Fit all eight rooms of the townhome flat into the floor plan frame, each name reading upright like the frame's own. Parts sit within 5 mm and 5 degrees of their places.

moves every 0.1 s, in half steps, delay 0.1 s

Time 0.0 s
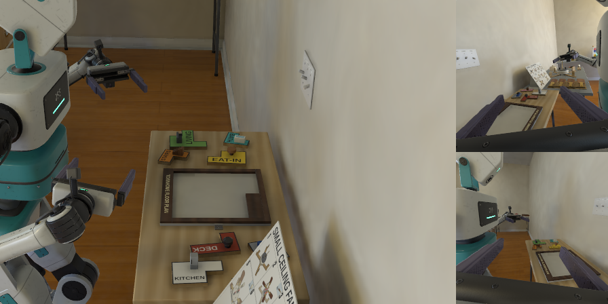C529 R429696580512507599598512487128e354725523 L424701707548507413412500452128e328734752

hold
B505500506
B516500521
B530501538
R506502503 L504502502 B540502551
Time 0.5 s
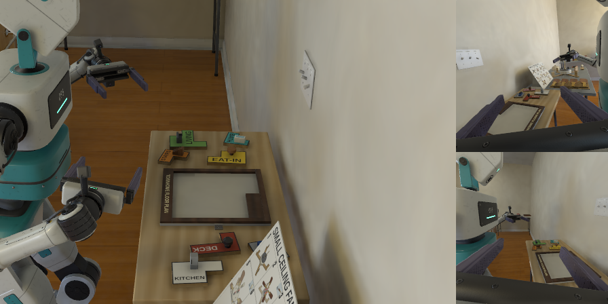C529 R435695583508507599599511491128e360725523 L425701710552507415414500448128e328734751

B543502554
B538502548
B526501533
B511500515
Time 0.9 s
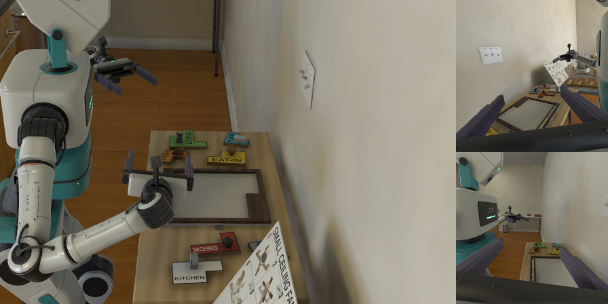C529 R463696597493507600599512506128e397725526 L433701721564507423423500436128e330734746

R494498497 L496498498
R497498496
hold
hold
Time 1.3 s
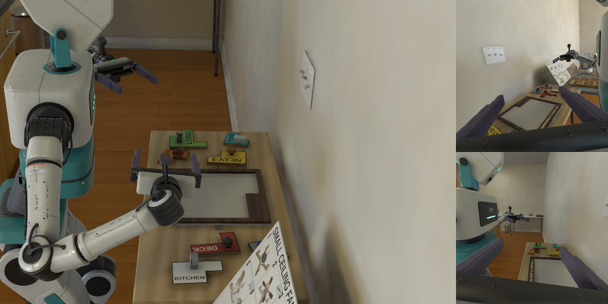C529 R464696597492507599599512507128e403724527 L433701722565507424424500435128e330734746

hold
hold
R509506507497502506460
R522514517492504513460
R544524532485508526460
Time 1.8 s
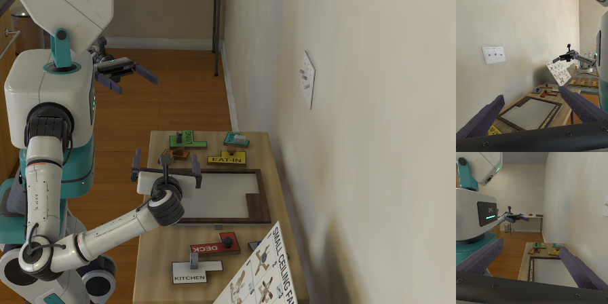C529 R465696598492508599599513507128e403724527 L433701722565507424424500435128e330734746

R563534546477512537500
R576544554472516545500
R582550554470522549460e564458500
R590552553465530552460e574478517
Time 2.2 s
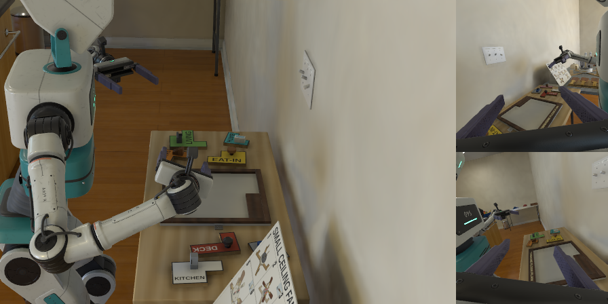C529 R477703607495521598592539496090e412714523 L433701722565507424424500435128e330734746

R598554554463538558500e585486531
R602556553458546561500e593486544
R605556545454556563500
R603552535452564563500
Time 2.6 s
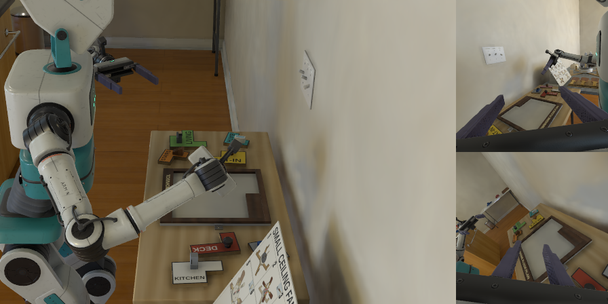C529 R498715618504547588563568461050e430710530 L433701722565507424424500435128e330734746

R596546520452570559500
R586542505451576552500
R574542489450580544500
R563544476449584536500
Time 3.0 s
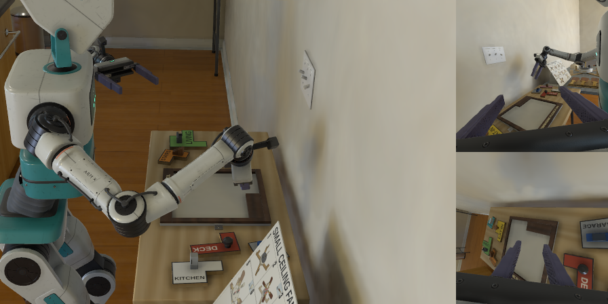C529 R518726623514578561501562421050e450702544 L433701722565507424424500435128e330734746

R551548462450586530500
R538554450447586522500
R523566440444586513500
R512574439445580505500
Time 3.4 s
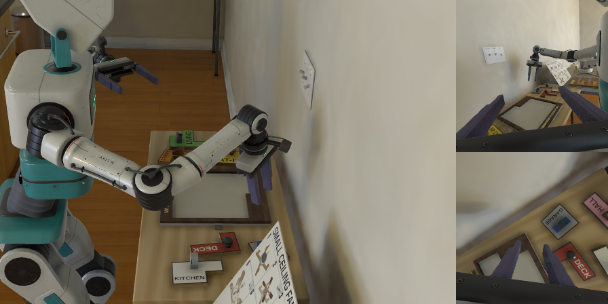C529 R529736615517597517439524425050e462694558 L433701722565507424424500435128e330734746

R503576444452568500500
R498566453460554497500
R494548469472536497500
R496528483484518496500
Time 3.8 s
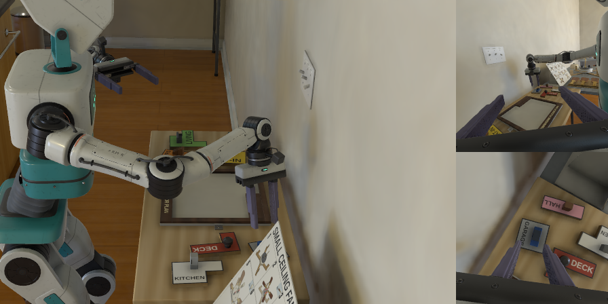C529 R530752603512596474408501462050e466696571 L433701722565507424424500435128e330734746

hold
R498504500498502500500
hold
R500500500
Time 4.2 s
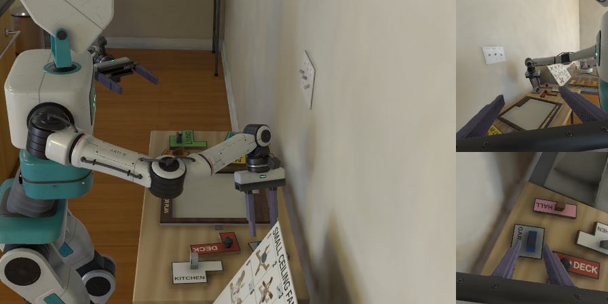C529 R530756601511593466405500470050e467697573 L433701722565507424424500435128e330734746

R500504496
R503516492502498500500
R505528489
R506532487
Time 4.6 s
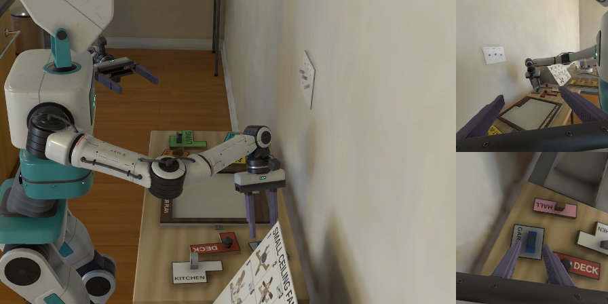C529 R530757600511593466405500469050e466698573 L433701722565507424424500435128e330734746

R504532486
R503526490
R503516494
R502506498
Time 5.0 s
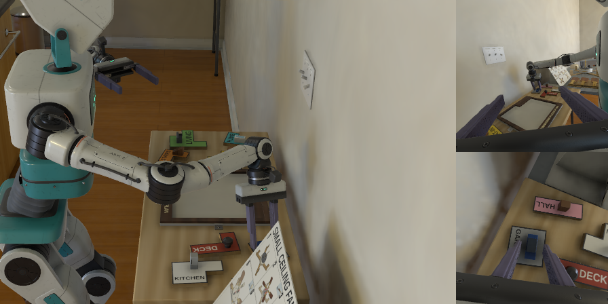C529 R531764597511594466405500469050e466700572 L433701722565507424424500435128e330734746

hold
hold
R500500500500500500460
R500500500500500500460
R500500500500500500460
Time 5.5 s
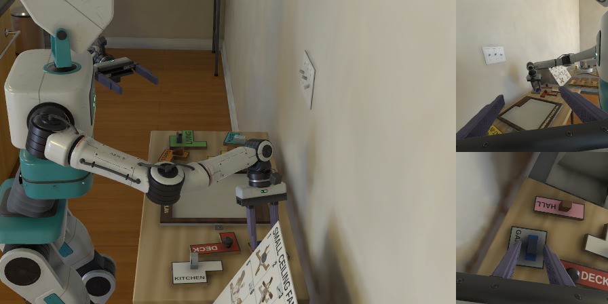C529 R531765597511594466405500469050e465701572 L433701722565507424424500435128e330734746

R500500500500500500463
hold
hold
R498488500
R498458502500496500500
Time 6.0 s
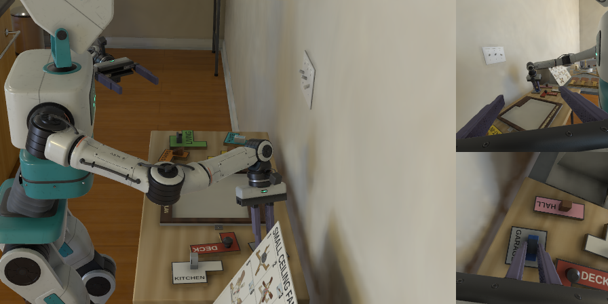C529 R531765597511594466405500469023e465701572 L433701722565507424424500435128e330734746

R495434505500488500500
R486434512500476502500
R477454523500458502500
R468478534500436500500
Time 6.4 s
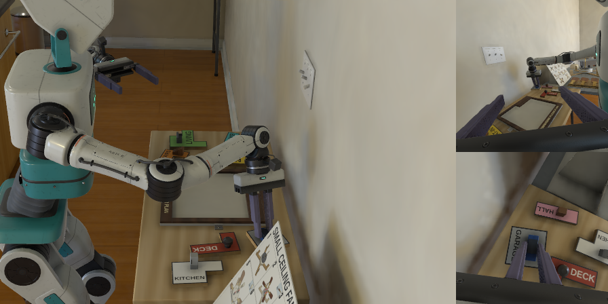C529 R530753598514594468408500460023e465696569 L433701722565507424424500435128e330734746

R458494543500420500500
R451500550500412502500
R447502556500408502500
R445502558500406502500
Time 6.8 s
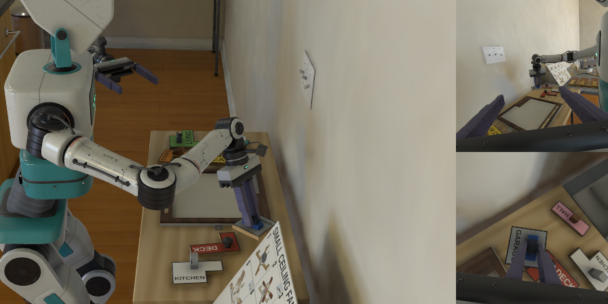C529 R521750607530593480444500417023e461696558 L433701722565507424424500435128e330734746

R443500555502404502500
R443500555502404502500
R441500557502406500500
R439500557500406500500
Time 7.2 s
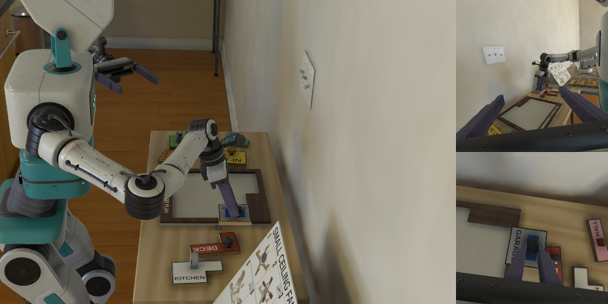C529 R509751620535593504513500401023e455696548 L433701722565507424424500435128e330734746

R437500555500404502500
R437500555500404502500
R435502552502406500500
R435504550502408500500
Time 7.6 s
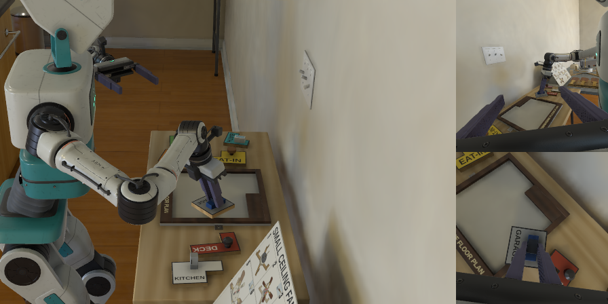C529 R495751632524594526575499434023e453697545 L433701722565507424424500435128e330734746

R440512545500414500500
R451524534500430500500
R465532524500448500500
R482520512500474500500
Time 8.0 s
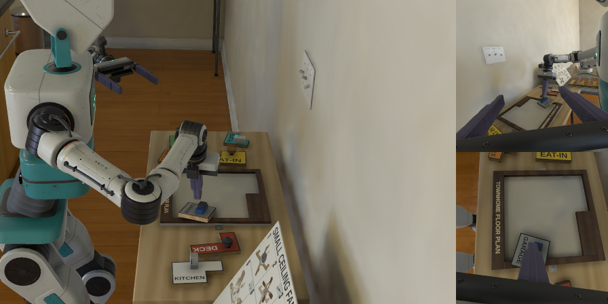C529 R483753642504593535600500490000e455699548 L433701722565507424424500435128e330734746

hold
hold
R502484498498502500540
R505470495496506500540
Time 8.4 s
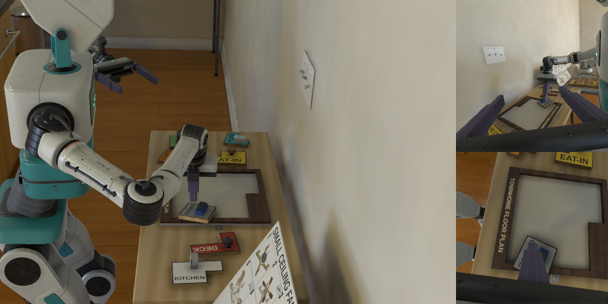C529 R480756644500593536600500502000e455700549 L433701722565507424424500435128e330734746

R510470485490516499540
R517478476486526498540
R520492472484530500530
R520502472482528498500
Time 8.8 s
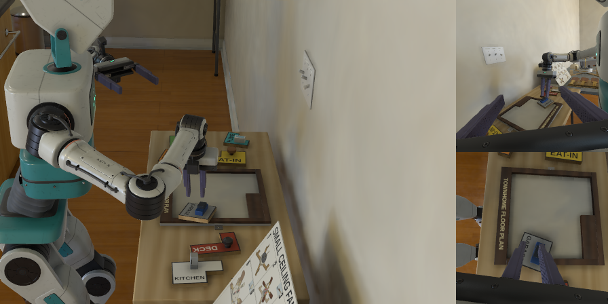C529 R483750640504596529600499490040e457696550 L433701722565507424424500435128e330734746

R517506478486522498500
R512506485492516499500
R505504493496508498500
hold
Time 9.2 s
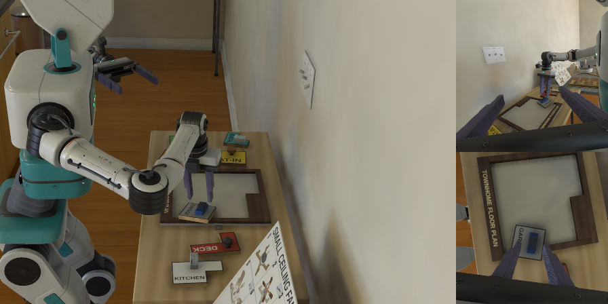C529 R486751636509598519596496474049e458695552 L433701722565507424424500435128e330734746

hold
hold
R502514502500500502500
R503528504
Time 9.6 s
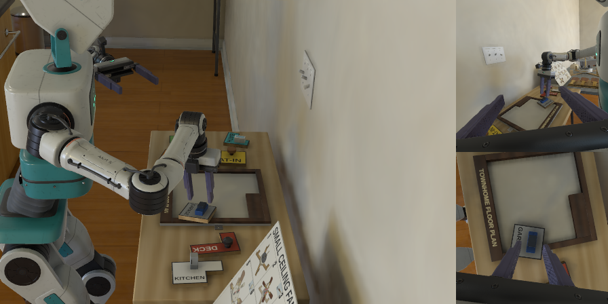C529 R486751636510598518596495473049e458695552 L433701722565507424424500435128e330734746

R503536506
R503536508
R503530506
R501520504
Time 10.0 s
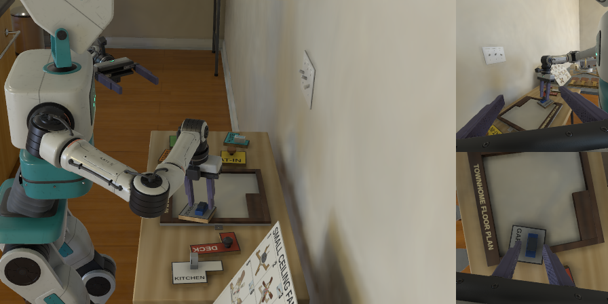C529 R487758637509598518596496473049e458698553 L433701722565507424424500435128e330734746

hold
R500502500
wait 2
R500500500500500500460
R500500500500500500460
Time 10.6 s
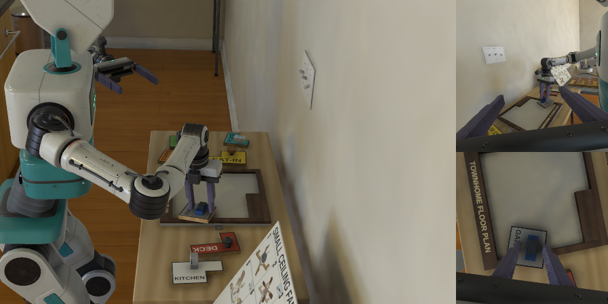C529 R487761637509598518596496473049e458699554 L433701722565507424424500435128e330734746

R500500500500500500460
hold
R500500500500500500460
R500500500500500500474
hold
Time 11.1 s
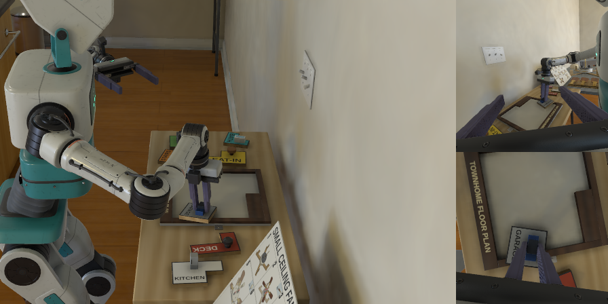C529 R487761637509598518596496473023e458699554 L433701722565507424424500435128e330734746

hold
R500492500
R498474500
R493464507502492500500
R484470516508478503500
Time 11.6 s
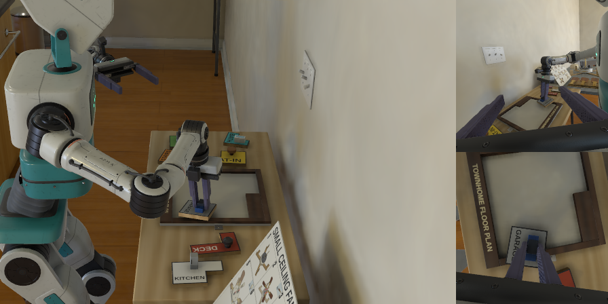C529 R487757637509598518596496474023e458698554 L433701722565507424424500435128e330734746

R477486523511468505500
R473506525514464504500
R475516523512468501500
R480516516510478501500
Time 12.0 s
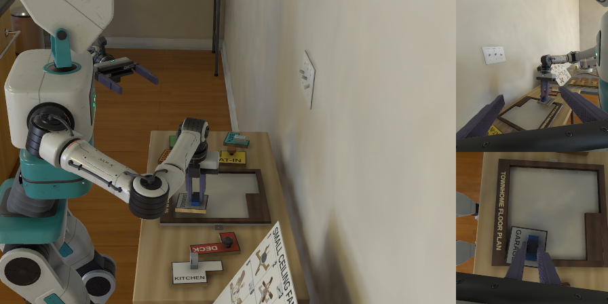C529 R482756642501596527600499497023e458698553 L433701722565507424424500435128e330734746

R489510511506488503500
hold
R498500502500498500500
hold
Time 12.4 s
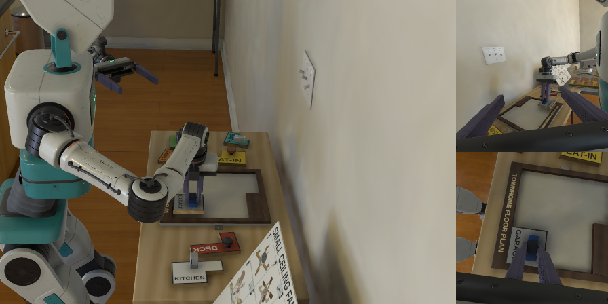C529 R480758644498595531600501505023e457700553 L433701722565507424424500435128e330734746

hold
R500504498
R500510498
R500516498
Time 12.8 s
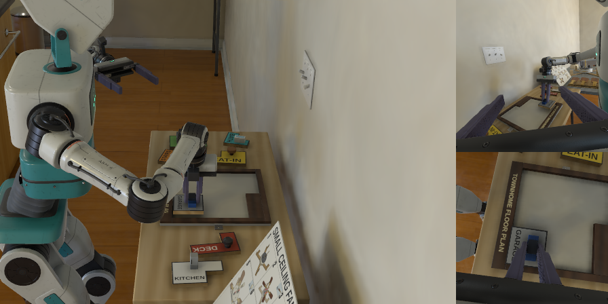C529 R480758644498595531600500505023e457701552 L433701722565507424424500435128e330734746

R500518500
R498516498
R494510497
R496506498
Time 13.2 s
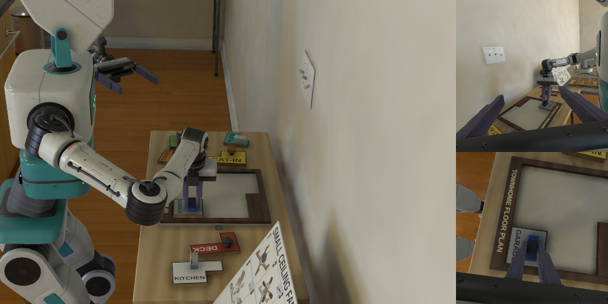C529 R479762644498595531600500505023e456702552 L433701722565507424424500435128e330734746

R498506498
hold
hold
R500502498500500500531
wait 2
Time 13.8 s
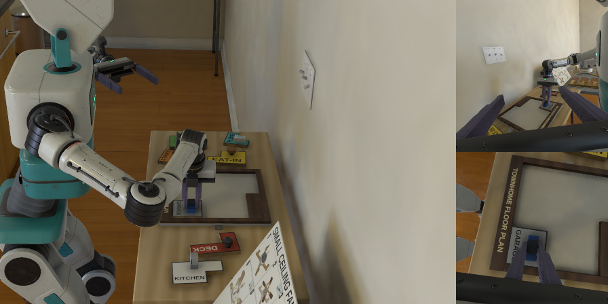C529 R479763644498595531600500505023e456703552 L433701722565507424424500435128e330734746

hold
hold
hold
R500494500
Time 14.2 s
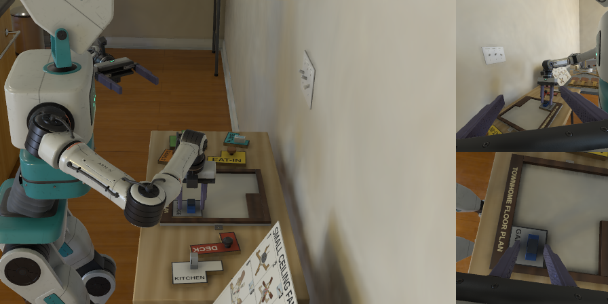C529 R479763643498595531600500505054e456703551 L433701722565507424424500435128e330734746

R505470495498498498500
R512448483493492491500
R534444452479478477500
R554456418464464467500
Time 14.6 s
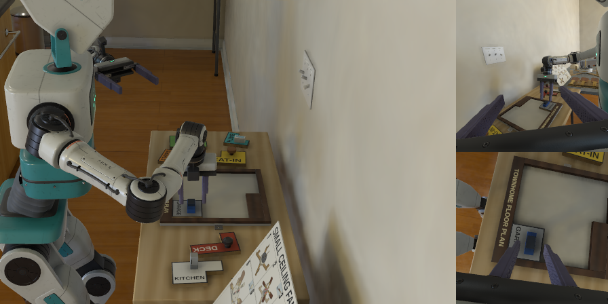C529 R481755640502596527599495510054e457700551 L433701722565507424424500435128e330734746

R567478399454456466500e505452495
R570498392445454471500e506462501
R568508389440454481500e510474513
R563512395439456490500e514478520
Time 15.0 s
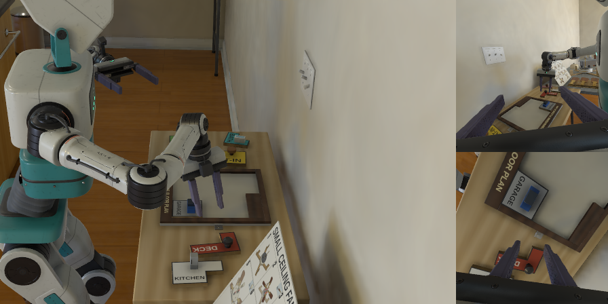C529 R495752618521598494587484546054e458690550 L433701722565507424424500435128e330734745

R548512423452468496500
R528510453470482498500
R511506479484492500500
R503502494
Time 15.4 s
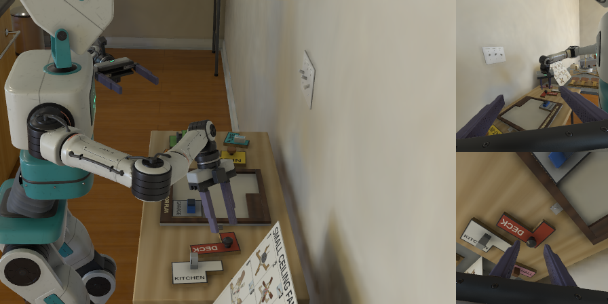C529 R504754603527592470576500566054e460687553 L433701722565507424424500435128e330735746

hold
hold
R502514496
R507530493502500498500
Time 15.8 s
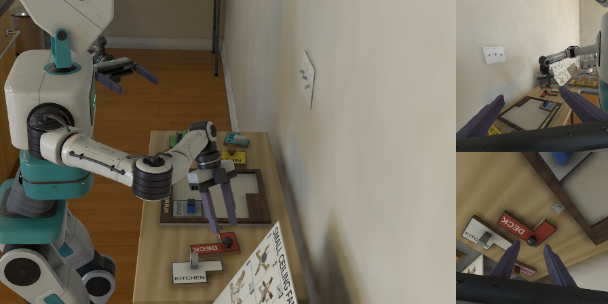C529 R504754603527591469575500566054e460687554 L433701722565507424424500435128e330735746

R511538489
R511538489
R507530491
R505520493
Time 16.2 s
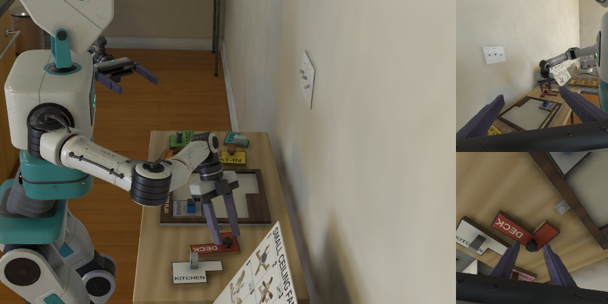C529 R506762601527591469575500566054e459690552 L433701722565507424424500435128e330735746

R504510497
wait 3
R498500500500500500460
R500500500500500500460
R500500500500500500460
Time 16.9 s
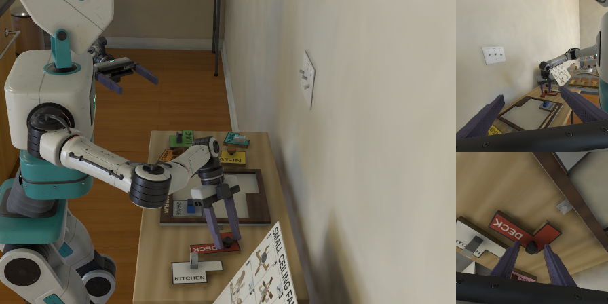C529 R506764600527591470575499566054e459691552 L433701722565507424424500435128e330735746

hold
R500500500500500500461
R500500500
R500486502
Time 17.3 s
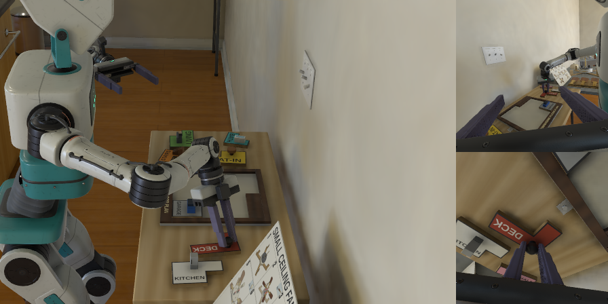C529 R506764600527591470575499566027e459691552 L433701722565507424424500435128e330735746

R501462506500498500500
R505448525500490500500
R510452550500478500500
R516468581500464500500
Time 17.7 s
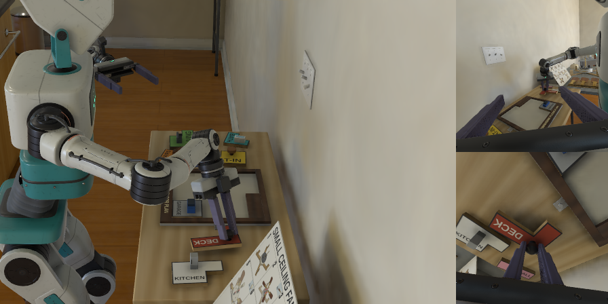C529 R507757602528591471573499568027e460688553 L433701722565507424424500435128e330735746

R523486610500454500500
R525498628500446500500
R526500634500442500500
R526498636502440500500
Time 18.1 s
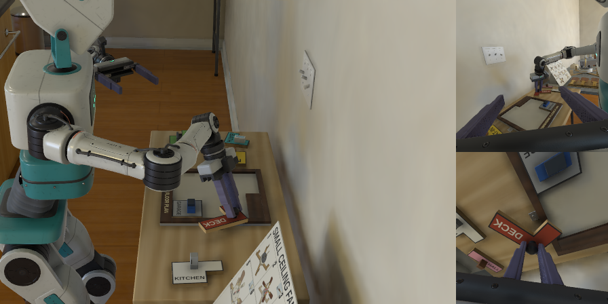C529 R511753624536591481547500588027e466686566 L433701722565507424424500435128e330735746

R526498636502440498500
R524500636502442498500
R522500636502442498500
R522500636502440500500
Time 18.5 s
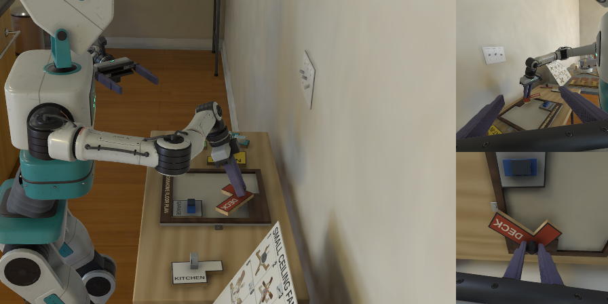C529 R517753654540592498505500600027e470686583 L433701722565507424424500435128e330735746

R522502636502440500500
R521508625502446498500
R517514609502452498500
R512516580502464498500
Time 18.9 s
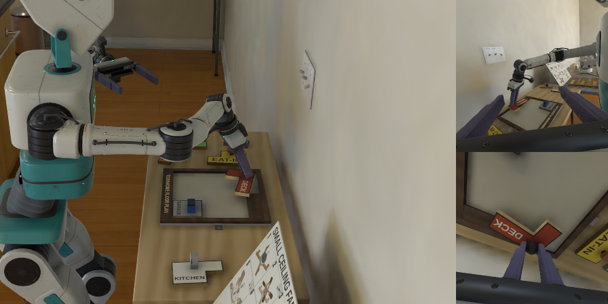C529 R522754683537592515462500593027e470688603 L433701722565507424424500435128e330735746

R508514547502480498500
R504508521502492498500
R501504506
R500502500500498500500
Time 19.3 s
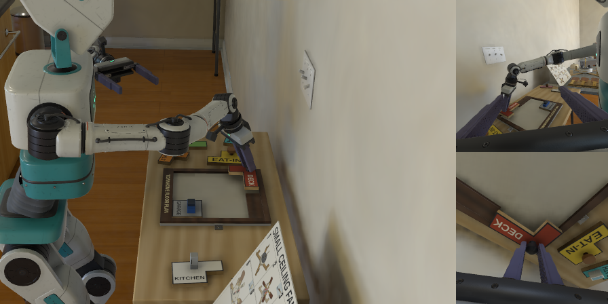C529 R524757695534591522446499584027e467690612 L433701722565507424424500435128e330735746

R500500498
hold
hold
R502504498
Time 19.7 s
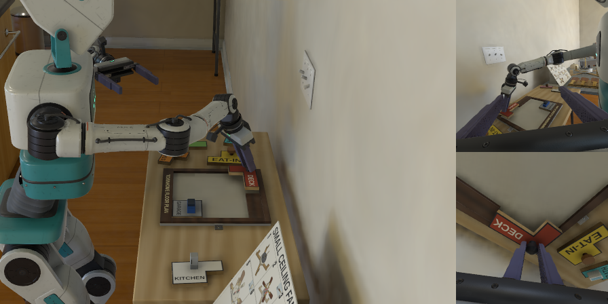C529 R524757695534591523445499584027e467690612 L433701722565507424424500435128e330735746

R504510499500502500500
R502516498
R500518500
R502516500
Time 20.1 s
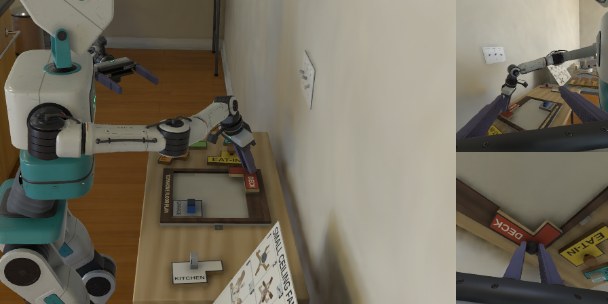C529 R524759694534591522446499584027e467691613 L433701722565507424424500435128e330735746

R504510500
R502506500
R502506500
hold
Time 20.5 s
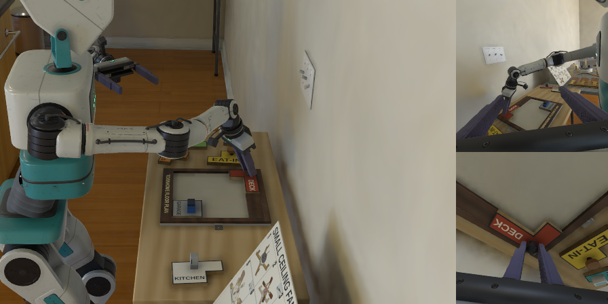C529 R525761695534591523446499584027e467693613 L433701722565507424424500435128e330735746

hold
R502502498500500500524
hold
hold
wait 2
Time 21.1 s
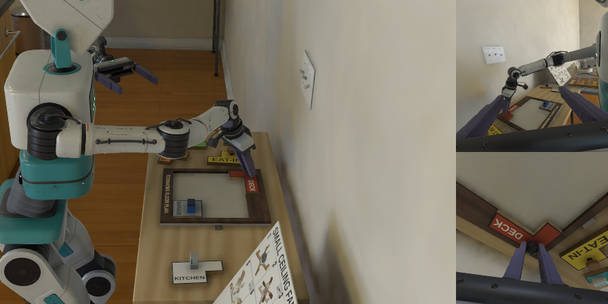C529 R525762695534591523446499584027e467693613 L433701722565507424424500435128e330735746

hold
R498494502
R498472502
R500450498
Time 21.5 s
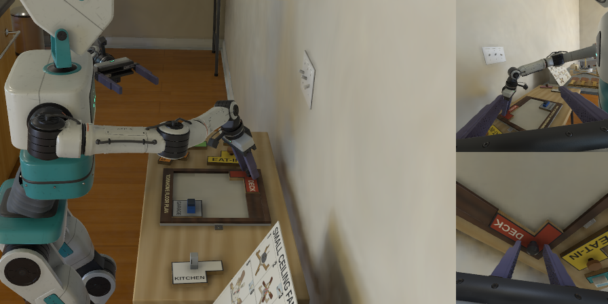C529 R525762694534591522446499584051e467693613 L433701722565507424424500435128e330735746

R501448492500504502500
R500458484502508502500
R501476460503516504500
R500492432505526507500
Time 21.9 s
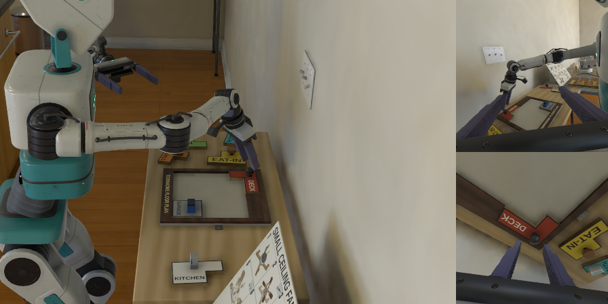C529 R525752693534591522448499586051e468687611 L433701722565507424424500435128e330735746

R502500403507538509500
R503502381509548511500
R502502367508554513500
R501502361508558515500
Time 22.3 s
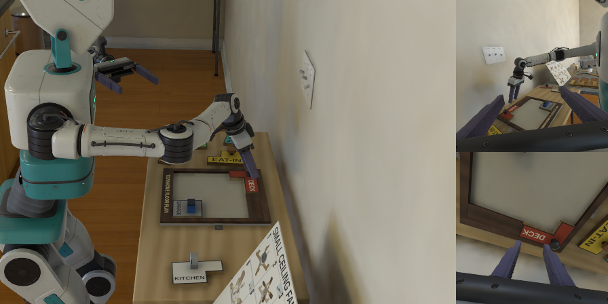C529 R525751673534592518474491596051e470687593 L433701722565507424424500435128e331735746

R499502361504558515500
R499502361502558514500
R501500359501560512500
R501500359499560512500
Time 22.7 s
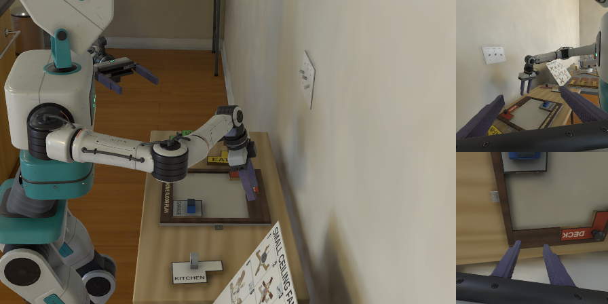C529 R525751643530595508518486597051e467686571 L433701722565507424424500435128e331735746

R499502359495560509500
R499502359493560507500
R500500357491560507500
R500500357487560506500
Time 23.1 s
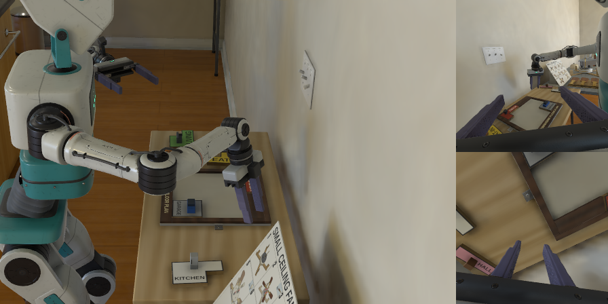C529 R524751612524597494560490579051e462685556 L433701722565507424424500435128e330735746

R499502361484558502500
R498504369484556500500
R497510391484548500500
R498516417486536498500
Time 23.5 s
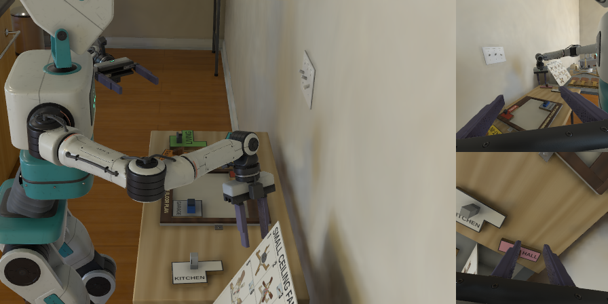C529 R523751581515596476589498546051e457685548 L433701722565507424424500435128e330735746

R498516447490522499500
R499510472494510499500
hold
hold
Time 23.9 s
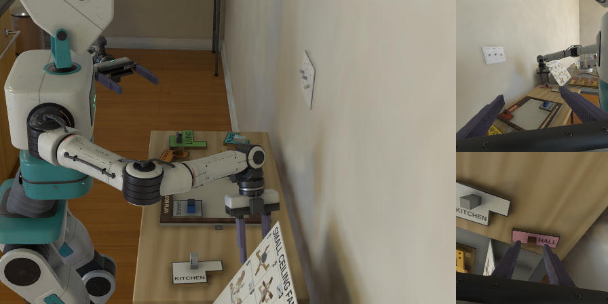C529 R523754568510594466596500529051e456686547 L433701722565507424424500435128e330735746

R502500500500500500500
hold
hold
R500514498
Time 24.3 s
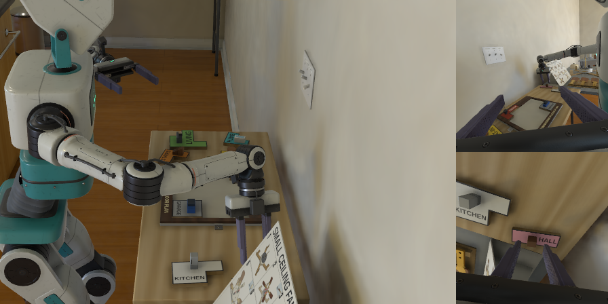C529 R523755568510593466596500528051e456686547 L433701722565507424424500435128e330735746

R501528494
R501536488
R502536486
R503528490500500498500
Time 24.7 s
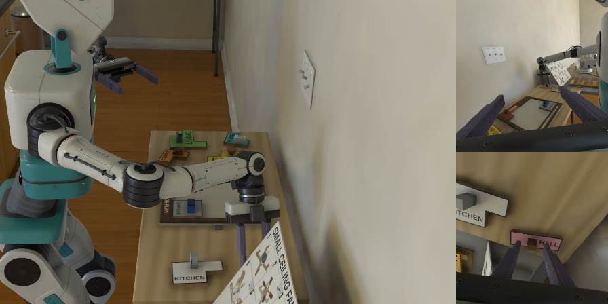C529 R523760567510593466596500528051e456688547 L433701722565507424424500435128e330735746

R503520494
R500510496
hold
hold
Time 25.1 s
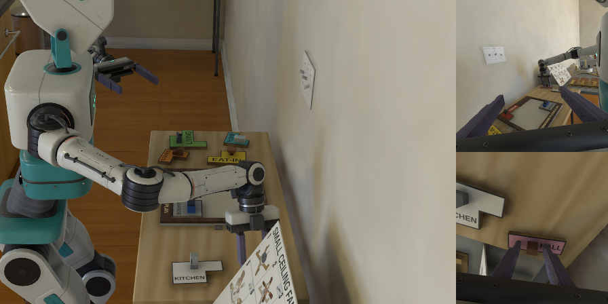C529 R524764565510593466596500528051e455690546 L433701722565507424424500435128e330735746

hold
R500500500500500500460
R500500500500500500460
R500500500500500500460
hold
R500500500500500500464
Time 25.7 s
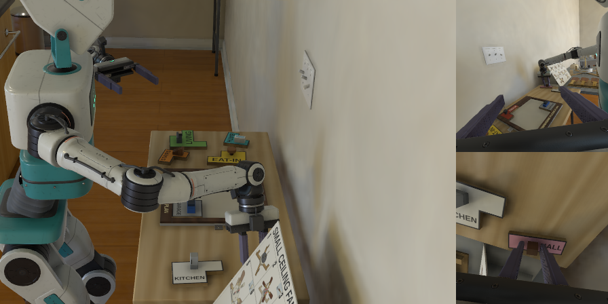C529 R524764565510593466596500528025e455690546 L433701722565507424424500435128e330735746

hold
R500482502
R500452504500502500500
R492432515500508500500
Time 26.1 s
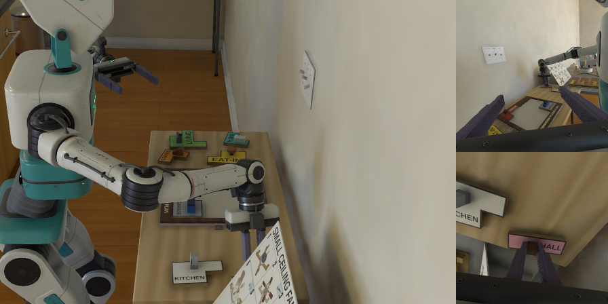C529 R523762565510593466596500528023e455689546 L433701722565507424424500435128e330735746

R482432534500516500500
R469452557498528500500
R456478579500538502500
R448496596500548502500
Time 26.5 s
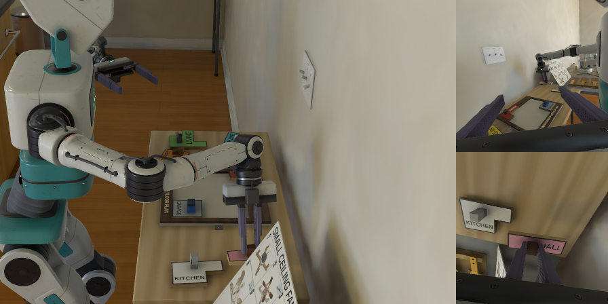C529 R519749575505593465599499512023e457685549 L433701722565507424424500435128e330735746

R440502610500554500500e535484563
R437502615500556500500e532458570 Le498498498
R437498615500556500500e529452576
R437500615502558500500e525472576
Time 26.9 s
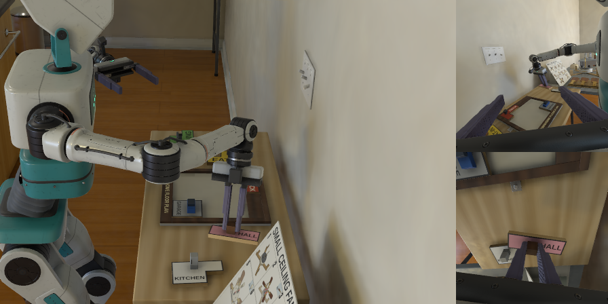C529 R506749599491593465596499473023e464681562 L433701722565507424424500435128e330734746

R437500615502558500500e518482569
R439500617502558500500e514486568
R439500619500558500500
R439500617500558500500
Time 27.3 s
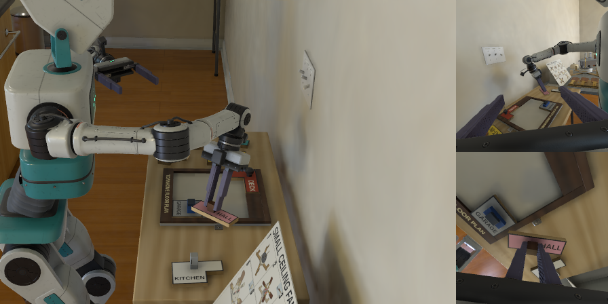C529 R493749624477593472576500435023e469676578 L433701722565507424424500435128e330734746

R439500617502556500500
R441500620502556500500
R441500620500558500500
R444500612500554500500
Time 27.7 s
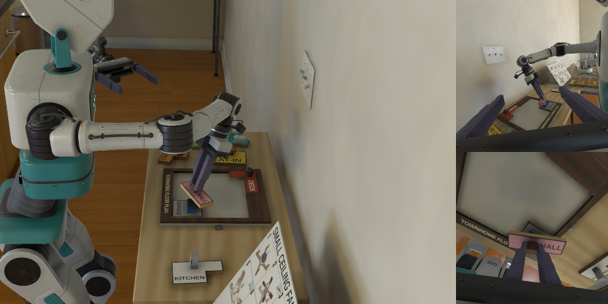C529 R480749651467593485542500409023e470678592 L433701722565507424424500435128e330734746

R450500599500548500500
R462502580502540500500
R475506557502528500500
R486516533500516500500
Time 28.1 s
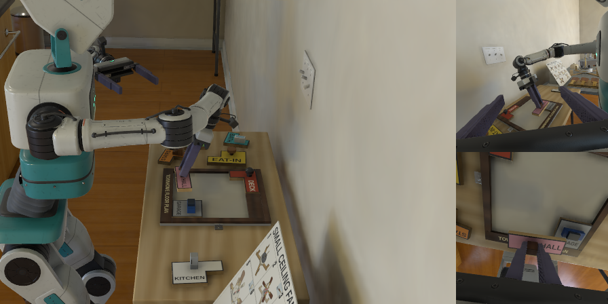C529 R470750671464593496510500401023e470679602 L433701722565507424424500435128e330734746

R492530513
R498534504
R500526500
R502516500500500498500
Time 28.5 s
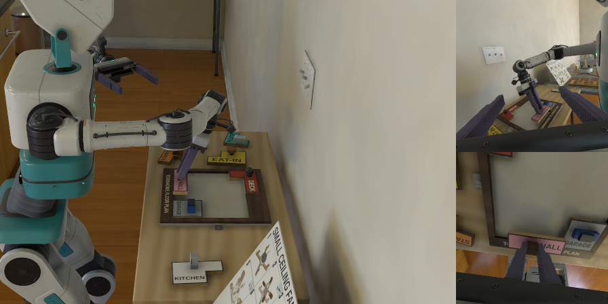C529 R469756674464593497506500400023e469682605 L433701722565507424424500435128e330734746

hold
hold
hold
R500506498
R500512498
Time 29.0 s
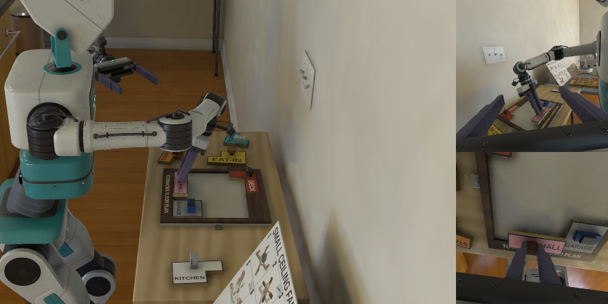C529 R469757674464593498506500400023e469683605 L433701722565507424424500435128e330734746

R500518498
R500518498
R498514498
R497510496
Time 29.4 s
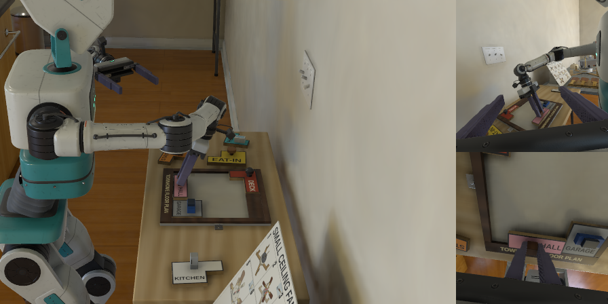C529 R469761673464593498506500400023e469685605 L433701722565507424424500435128e330734746

R496508498
R498506500502502500500
hold
R498500500500500500500
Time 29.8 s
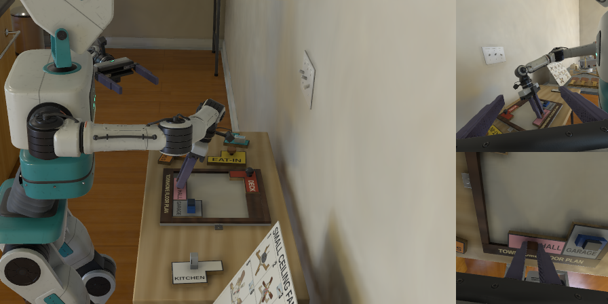C529 R468762673465594498505500400023e469686604 L433701722565507424424500435128e330734746

hold
hold
R498502500500500500523 L500500500500500500460
L500500500500500500460
L500500500500500500460
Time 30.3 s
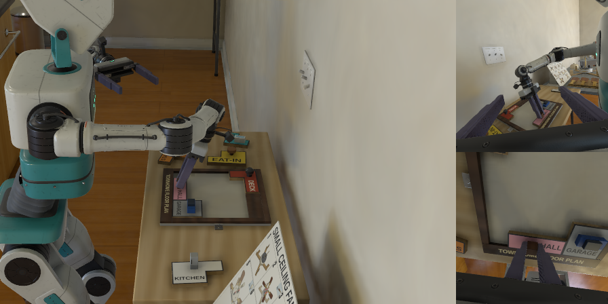C529 R468762673465594498505500400023e469686604 L433701722565507424424500435128e330734746

L500500500500500500460
L500500500500500500460
L500500500500500500462
hold
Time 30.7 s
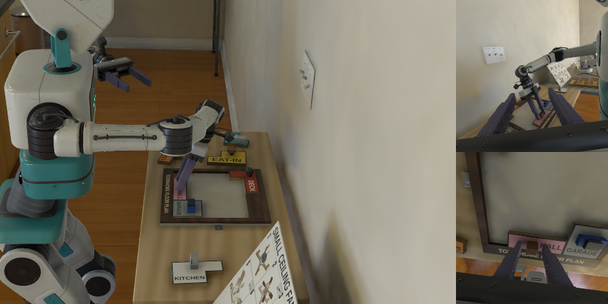C529 R468763673465594498505500400046e469686604 L433701722565507424424500435063e330734746

hold
R502494498 L502500500
R502474498 L513502496502506496500
R502448496500500498500 L527508491507516491500
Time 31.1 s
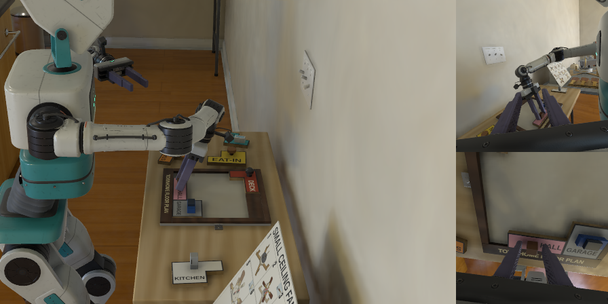C529 R468762673465594498505500400046e469686603 L433701722565507424424500435046e330734746

R506422481501500492500 L553522482514528488500
R511410457504500482500 L572540475522536487500
R519426428507500473500 L578562471529540492500
R524454406506500465500 L576580471536538500500
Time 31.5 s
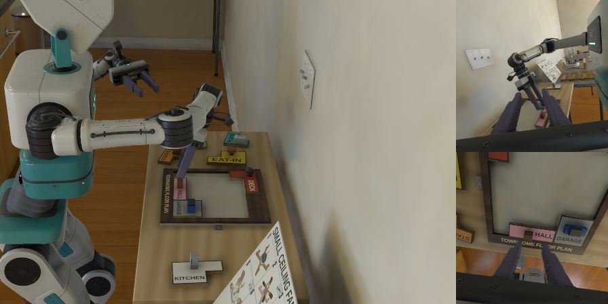C529 R470747668472596500505501400046e470676596 L444706718549510414413512452046e345734761

R522478406506500467500 L561586481541530507500
R519492412505498472500e476474402 L543586495543524511500
R516500415503498474500e471480410 L534584504542520515500
R519500414501498476500 L526582519548518518500e578442536
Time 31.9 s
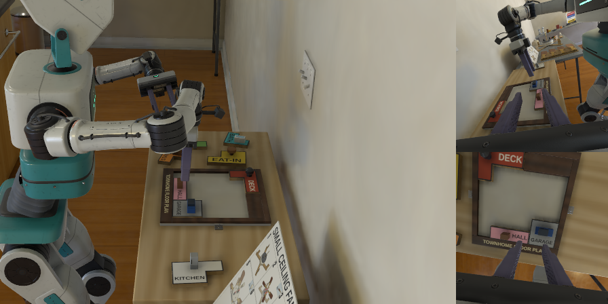C529 R474740648497600505506505400046e466667571 L457724713525536410404519480046e367720779

R519500410501500478500 L518580536556514521500e580466518
R519500408499500478500 L514576550564512524500e582484504
R521500396497500477500 L512562564574506523500e589488495
R523500382497498477500 L515546578584500522500
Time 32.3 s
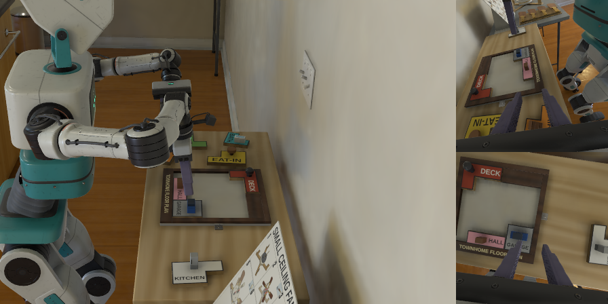C529 R478740629515599506508505400046e456666551 L461741720507571430400508498046e385712783

R522500372494498481500 L512528586590496519500
R522500370492500485500 L509514590593492513500
R520500369489500489500 L503518587590492505500e560468489
R518504371489500491500 L498530580579494500500e534462498
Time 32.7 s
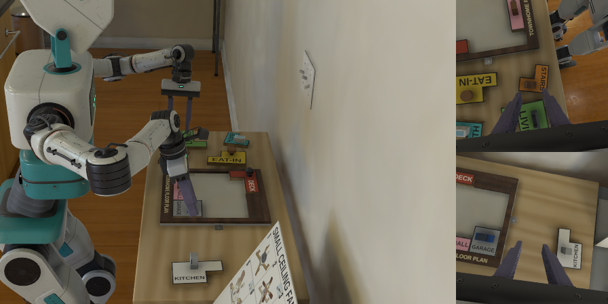C529 R483740602529596503509500400046e437672529 L464749739495599488400495496046e405709779

R516510387489500495500 L496532562555498497500e514468504
R513516409488502499500 L497526540531500498500e501478506
R508516438490502501500 L498516520512500497500e498488504
R504512466 L499506506
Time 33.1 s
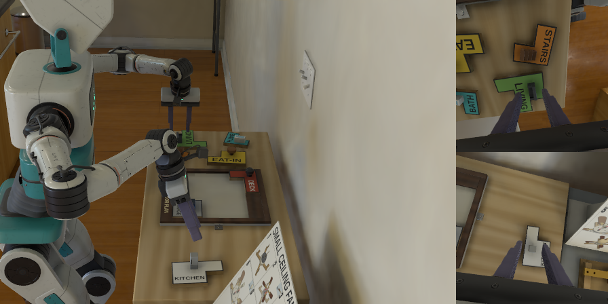C529 R486742577534594496509492401046e419678519 L463754752497595531400499492046e409702780

L500502500500500500500
hold
R500500500
hold
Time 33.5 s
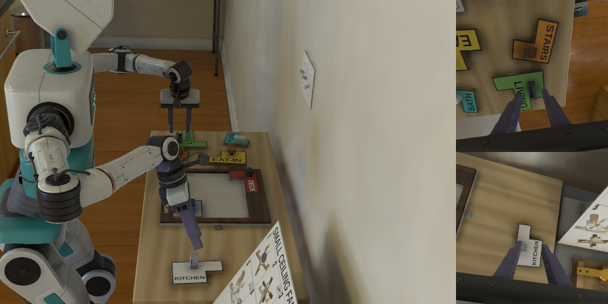C529 R486744573533594493509490401046e417679518 L463755753497595533400500492046e409702780

hold
L500512504e496494503
L497526508e491488507
L497534512e489494507
L499536512
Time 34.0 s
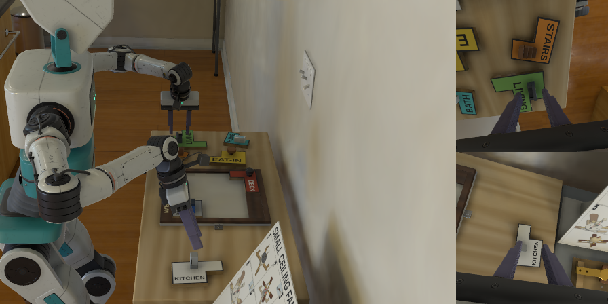C529 R486744573533594493509490401046e417679518 L463758754497595532400500492046e408700781

L499530512
L499522508
L500512504
hold
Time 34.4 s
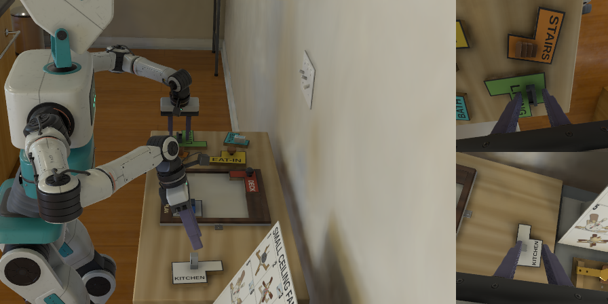C529 R486744573533594493509490401046e417679518 L463764756497595532400500492046e406701781

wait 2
L500500500500500500460
L500500500500502500460
L500500500500500500460
L500500500500500500500
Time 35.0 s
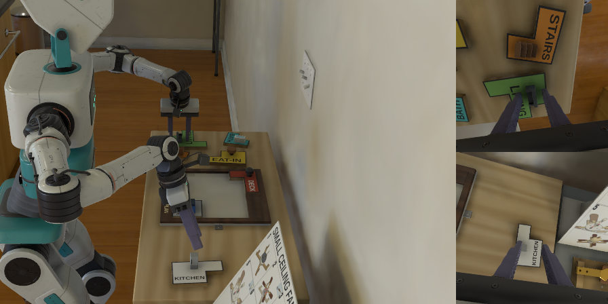C529 R486744573533594493509490401046e417679518 L463765756497595532400500492046e406701781

L500500500500500500464
hold
L500486498
L500456496500498500500
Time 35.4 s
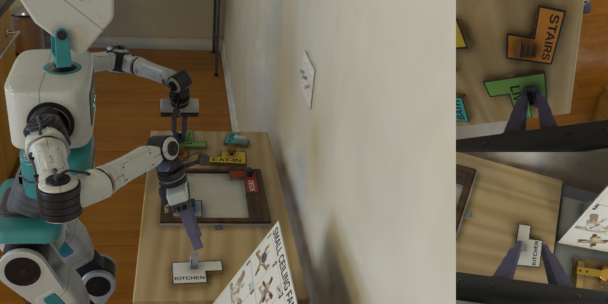C529 R486744573533594493509490401046e417679518 L463765757497595532400500492019e406701781

L503434490500488500500e520470498
L504428480500472500500e537458492
L508444467500454502500e553462482
L514472451500436502500e562464473
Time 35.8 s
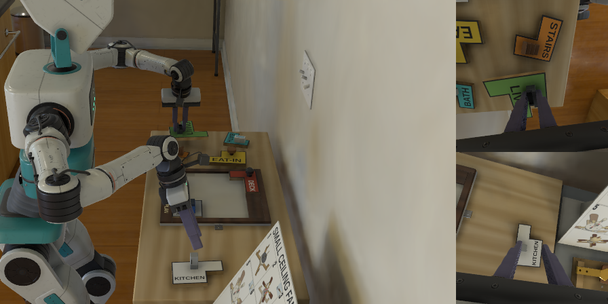C529 R486744573533594493509490401046e417679518 L463753754494595532402500482019e410696781

L518494440500420500500e567458466
L519500430500410498500e563448463
Re500500502 L521500426500404498500e555438462
L523498424500402498500e545448463
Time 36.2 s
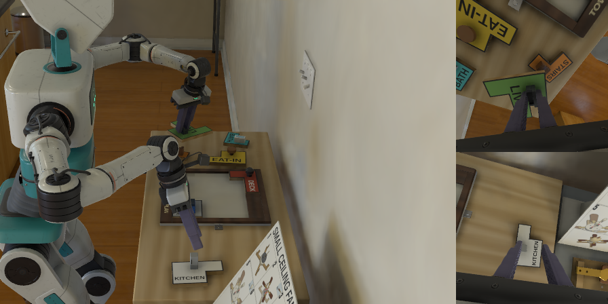C529 R486744573533594493509490401046e417679518 L467749742477594524427499432019e424686773

L525498425500400498500e534478470
L526500423500402498500e525500477
L526500423498402500500e518510484
L528500421498402500500e509510491
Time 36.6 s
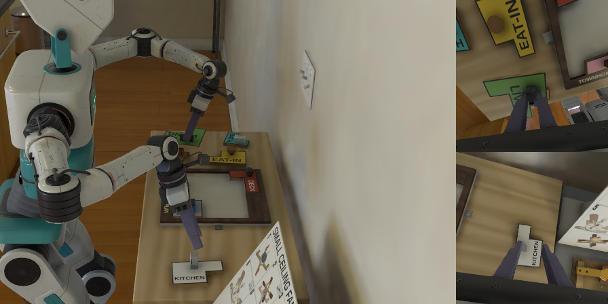C529 R486744573533594493509490401046e417679518 L472749725468595503493500400019e432680766

L532500423500402500500e505506495
L534500424500402500500e502508498
L534500424500402500500e500510502
L533500426500402500500
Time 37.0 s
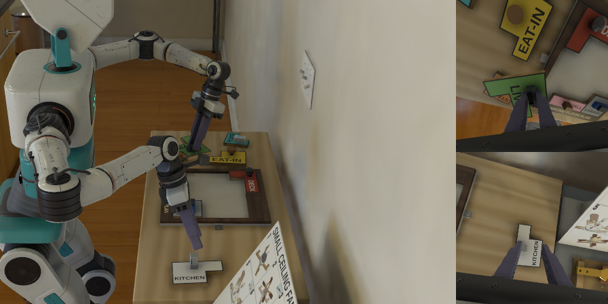C529 R486744573533594493509490401046e417679518 L478749708474594480562500421019e434682765

L533498431500406500500
L531498441500416500500
L524502453500432500500
L516506466500450500500
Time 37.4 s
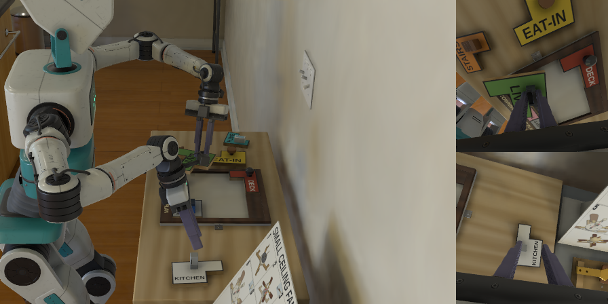C529 R486744573533594493509490401046e417679518 L485749693494595468598500479019e434682765

L511516479500470500500
L507530493500486500500
L502536498
L500530500
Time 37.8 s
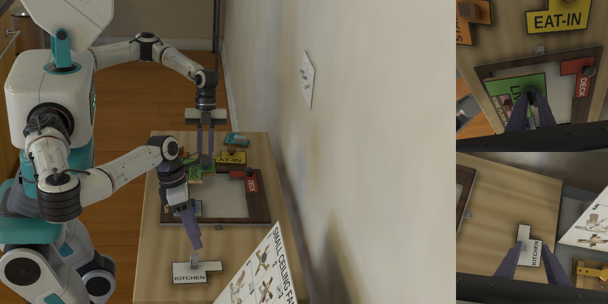C529 R486744573533594493509490401046e417679518 L488753688502595468600499504019e435683764

L498520500
hold
hold
hold
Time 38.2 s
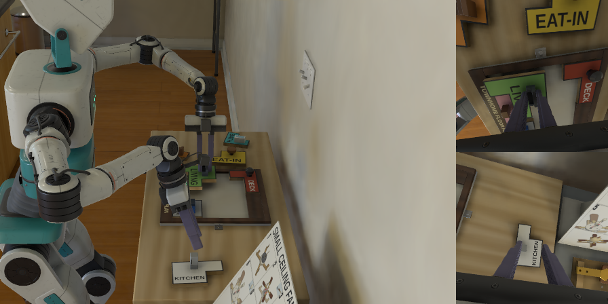C529 R486744573533594493509490401046e417679518 L488758687502595468600499505019e435685763

L500504502
L500510502498498502500
L500516500
L500518500
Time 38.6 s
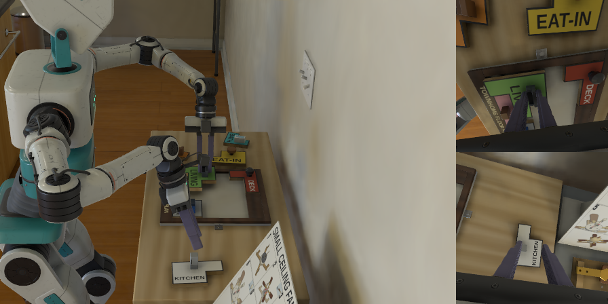C529 R486744573533594493509490401046e417679518 L488759688502594467600500506019e435686764

L498516502
L496510503
L496506503
L498504502
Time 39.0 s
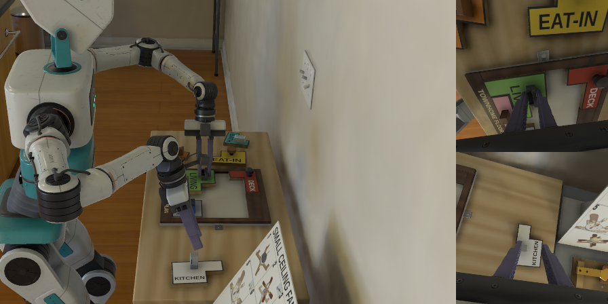C529 R486744573533594493509490401046e417679518 L487762688502594467600500505019e435687764

hold
hold
hold
L500502502502500500529
hold
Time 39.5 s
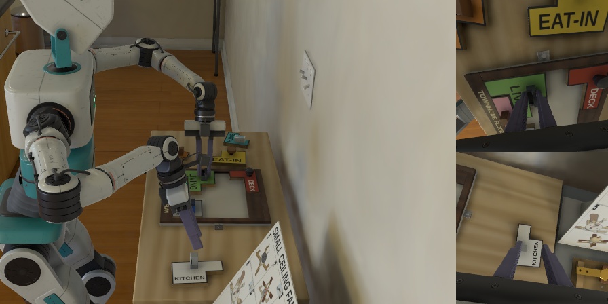C529 R486744573533594493509490401046e417679518 L487763688502594467600500505019e434688764

hold
hold
hold
hold
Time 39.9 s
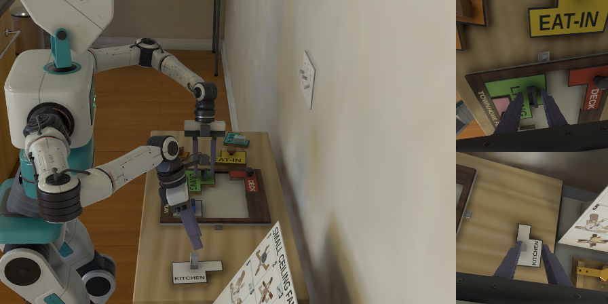C529 R486744573533594493509490401046e417679518 L487763688501595468600500505048e435688764

hold
hold
L500484500
L500458500
L495446507503510494500
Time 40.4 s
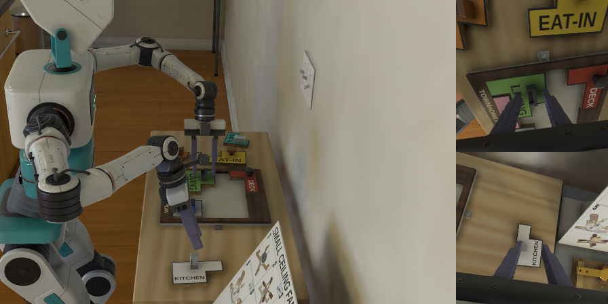C529 R486744573533594493509490401046e417679518 L487761688502595468600500505048e435687764

L487452523510526487500
L481468542517546478500
L473486559524566471500e466474530
L465498568528578471500
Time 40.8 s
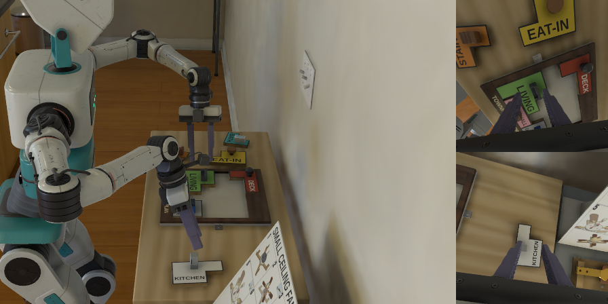C529 R486744573533594493509490401046e417679518 L484752695507597475597488479048e431682767

L463500572529584477500
L461502572528586485500
L461502572525586491500
L459502570525588497500
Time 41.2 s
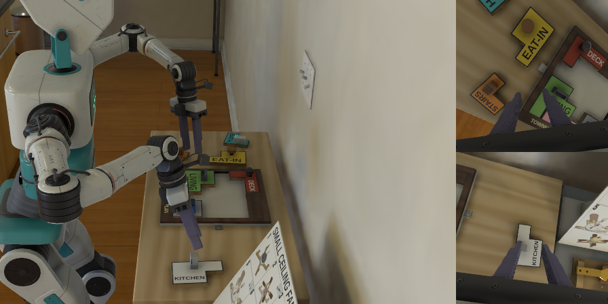C529 R486744573533594493509490401046e417679518 L476752711512599489562484424048e422679775

L459504570522588501500e459492523
L460510566517584506500
L460514560513578512500
L468518546508562513500
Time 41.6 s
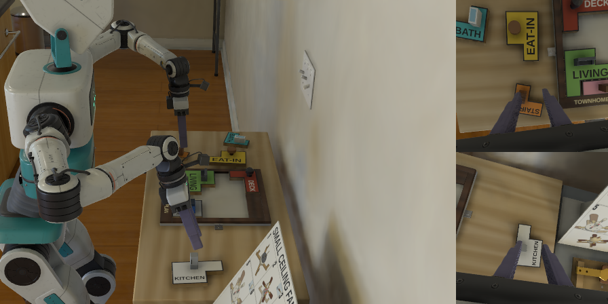C529 R486744573533594493509490401046e417679518 L467753725506600498504498400048e413678781

L482514528505538509500
L492508513501518504500
hold
hold
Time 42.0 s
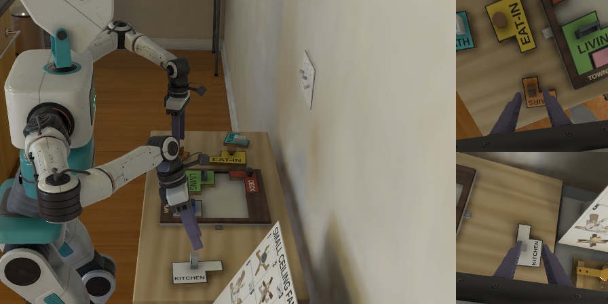C529 R486744573533594493509490401046e417679518 L464755731501600500479500402048e409679782

hold
L500514498
L500528498502500500500
L500538500
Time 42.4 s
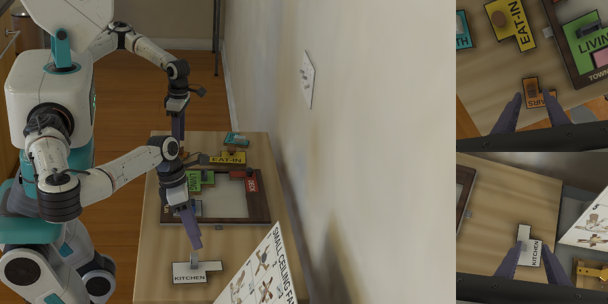C529 R486744573533594493509490401046e417679518 L464758731500600500479500402048e409680782

L500538498
L498532500
L500522500
hold
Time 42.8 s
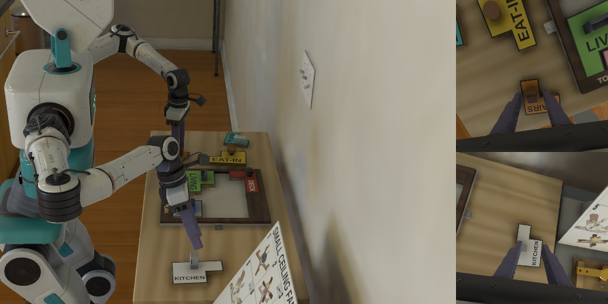C529 R486744573533594493509490401046e417679518 L464765731500600501479501402048e411682782

L500502500
hold
hold
L500500500500500500460
L500500500500500500460
L500500500500500500460
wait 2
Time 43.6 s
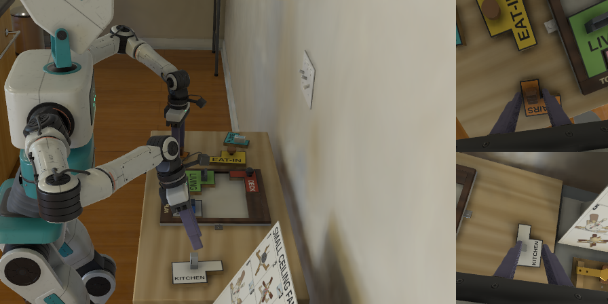C529 R486744573533594493509490401046e417679518 L464766731500600501479501402048e411683782

L500500500500500500473
hold
hold
L500482498
L500452496500502500500e498476500
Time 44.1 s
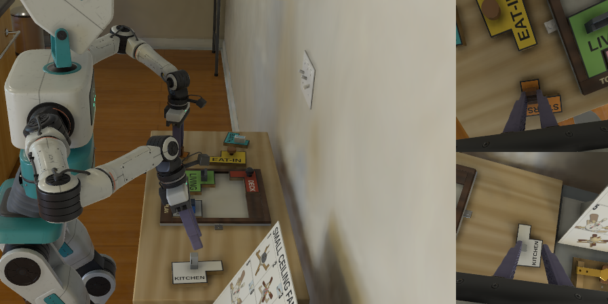C529 R486744573533594493509490401046e417679518 L464766731500600501479501402021e411683782

L503432490500512500500
L507430477500528502500
L513448461500546502500
L519476446500564500500
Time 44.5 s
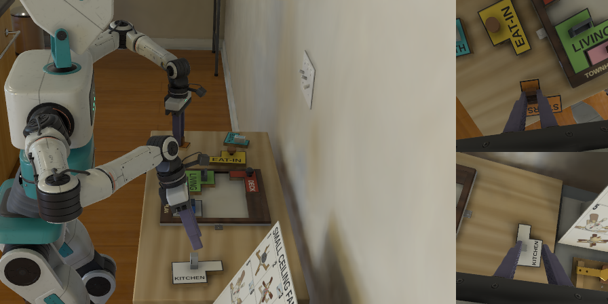C529 R486744573533594493509490401046e417679518 L464753728500600500469501405021e412678781

L520494434500578500500
L523500426500588500500
L526502423500592500500e562494455
L524502422498592500500e558496453
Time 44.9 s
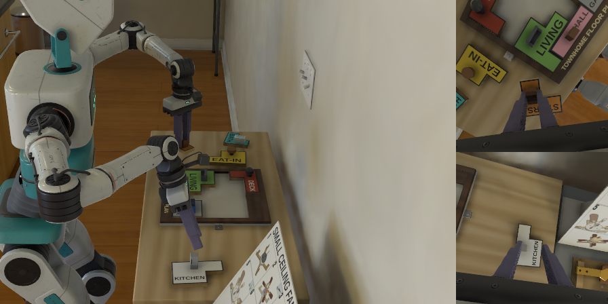C529 R486744573533594493509490401046e417679518 L469750715500600501423501437021e423677774

L524500422498592500500e557498447
L524500422498592500500e553502446
L526498423500592498500e552500440
L524498422500594498500e548504439
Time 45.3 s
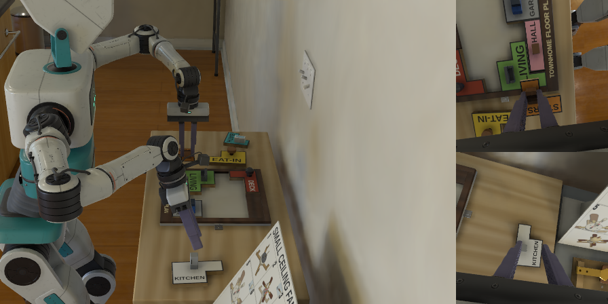C529 R486744573533594493509490401046e417679518 L474750697500600500400500501021e436676762

L524500422498594500500e544506437
L523500424498592500500e538502438
L523500424498592500500
L523500424500592498500
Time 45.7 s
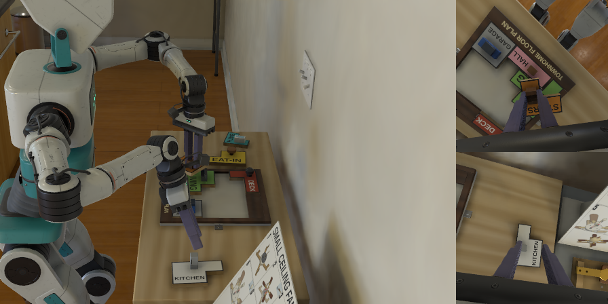C529 R486744573533594493509490401046e417679518 L479750680500600500424500566021e446677748

L523502430500584498500
L519508440500572498500
L514518455498554500500
L508532471498534500500
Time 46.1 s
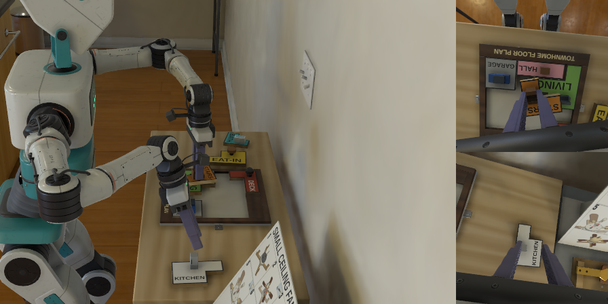C529 R486744573533594493509490401046e417679518 L483751665500600500477500597021e452678733

L506536485500518500500
L502530496500508498500
L500518500
hold
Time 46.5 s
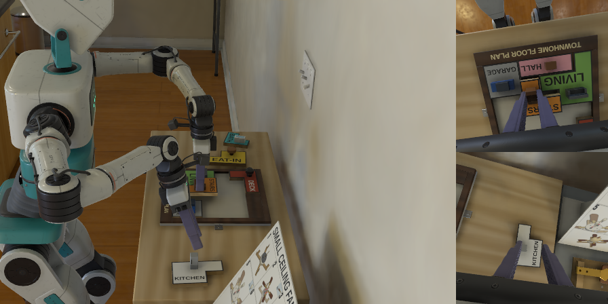C529 R486744573533594493509490401046e417679518 L485758661500600500495500600021e453682729

hold
L500500500
hold
L500502500500500502500
L500508502
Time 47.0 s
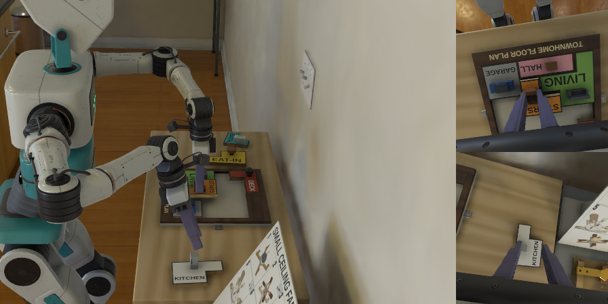C529 R486744573533594493509490401046e417679518 L484759661500600499495501600021e453683729

L500514502
L500518500
L500516500
L496512501
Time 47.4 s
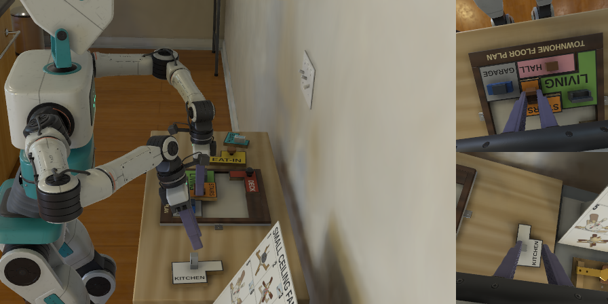C529 R486744573533594493509490401046e417679518 L484762661499600499495501600021e453684729

L496508503
L498506502
L500504500
L500502500
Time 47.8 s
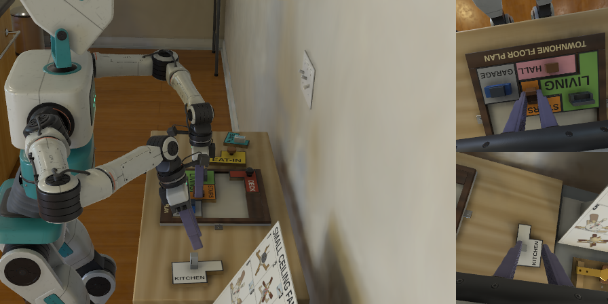C529 R486744573533594493509490401046e417679518 L484764662500600499495501600021e453685730

hold
hold
L500500500500500502534
hold
hold
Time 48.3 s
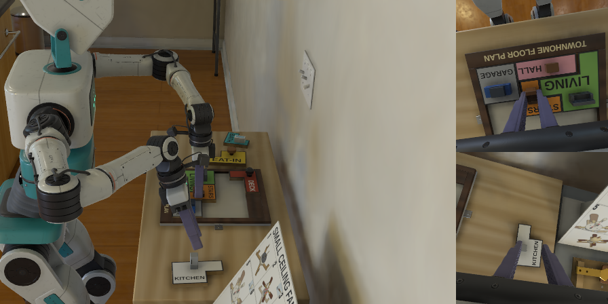C529 R486744573533594493509490401046e417679518 L484764662499600500495500600021e453685729

hold
hold
hold
hold
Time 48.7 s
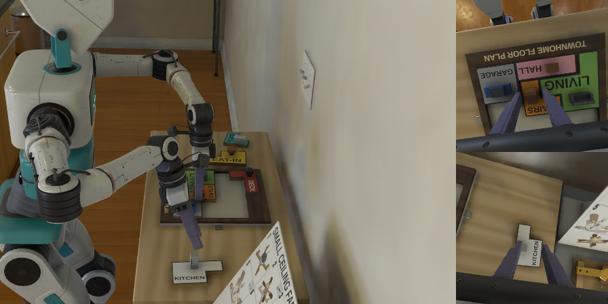C529 R486744573533594493509490401046e417679518 L484764662499600499495500600056e453685729

hold
L500486500
L500460500
L501444506500492498500
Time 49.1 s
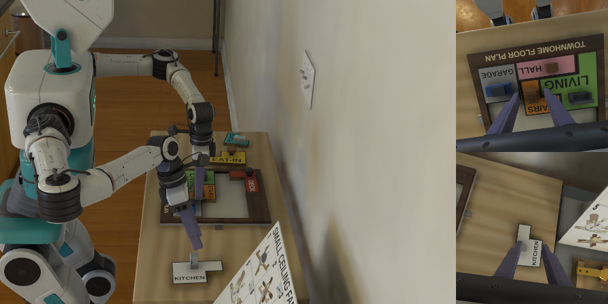C529 R486744573533594493509490401046e417679518 L484762662499600499495501600055e453685729

L506448517501480494500
L510466530499464492500
L517484544495446489500
L521496557494430487500
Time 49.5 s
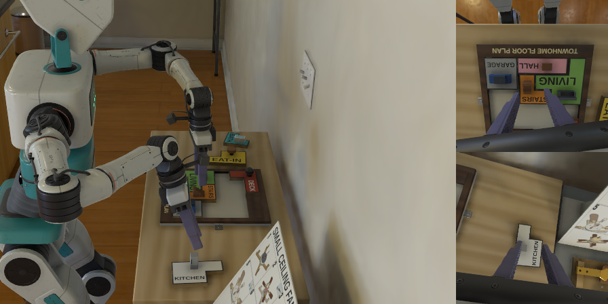C529 R486744573533594493509490401046e417679518 L485752666504600499474502597055e452679734

L524500569490418485500
L525500576488410484500
L527500576484406484500e464494564
L525500576482406486500e462498560
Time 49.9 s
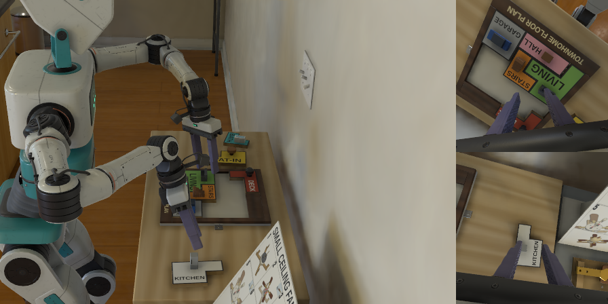C529 R486744573533594493509490401046e417679518 L491752681517598497423515562055e446679748

L525498576479408489500
L525500576477408491500
L525500576475408491500
L525498578473410493500
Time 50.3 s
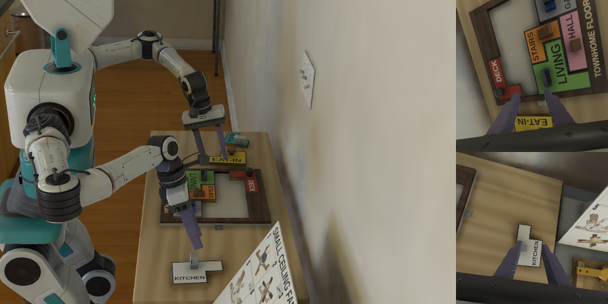C529 R486744573533594493509490401046e417679518 L497752698528596497404527495055e437680761

L523500577472410495500
L523500577472410495500
L523500575470410494500
L521500575470412496500e467508526
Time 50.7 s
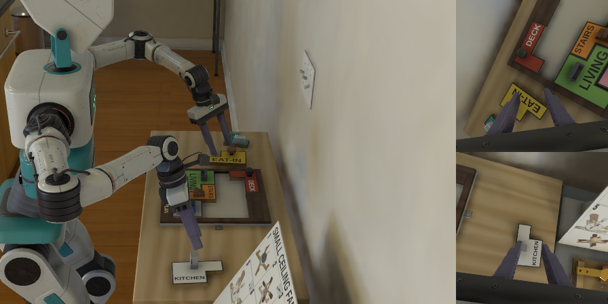C529 R486744573533594493509490401046e417679518 L502752715534594497431523431055e429683770

L519504573472418499500e473502521
L518508565474428499500
L514514550480442500500
L510516533486458500500
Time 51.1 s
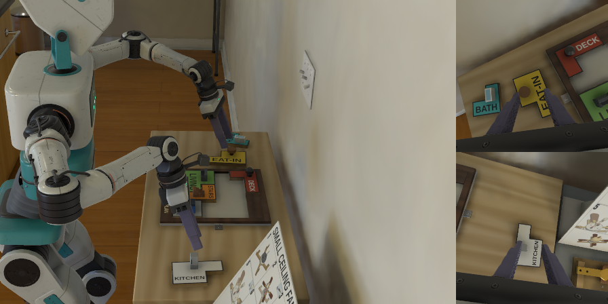C529 R486744573533594493509490401046e417680518 L506753729536593498482505402055e422685775

L505516521492476499500
L503508510498490500500
hold
L500500498500500500500
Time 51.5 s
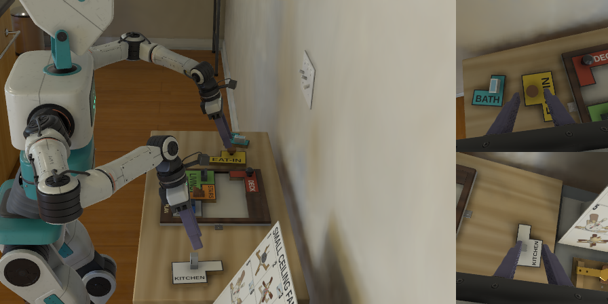C529 R486744573533594493509490401046e417680518 L507755733536593499498500400055e421687776

hold
hold
L504512499
L508526499
L512532499
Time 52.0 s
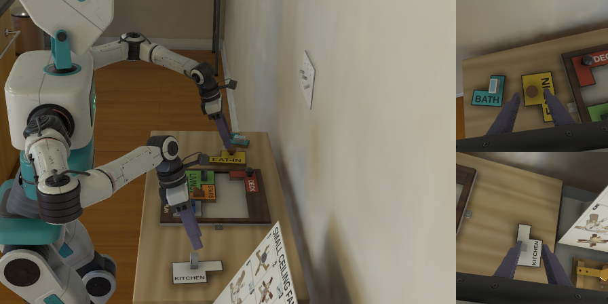C529 R486744573533594493509490401046e417680518 L508756733536593499498500400055e421687776

L512532499
L510526499
L506518499
L504510500
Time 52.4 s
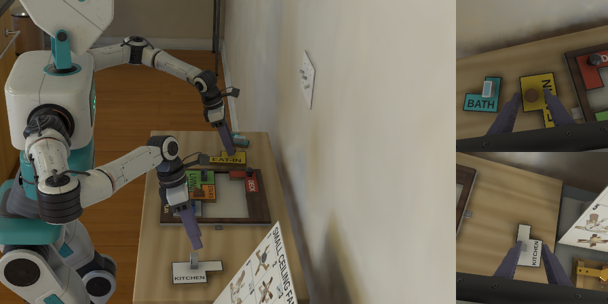C529 R486744573533594493509490401046e417680518 L510763733536593499498500400055e423690774

hold
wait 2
L500498500500500500460
L500498500500500500460
L500500500500500500460
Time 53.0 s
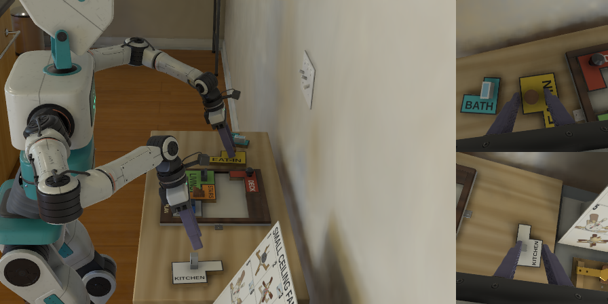C529 R486744573533594493509490401046e417680518 L511764733536593499498500400055e424691774

hold
L500500500500500500461
hold
L500484498500502500500
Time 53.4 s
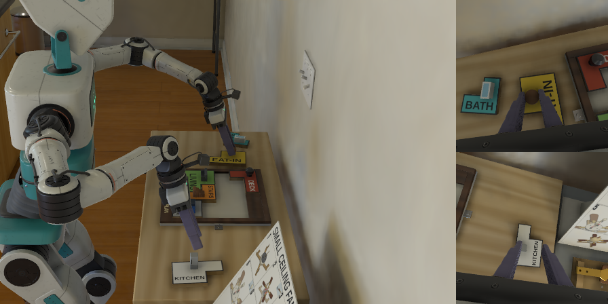C529 R486744573533594493509490401046e417680518 L511764733536593499498500400030e424691774

L501454494500504500500
L503430476500518500500
L504424450500540500500
L505442424500560500500
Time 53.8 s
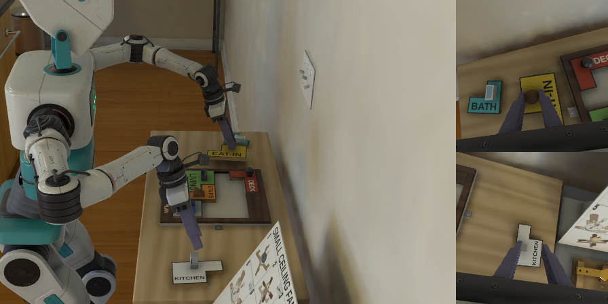C529 R486744573533594493509490401046e417680518 L511755731536593497492500400030e424688774

L507474408500572500500
L506494400500578500500
L505500398500580500500
L504500400500582500500
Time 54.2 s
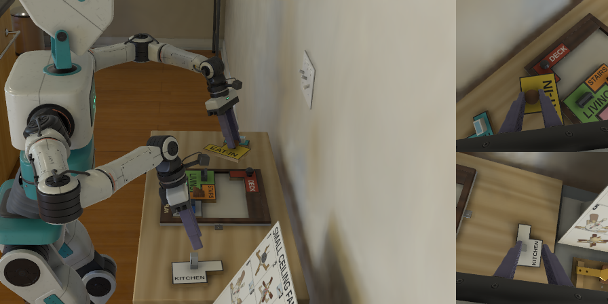C529 R486744573533594493509490401046e417680518 L512748712529593480444500417030e430686768

L504502400498582500500
L504504406498578498500
L503508412500574498500
L502518432500558498500
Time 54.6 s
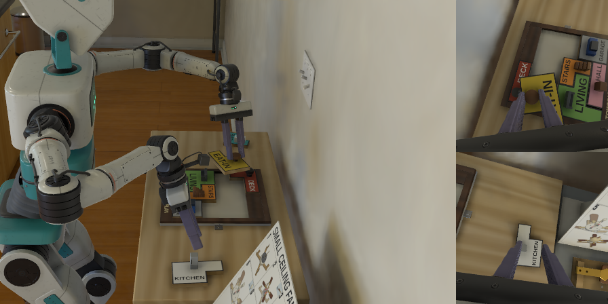C529 R486744573533594493509490401046e417680518 L512748690512593466407499464030e442689755

L501534458500536498500
L500538482500518498500
L501530494
L498520500
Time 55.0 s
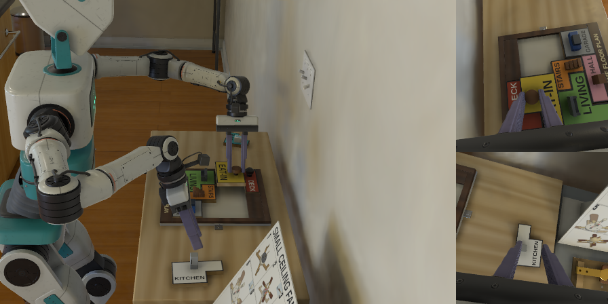C529 R486744573533594493509490401046e417680518 L512754680502593464400500494030e447692744

hold
hold
L502498500
L502498500500500502500
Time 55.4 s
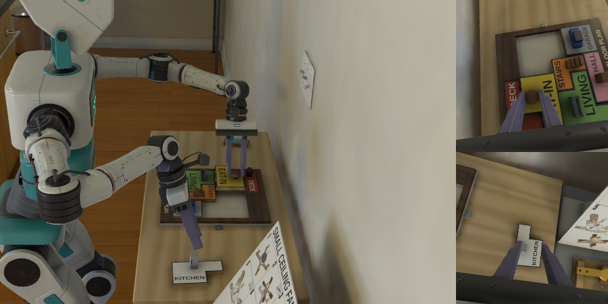C529 R486744573533594493509490401046e417680518 L512757680502593464400501495030e447693744

hold
hold
hold
L500506500
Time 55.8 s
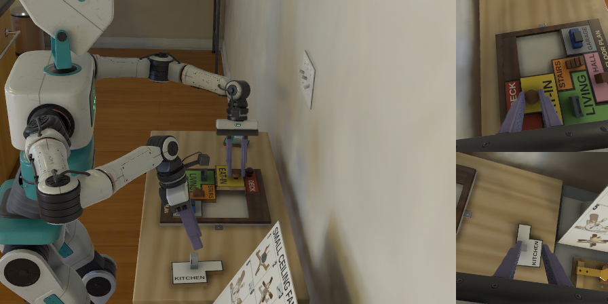C529 R486744573533594493509490401046e417680518 L512757680502593464400500495030e447693744

L500512500
L500518500
L500518500500500498500
L500516502
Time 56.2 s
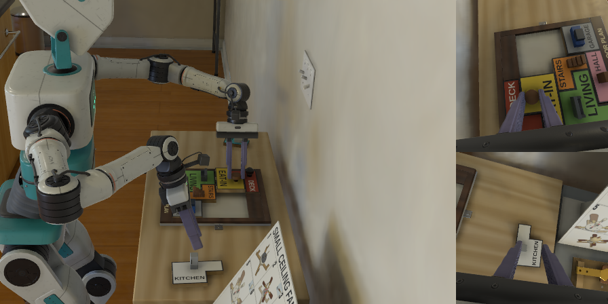C529 R486744573533594493509490401046e417680518 L513760680502593464400500495030e447694743

L500510504
L500506504
L500504502
hold
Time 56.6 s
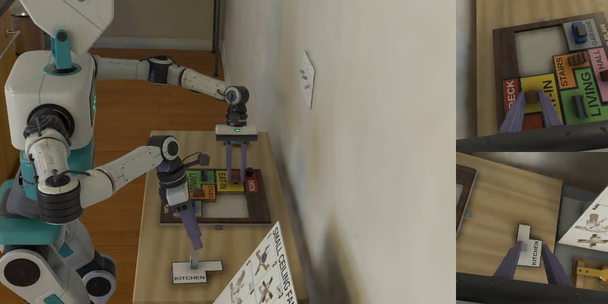C529 R486744573533594493509490401046e417680518 L512762680502593464400501495030e447696744

L500502500
hold
hold
L500502500500500500516
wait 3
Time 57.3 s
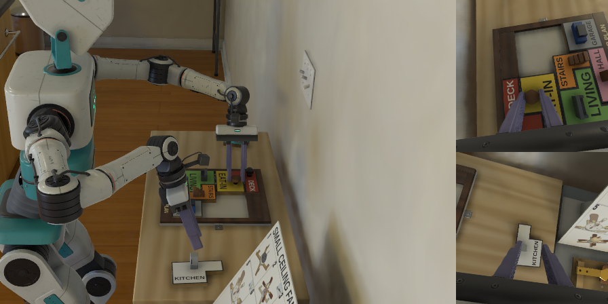C529 R486744573533594493509490401046e417680518 L512762680502593464400500495041e447696744

L500488500
L500464500e501478504
L501450510502494498500e498466514
R500500500 L502456531508486497500
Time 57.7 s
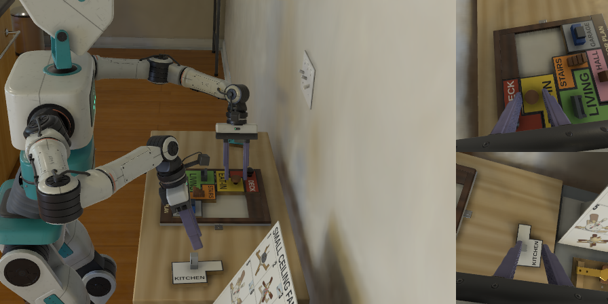C529 R486744573533594493509490401046e417680518 L512759680502593464400500495046e447694744

L502472563515470496500
L504488601519452492500
L504498628520440488500
L505500638516434488500
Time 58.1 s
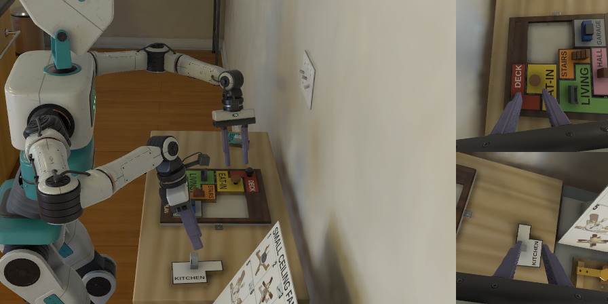C529 R486744573533594493509490401046e417680518 L513752694513596475404506473046e443687753

L503500637507432489500
L501500637499434488500
L501500635493434489500
L502502633485436492500
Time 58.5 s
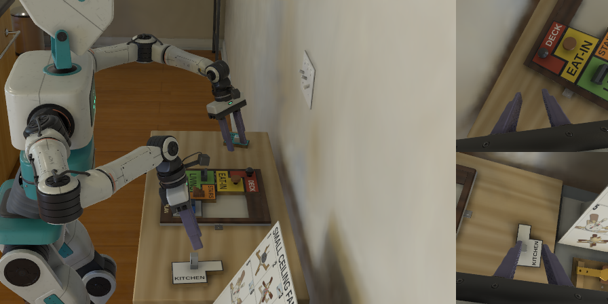C529 R486744573533594493509490401046e417680518 L514752724530595492430517431046e430685768

L500508627478440495500
L498518617476446497500
L499520591480460500500
L499516554488476501500e487498508
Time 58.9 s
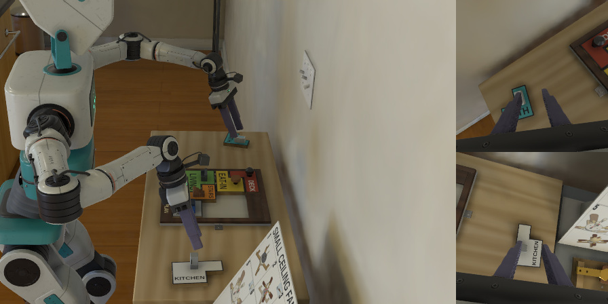C529 R486744573533594493509490401046e417680518 L515754751537593494468506405046e418688777

L501508524494488499500e496496503
L501502508498496500500
hold
L500500498
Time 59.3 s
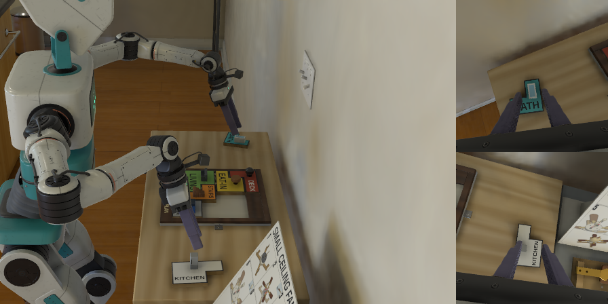C529 R486744573533594493509490401046e417680518 L515756759537592492480500402046e416688779

hold
hold
L504510499
L508522497
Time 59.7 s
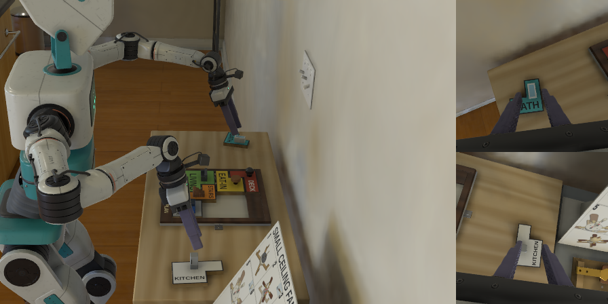C529 R486744573533594493509490401046e417680518 L515756759537593492480500402046e416688779

L513530496
L512530497
L510526499
L506518499
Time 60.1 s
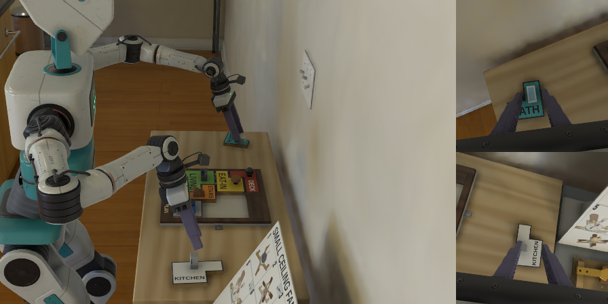C529 R486744573533594493509490401046e417680518 L517762758537593492480500402046e419690777

hold
hold
hold
L500500500500500502460
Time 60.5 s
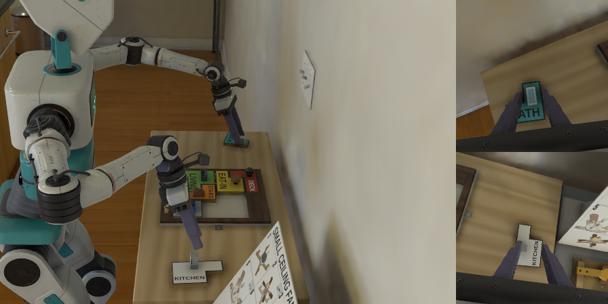C529 R486744573533594493509490401046e417680518 L518764758537593492480500402046e420691776

L500500500500500502460
L502500500500500500460
hold
L500500500500500500468
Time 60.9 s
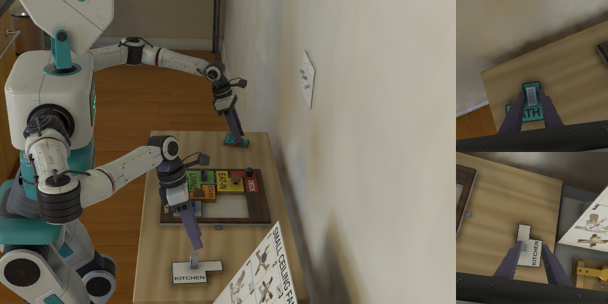C529 R486744573533594493509490401046e417680518 L518764758537593492480500402021e420691776

hold
L500484498
L499454496
L498430482
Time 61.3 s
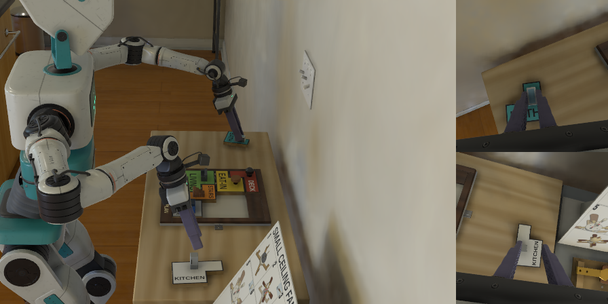C529 R486744573533594493509490401046e417680518 L518762758537593492480500402019e420691776

L497424461500498500500
L492444437502496500500
L489474412500494500500
L487494392500494500500
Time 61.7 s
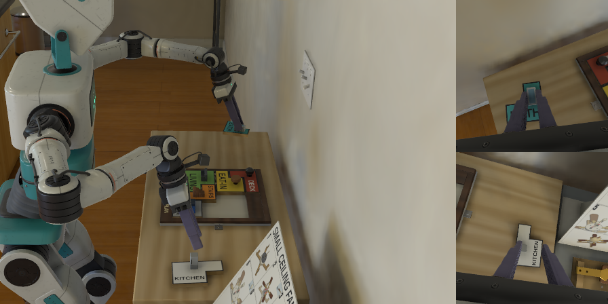C529 R486744573533594493509490401046e417680518 L516748747537593494482501402019e420686776

L487500377500494502500
L486500371500492502500e547488465
L484500371498492500500
L484500371498492500500
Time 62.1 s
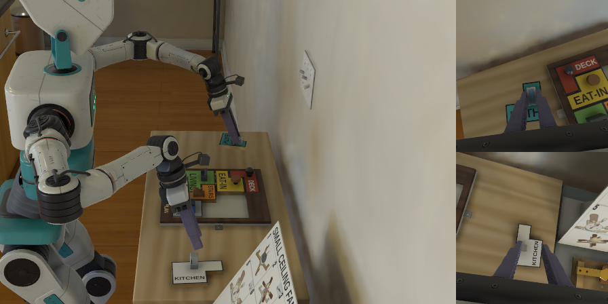C529 R486744573533594493509490401046e417680518 L513748721537593496487501401019e428684771

L484500371498492500500
L486500369500492500500
L486500369500492500500
L484500371500492500500
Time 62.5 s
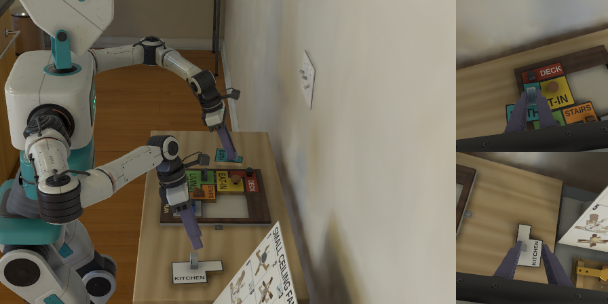C529 R486744573533594493509490401046e417680518 L509748692537593498493501400019e440684758

L483500373498492500500e552496406
L486500371498492500500e545494397
L486500371498492500500
L485500379500494500500
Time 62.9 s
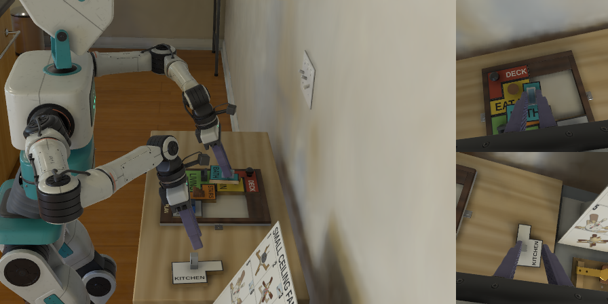C529 R486744573533594493509490401046e417680518 L506748664537593500500500400019e451683737

L487500392500494500500
L488502414
L491508440498496500500
L496520467
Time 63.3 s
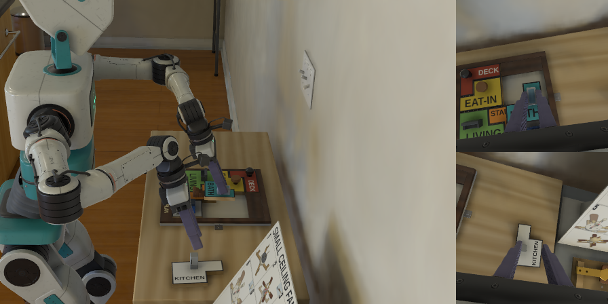C529 R486744573533594493509490401046e417680518 L502749643537593502504500400019e455684715

L500534486
L500538496
L500530500
L500518500
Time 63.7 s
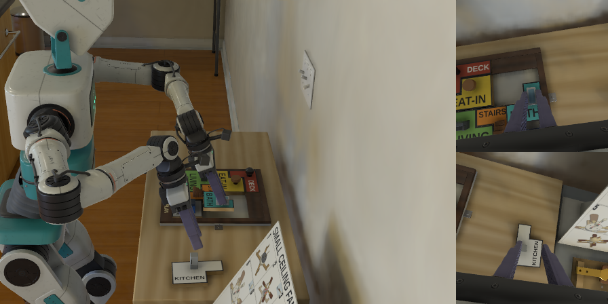C529 R486744573533594493509490401046e417680518 L502756640537593502505500400019e455687710

L500508500
hold
hold
L500504502502498500500
L500510502
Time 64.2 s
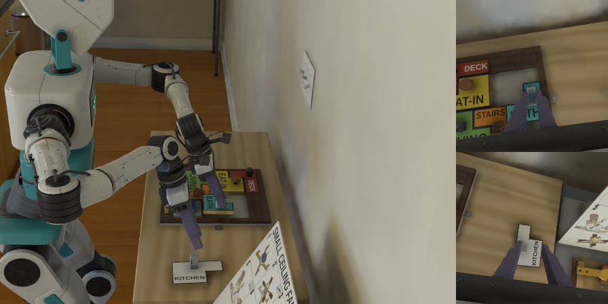C529 R486744573533594493509490401046e417680518 L502757640537593502505500400019e455688710

L500516500
L500518498
L498516498
L497512496
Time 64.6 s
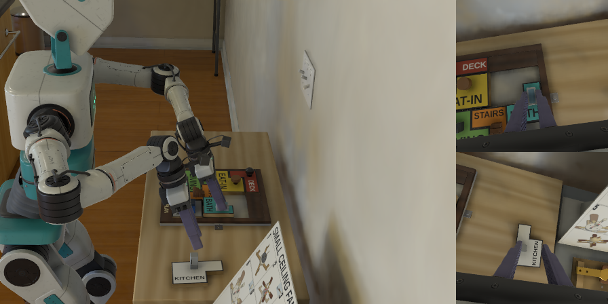C529 R486744573533594493509490401046e417680518 L502760640537593503506501400019e455690709

L496508498
L498504500
hold
L500502500
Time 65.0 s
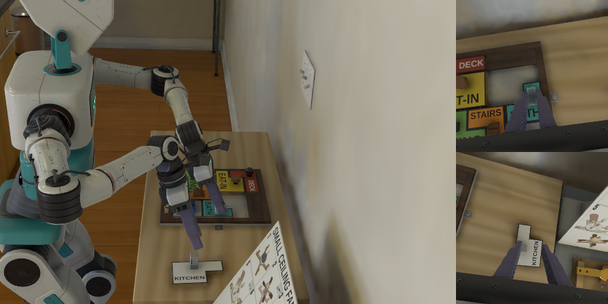C529 R486744573533594493509490401046e417680518 L502762639537593503506501400019e455691709

hold
hold
L500502500500500500521
hold
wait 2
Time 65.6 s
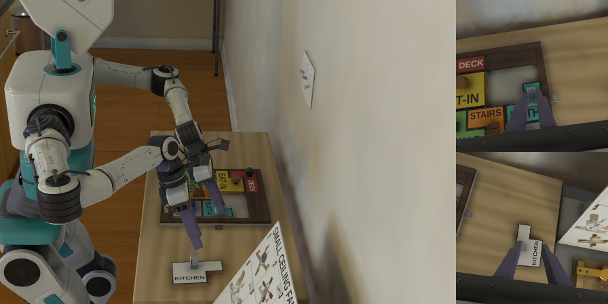C529 R486744573533594493509490401046e417680518 L502762639538593502506500400019e455691709

hold
hold
R500500500500500502500 L500486500
R500500502500500504500 L500460502
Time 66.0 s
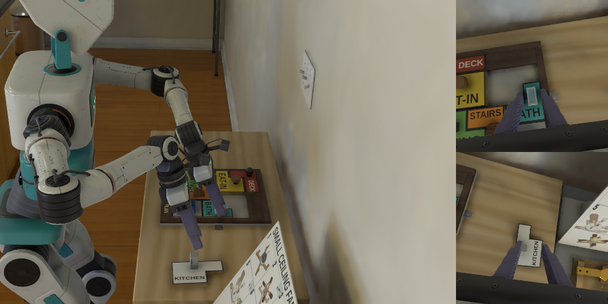C529 R486744573533594493509490401046e417680518 L502762639537593503506501400040e455691709

R497504506503500512500 L498432514
R493510509505500523500 L494412532
R492518513506500531500 L489414559498500502500
R492530515506500535500 L485436589496500503500
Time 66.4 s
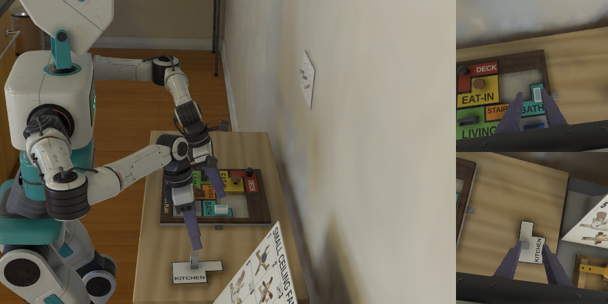C529 R485745574521598496510494401046e421678520 L501747644538593502506500400040e455684713

R492536513504500531500 L480466612496500503500
R495530509503500523500 L476488626496500503500
R495516505503500512500 L476498632
R498506502 L476502632500500504500
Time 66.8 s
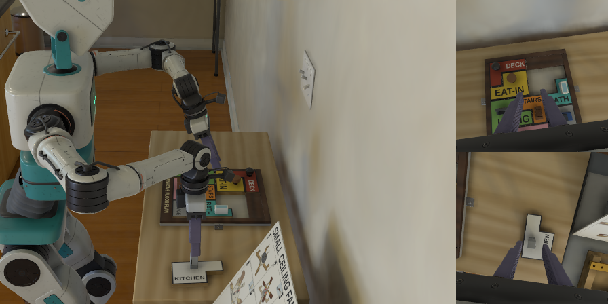C529 R484752577501600499510499401046e430677524 L497740669536593499506496400040e450680738

L476504632501500504500e432500611
L475504634e423496601
L475502634506500503500
L475502634508498503500
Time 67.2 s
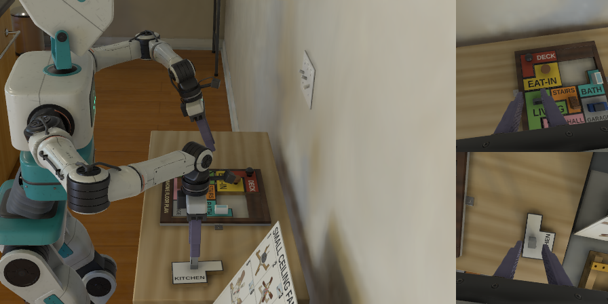C529 R484752577500600500510500401046e431677525 L492740698535594499505497400040e436681762

L476502632508498503500
L476504632508498503500
L479508622510498501500
L481516602510498501500
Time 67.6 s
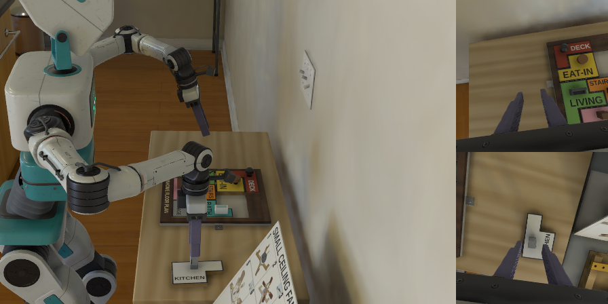C529 R484752577500600500510500401046e430678524 L487740727534594504506502400040e417682778

L487518573508498501500e455502521
L493512543e475498509
L498508520504500500500e489498505
hold
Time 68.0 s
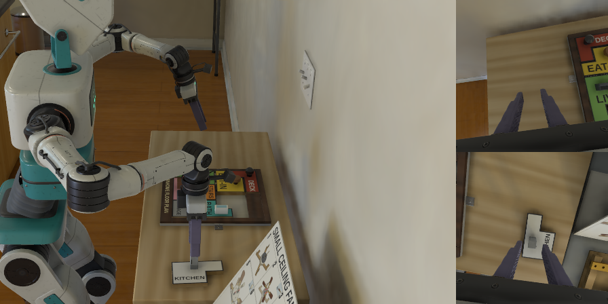C529 R484752577500600500510500401046e431677525 L485744740533594509507507400040e406683784

L500500500
hold
hold
R500516500
R500534500502500500500
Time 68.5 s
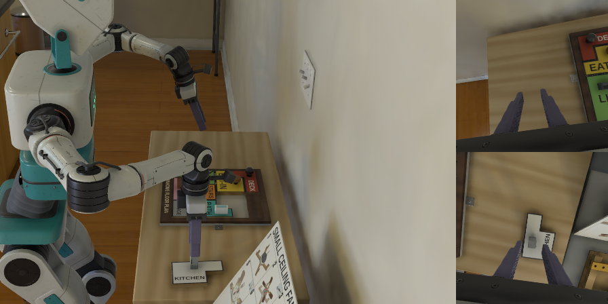C529 R484752577500600500510500401046e431677525 L485744741533594510507508401040e406683784

R500544500
R500544498
R500536500
R500524500
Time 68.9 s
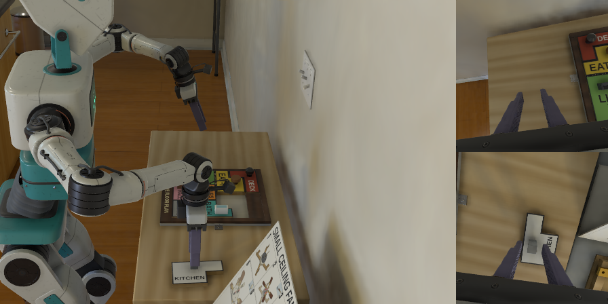C529 R484761577500600500510500401046e431679525 L485744741533594510507508401040e406683784

R500512500
hold
hold
R500500500500500500460
R500500500500500500460
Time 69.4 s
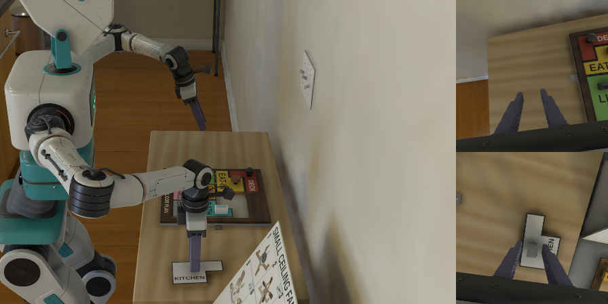C529 R484764577500600500510500401046e432680525 L485744741533594510507508401040e406683784

R500500500500500500460
hold
hold
R500500500500500500471
hold
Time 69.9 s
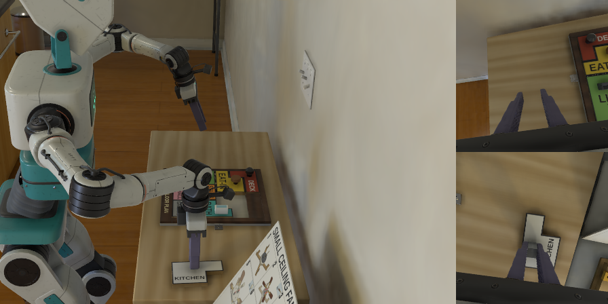C529 R484764577500600500510500401019e432680525 L485744741533594510507508401040e406683784

hold
R500494500
R501468504500502500500
R504440513500506500500
R512432534500520500500e522470517
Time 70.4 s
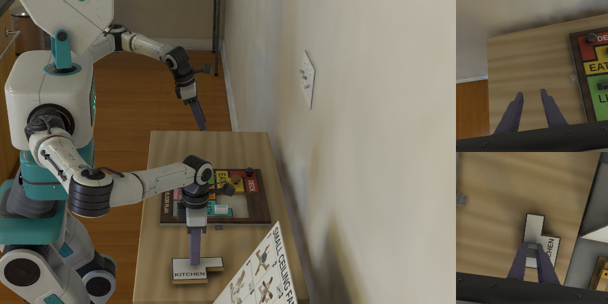C529 R484759578500600501509501400019e431680525 L485744741533594510507508401040e406683784

R523440559500536502500
R536464587498552502500
R541490606500564500500
R544500614500570498500
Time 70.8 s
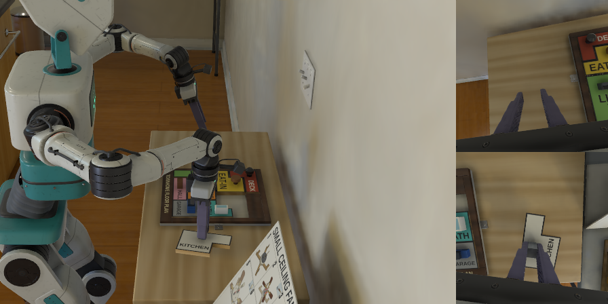C529 R490749592499600500478500402019e441673532 L485744741533594510507508401040e406683784

R544500616500572498500
R544500618500570498500e568488601
R546500618502570498500e559488608
R544500616502572498500
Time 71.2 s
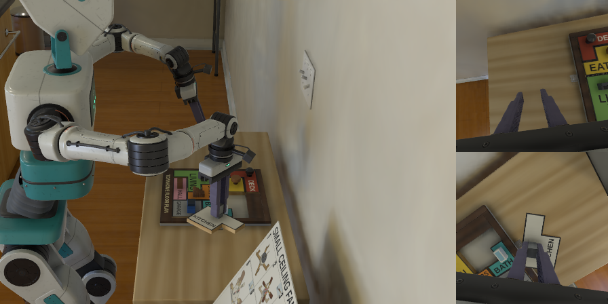C529 R500749618500600500432500427019e458671553 L485744741533594510507508401040e406683784

R544500614500572498500
R545500612500570498500
R541500608500564498500
R532504585500552498500
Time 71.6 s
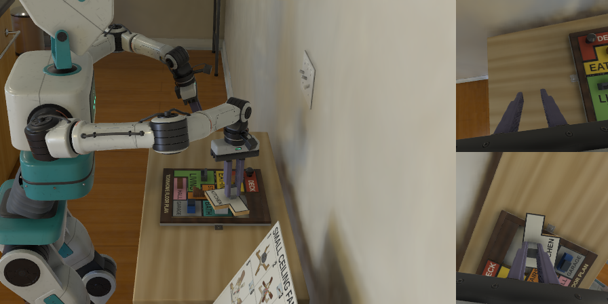C529 R510749643500600500404500472019e468671578 L485744741533594510507508401040e406683784

R523510557502536498500
R515522528502520498500
R507534509
R502532500
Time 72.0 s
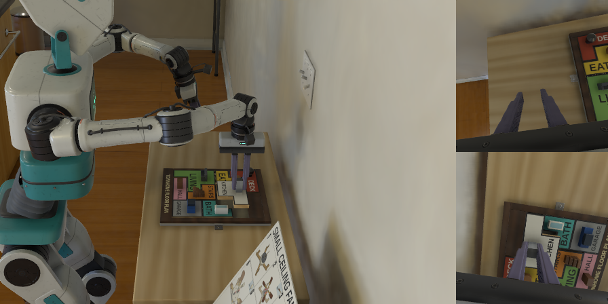C529 R514753654500600500400500495019e470674593 L485744741533594510507508401040e406683784

R500522500500500500500
hold
R500502498
hold
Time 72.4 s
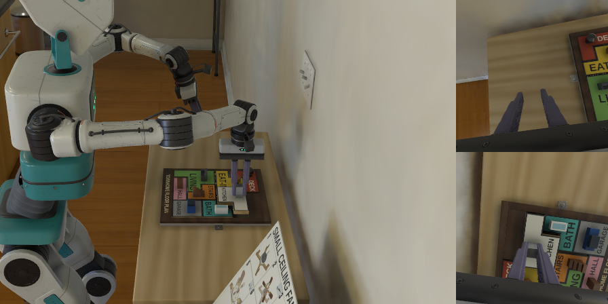C529 R514757654500600500400500495019e470676594 L485744741533594510507508401040e406683784

hold
R500504500
R500510498
R500516498
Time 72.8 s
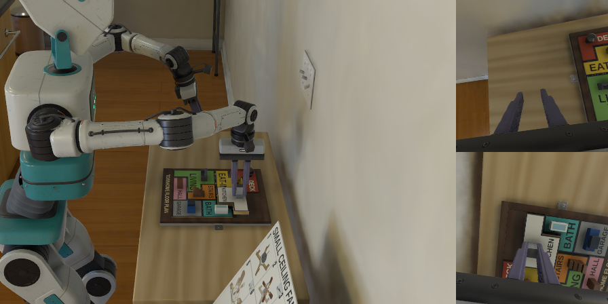C529 R514758653500600500400500495019e470676594 L485744741533594509507508401040e406683784

R500520500
R500518500
R500514500
hold
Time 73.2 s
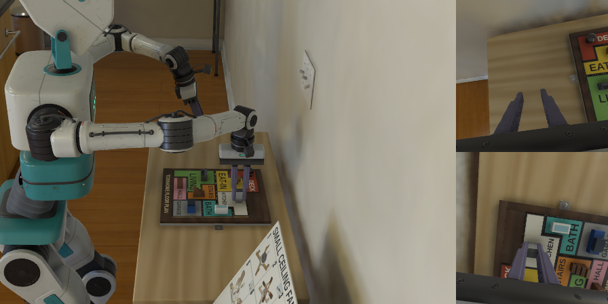C529 R514761653500600500400500495019e470678594 L485744741533594510507508401040e406683784

hold
hold
R500502500500500500521
hold
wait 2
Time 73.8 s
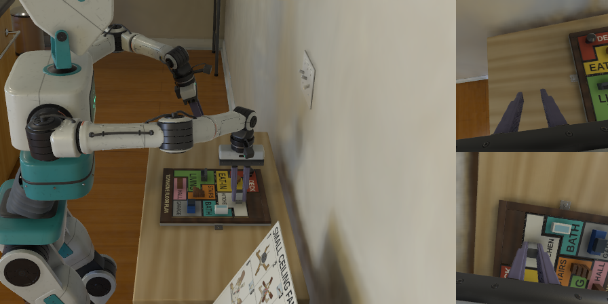C529 R515762653501600500400501495021e470679594 L485744741533594510507508401040e406683784

hold
hold
R500484500
R498460498
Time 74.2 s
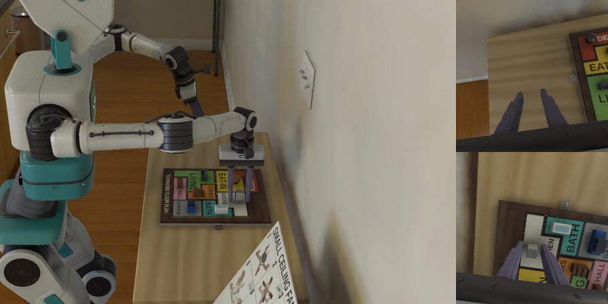C529 R514762653500600500400500495040e470679594 L485744741533594510507508401040e406683784

R494432481501500494500
R490410454504500486500
R481414423504500480500
R473442396505500474500
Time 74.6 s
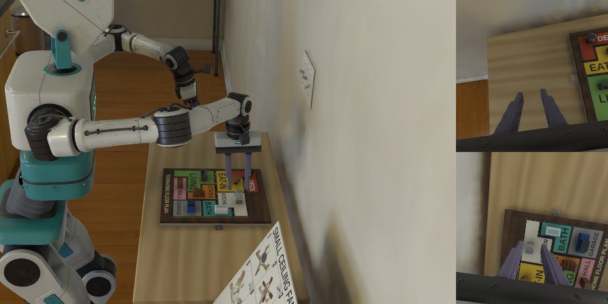C529 R513746647508600502400508495040e469670585 L485744741533594509507508401040e406683784

R464472381505500474500e446464352
R461488376503500478500
R461498374500502482500
R461504374498502486500
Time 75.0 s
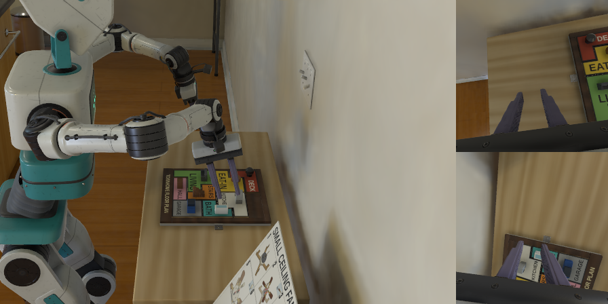C529 R505740621527596505404527495040e457662554 L485744741533594509507507401040e406683784

R461510376493500489500
R462516380491500493500
R470518404492502497500
R481516439494502501500e458514467
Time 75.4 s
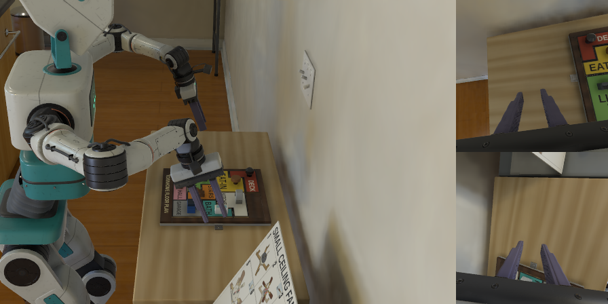C529 R496742596535594501406535495040e439668531 L485744741533594509507507401040e406683784

R490510470
R497504490
hold
hold
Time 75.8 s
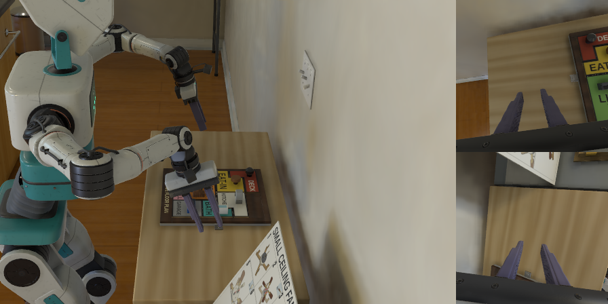C529 R494744590534594499406534495040e432670527 L485744741533594509507508401040e406683784

hold
hold
hold
hold
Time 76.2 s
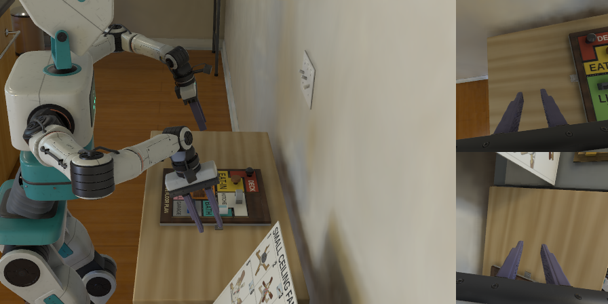C529 R494744590534594499406534495040e433670527 L485744741533594510507508401040e406683784

hold
hold
hold
hold
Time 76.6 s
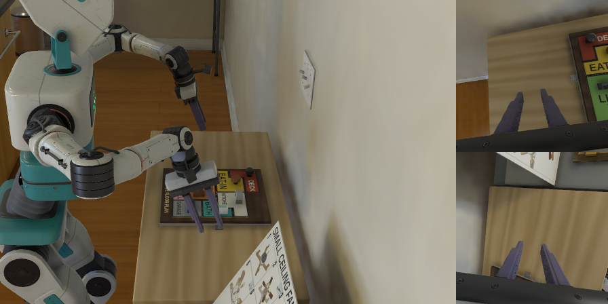C529 R494744590534594499406534495040e433670527 L485744741533594510507508401040e406683784

done
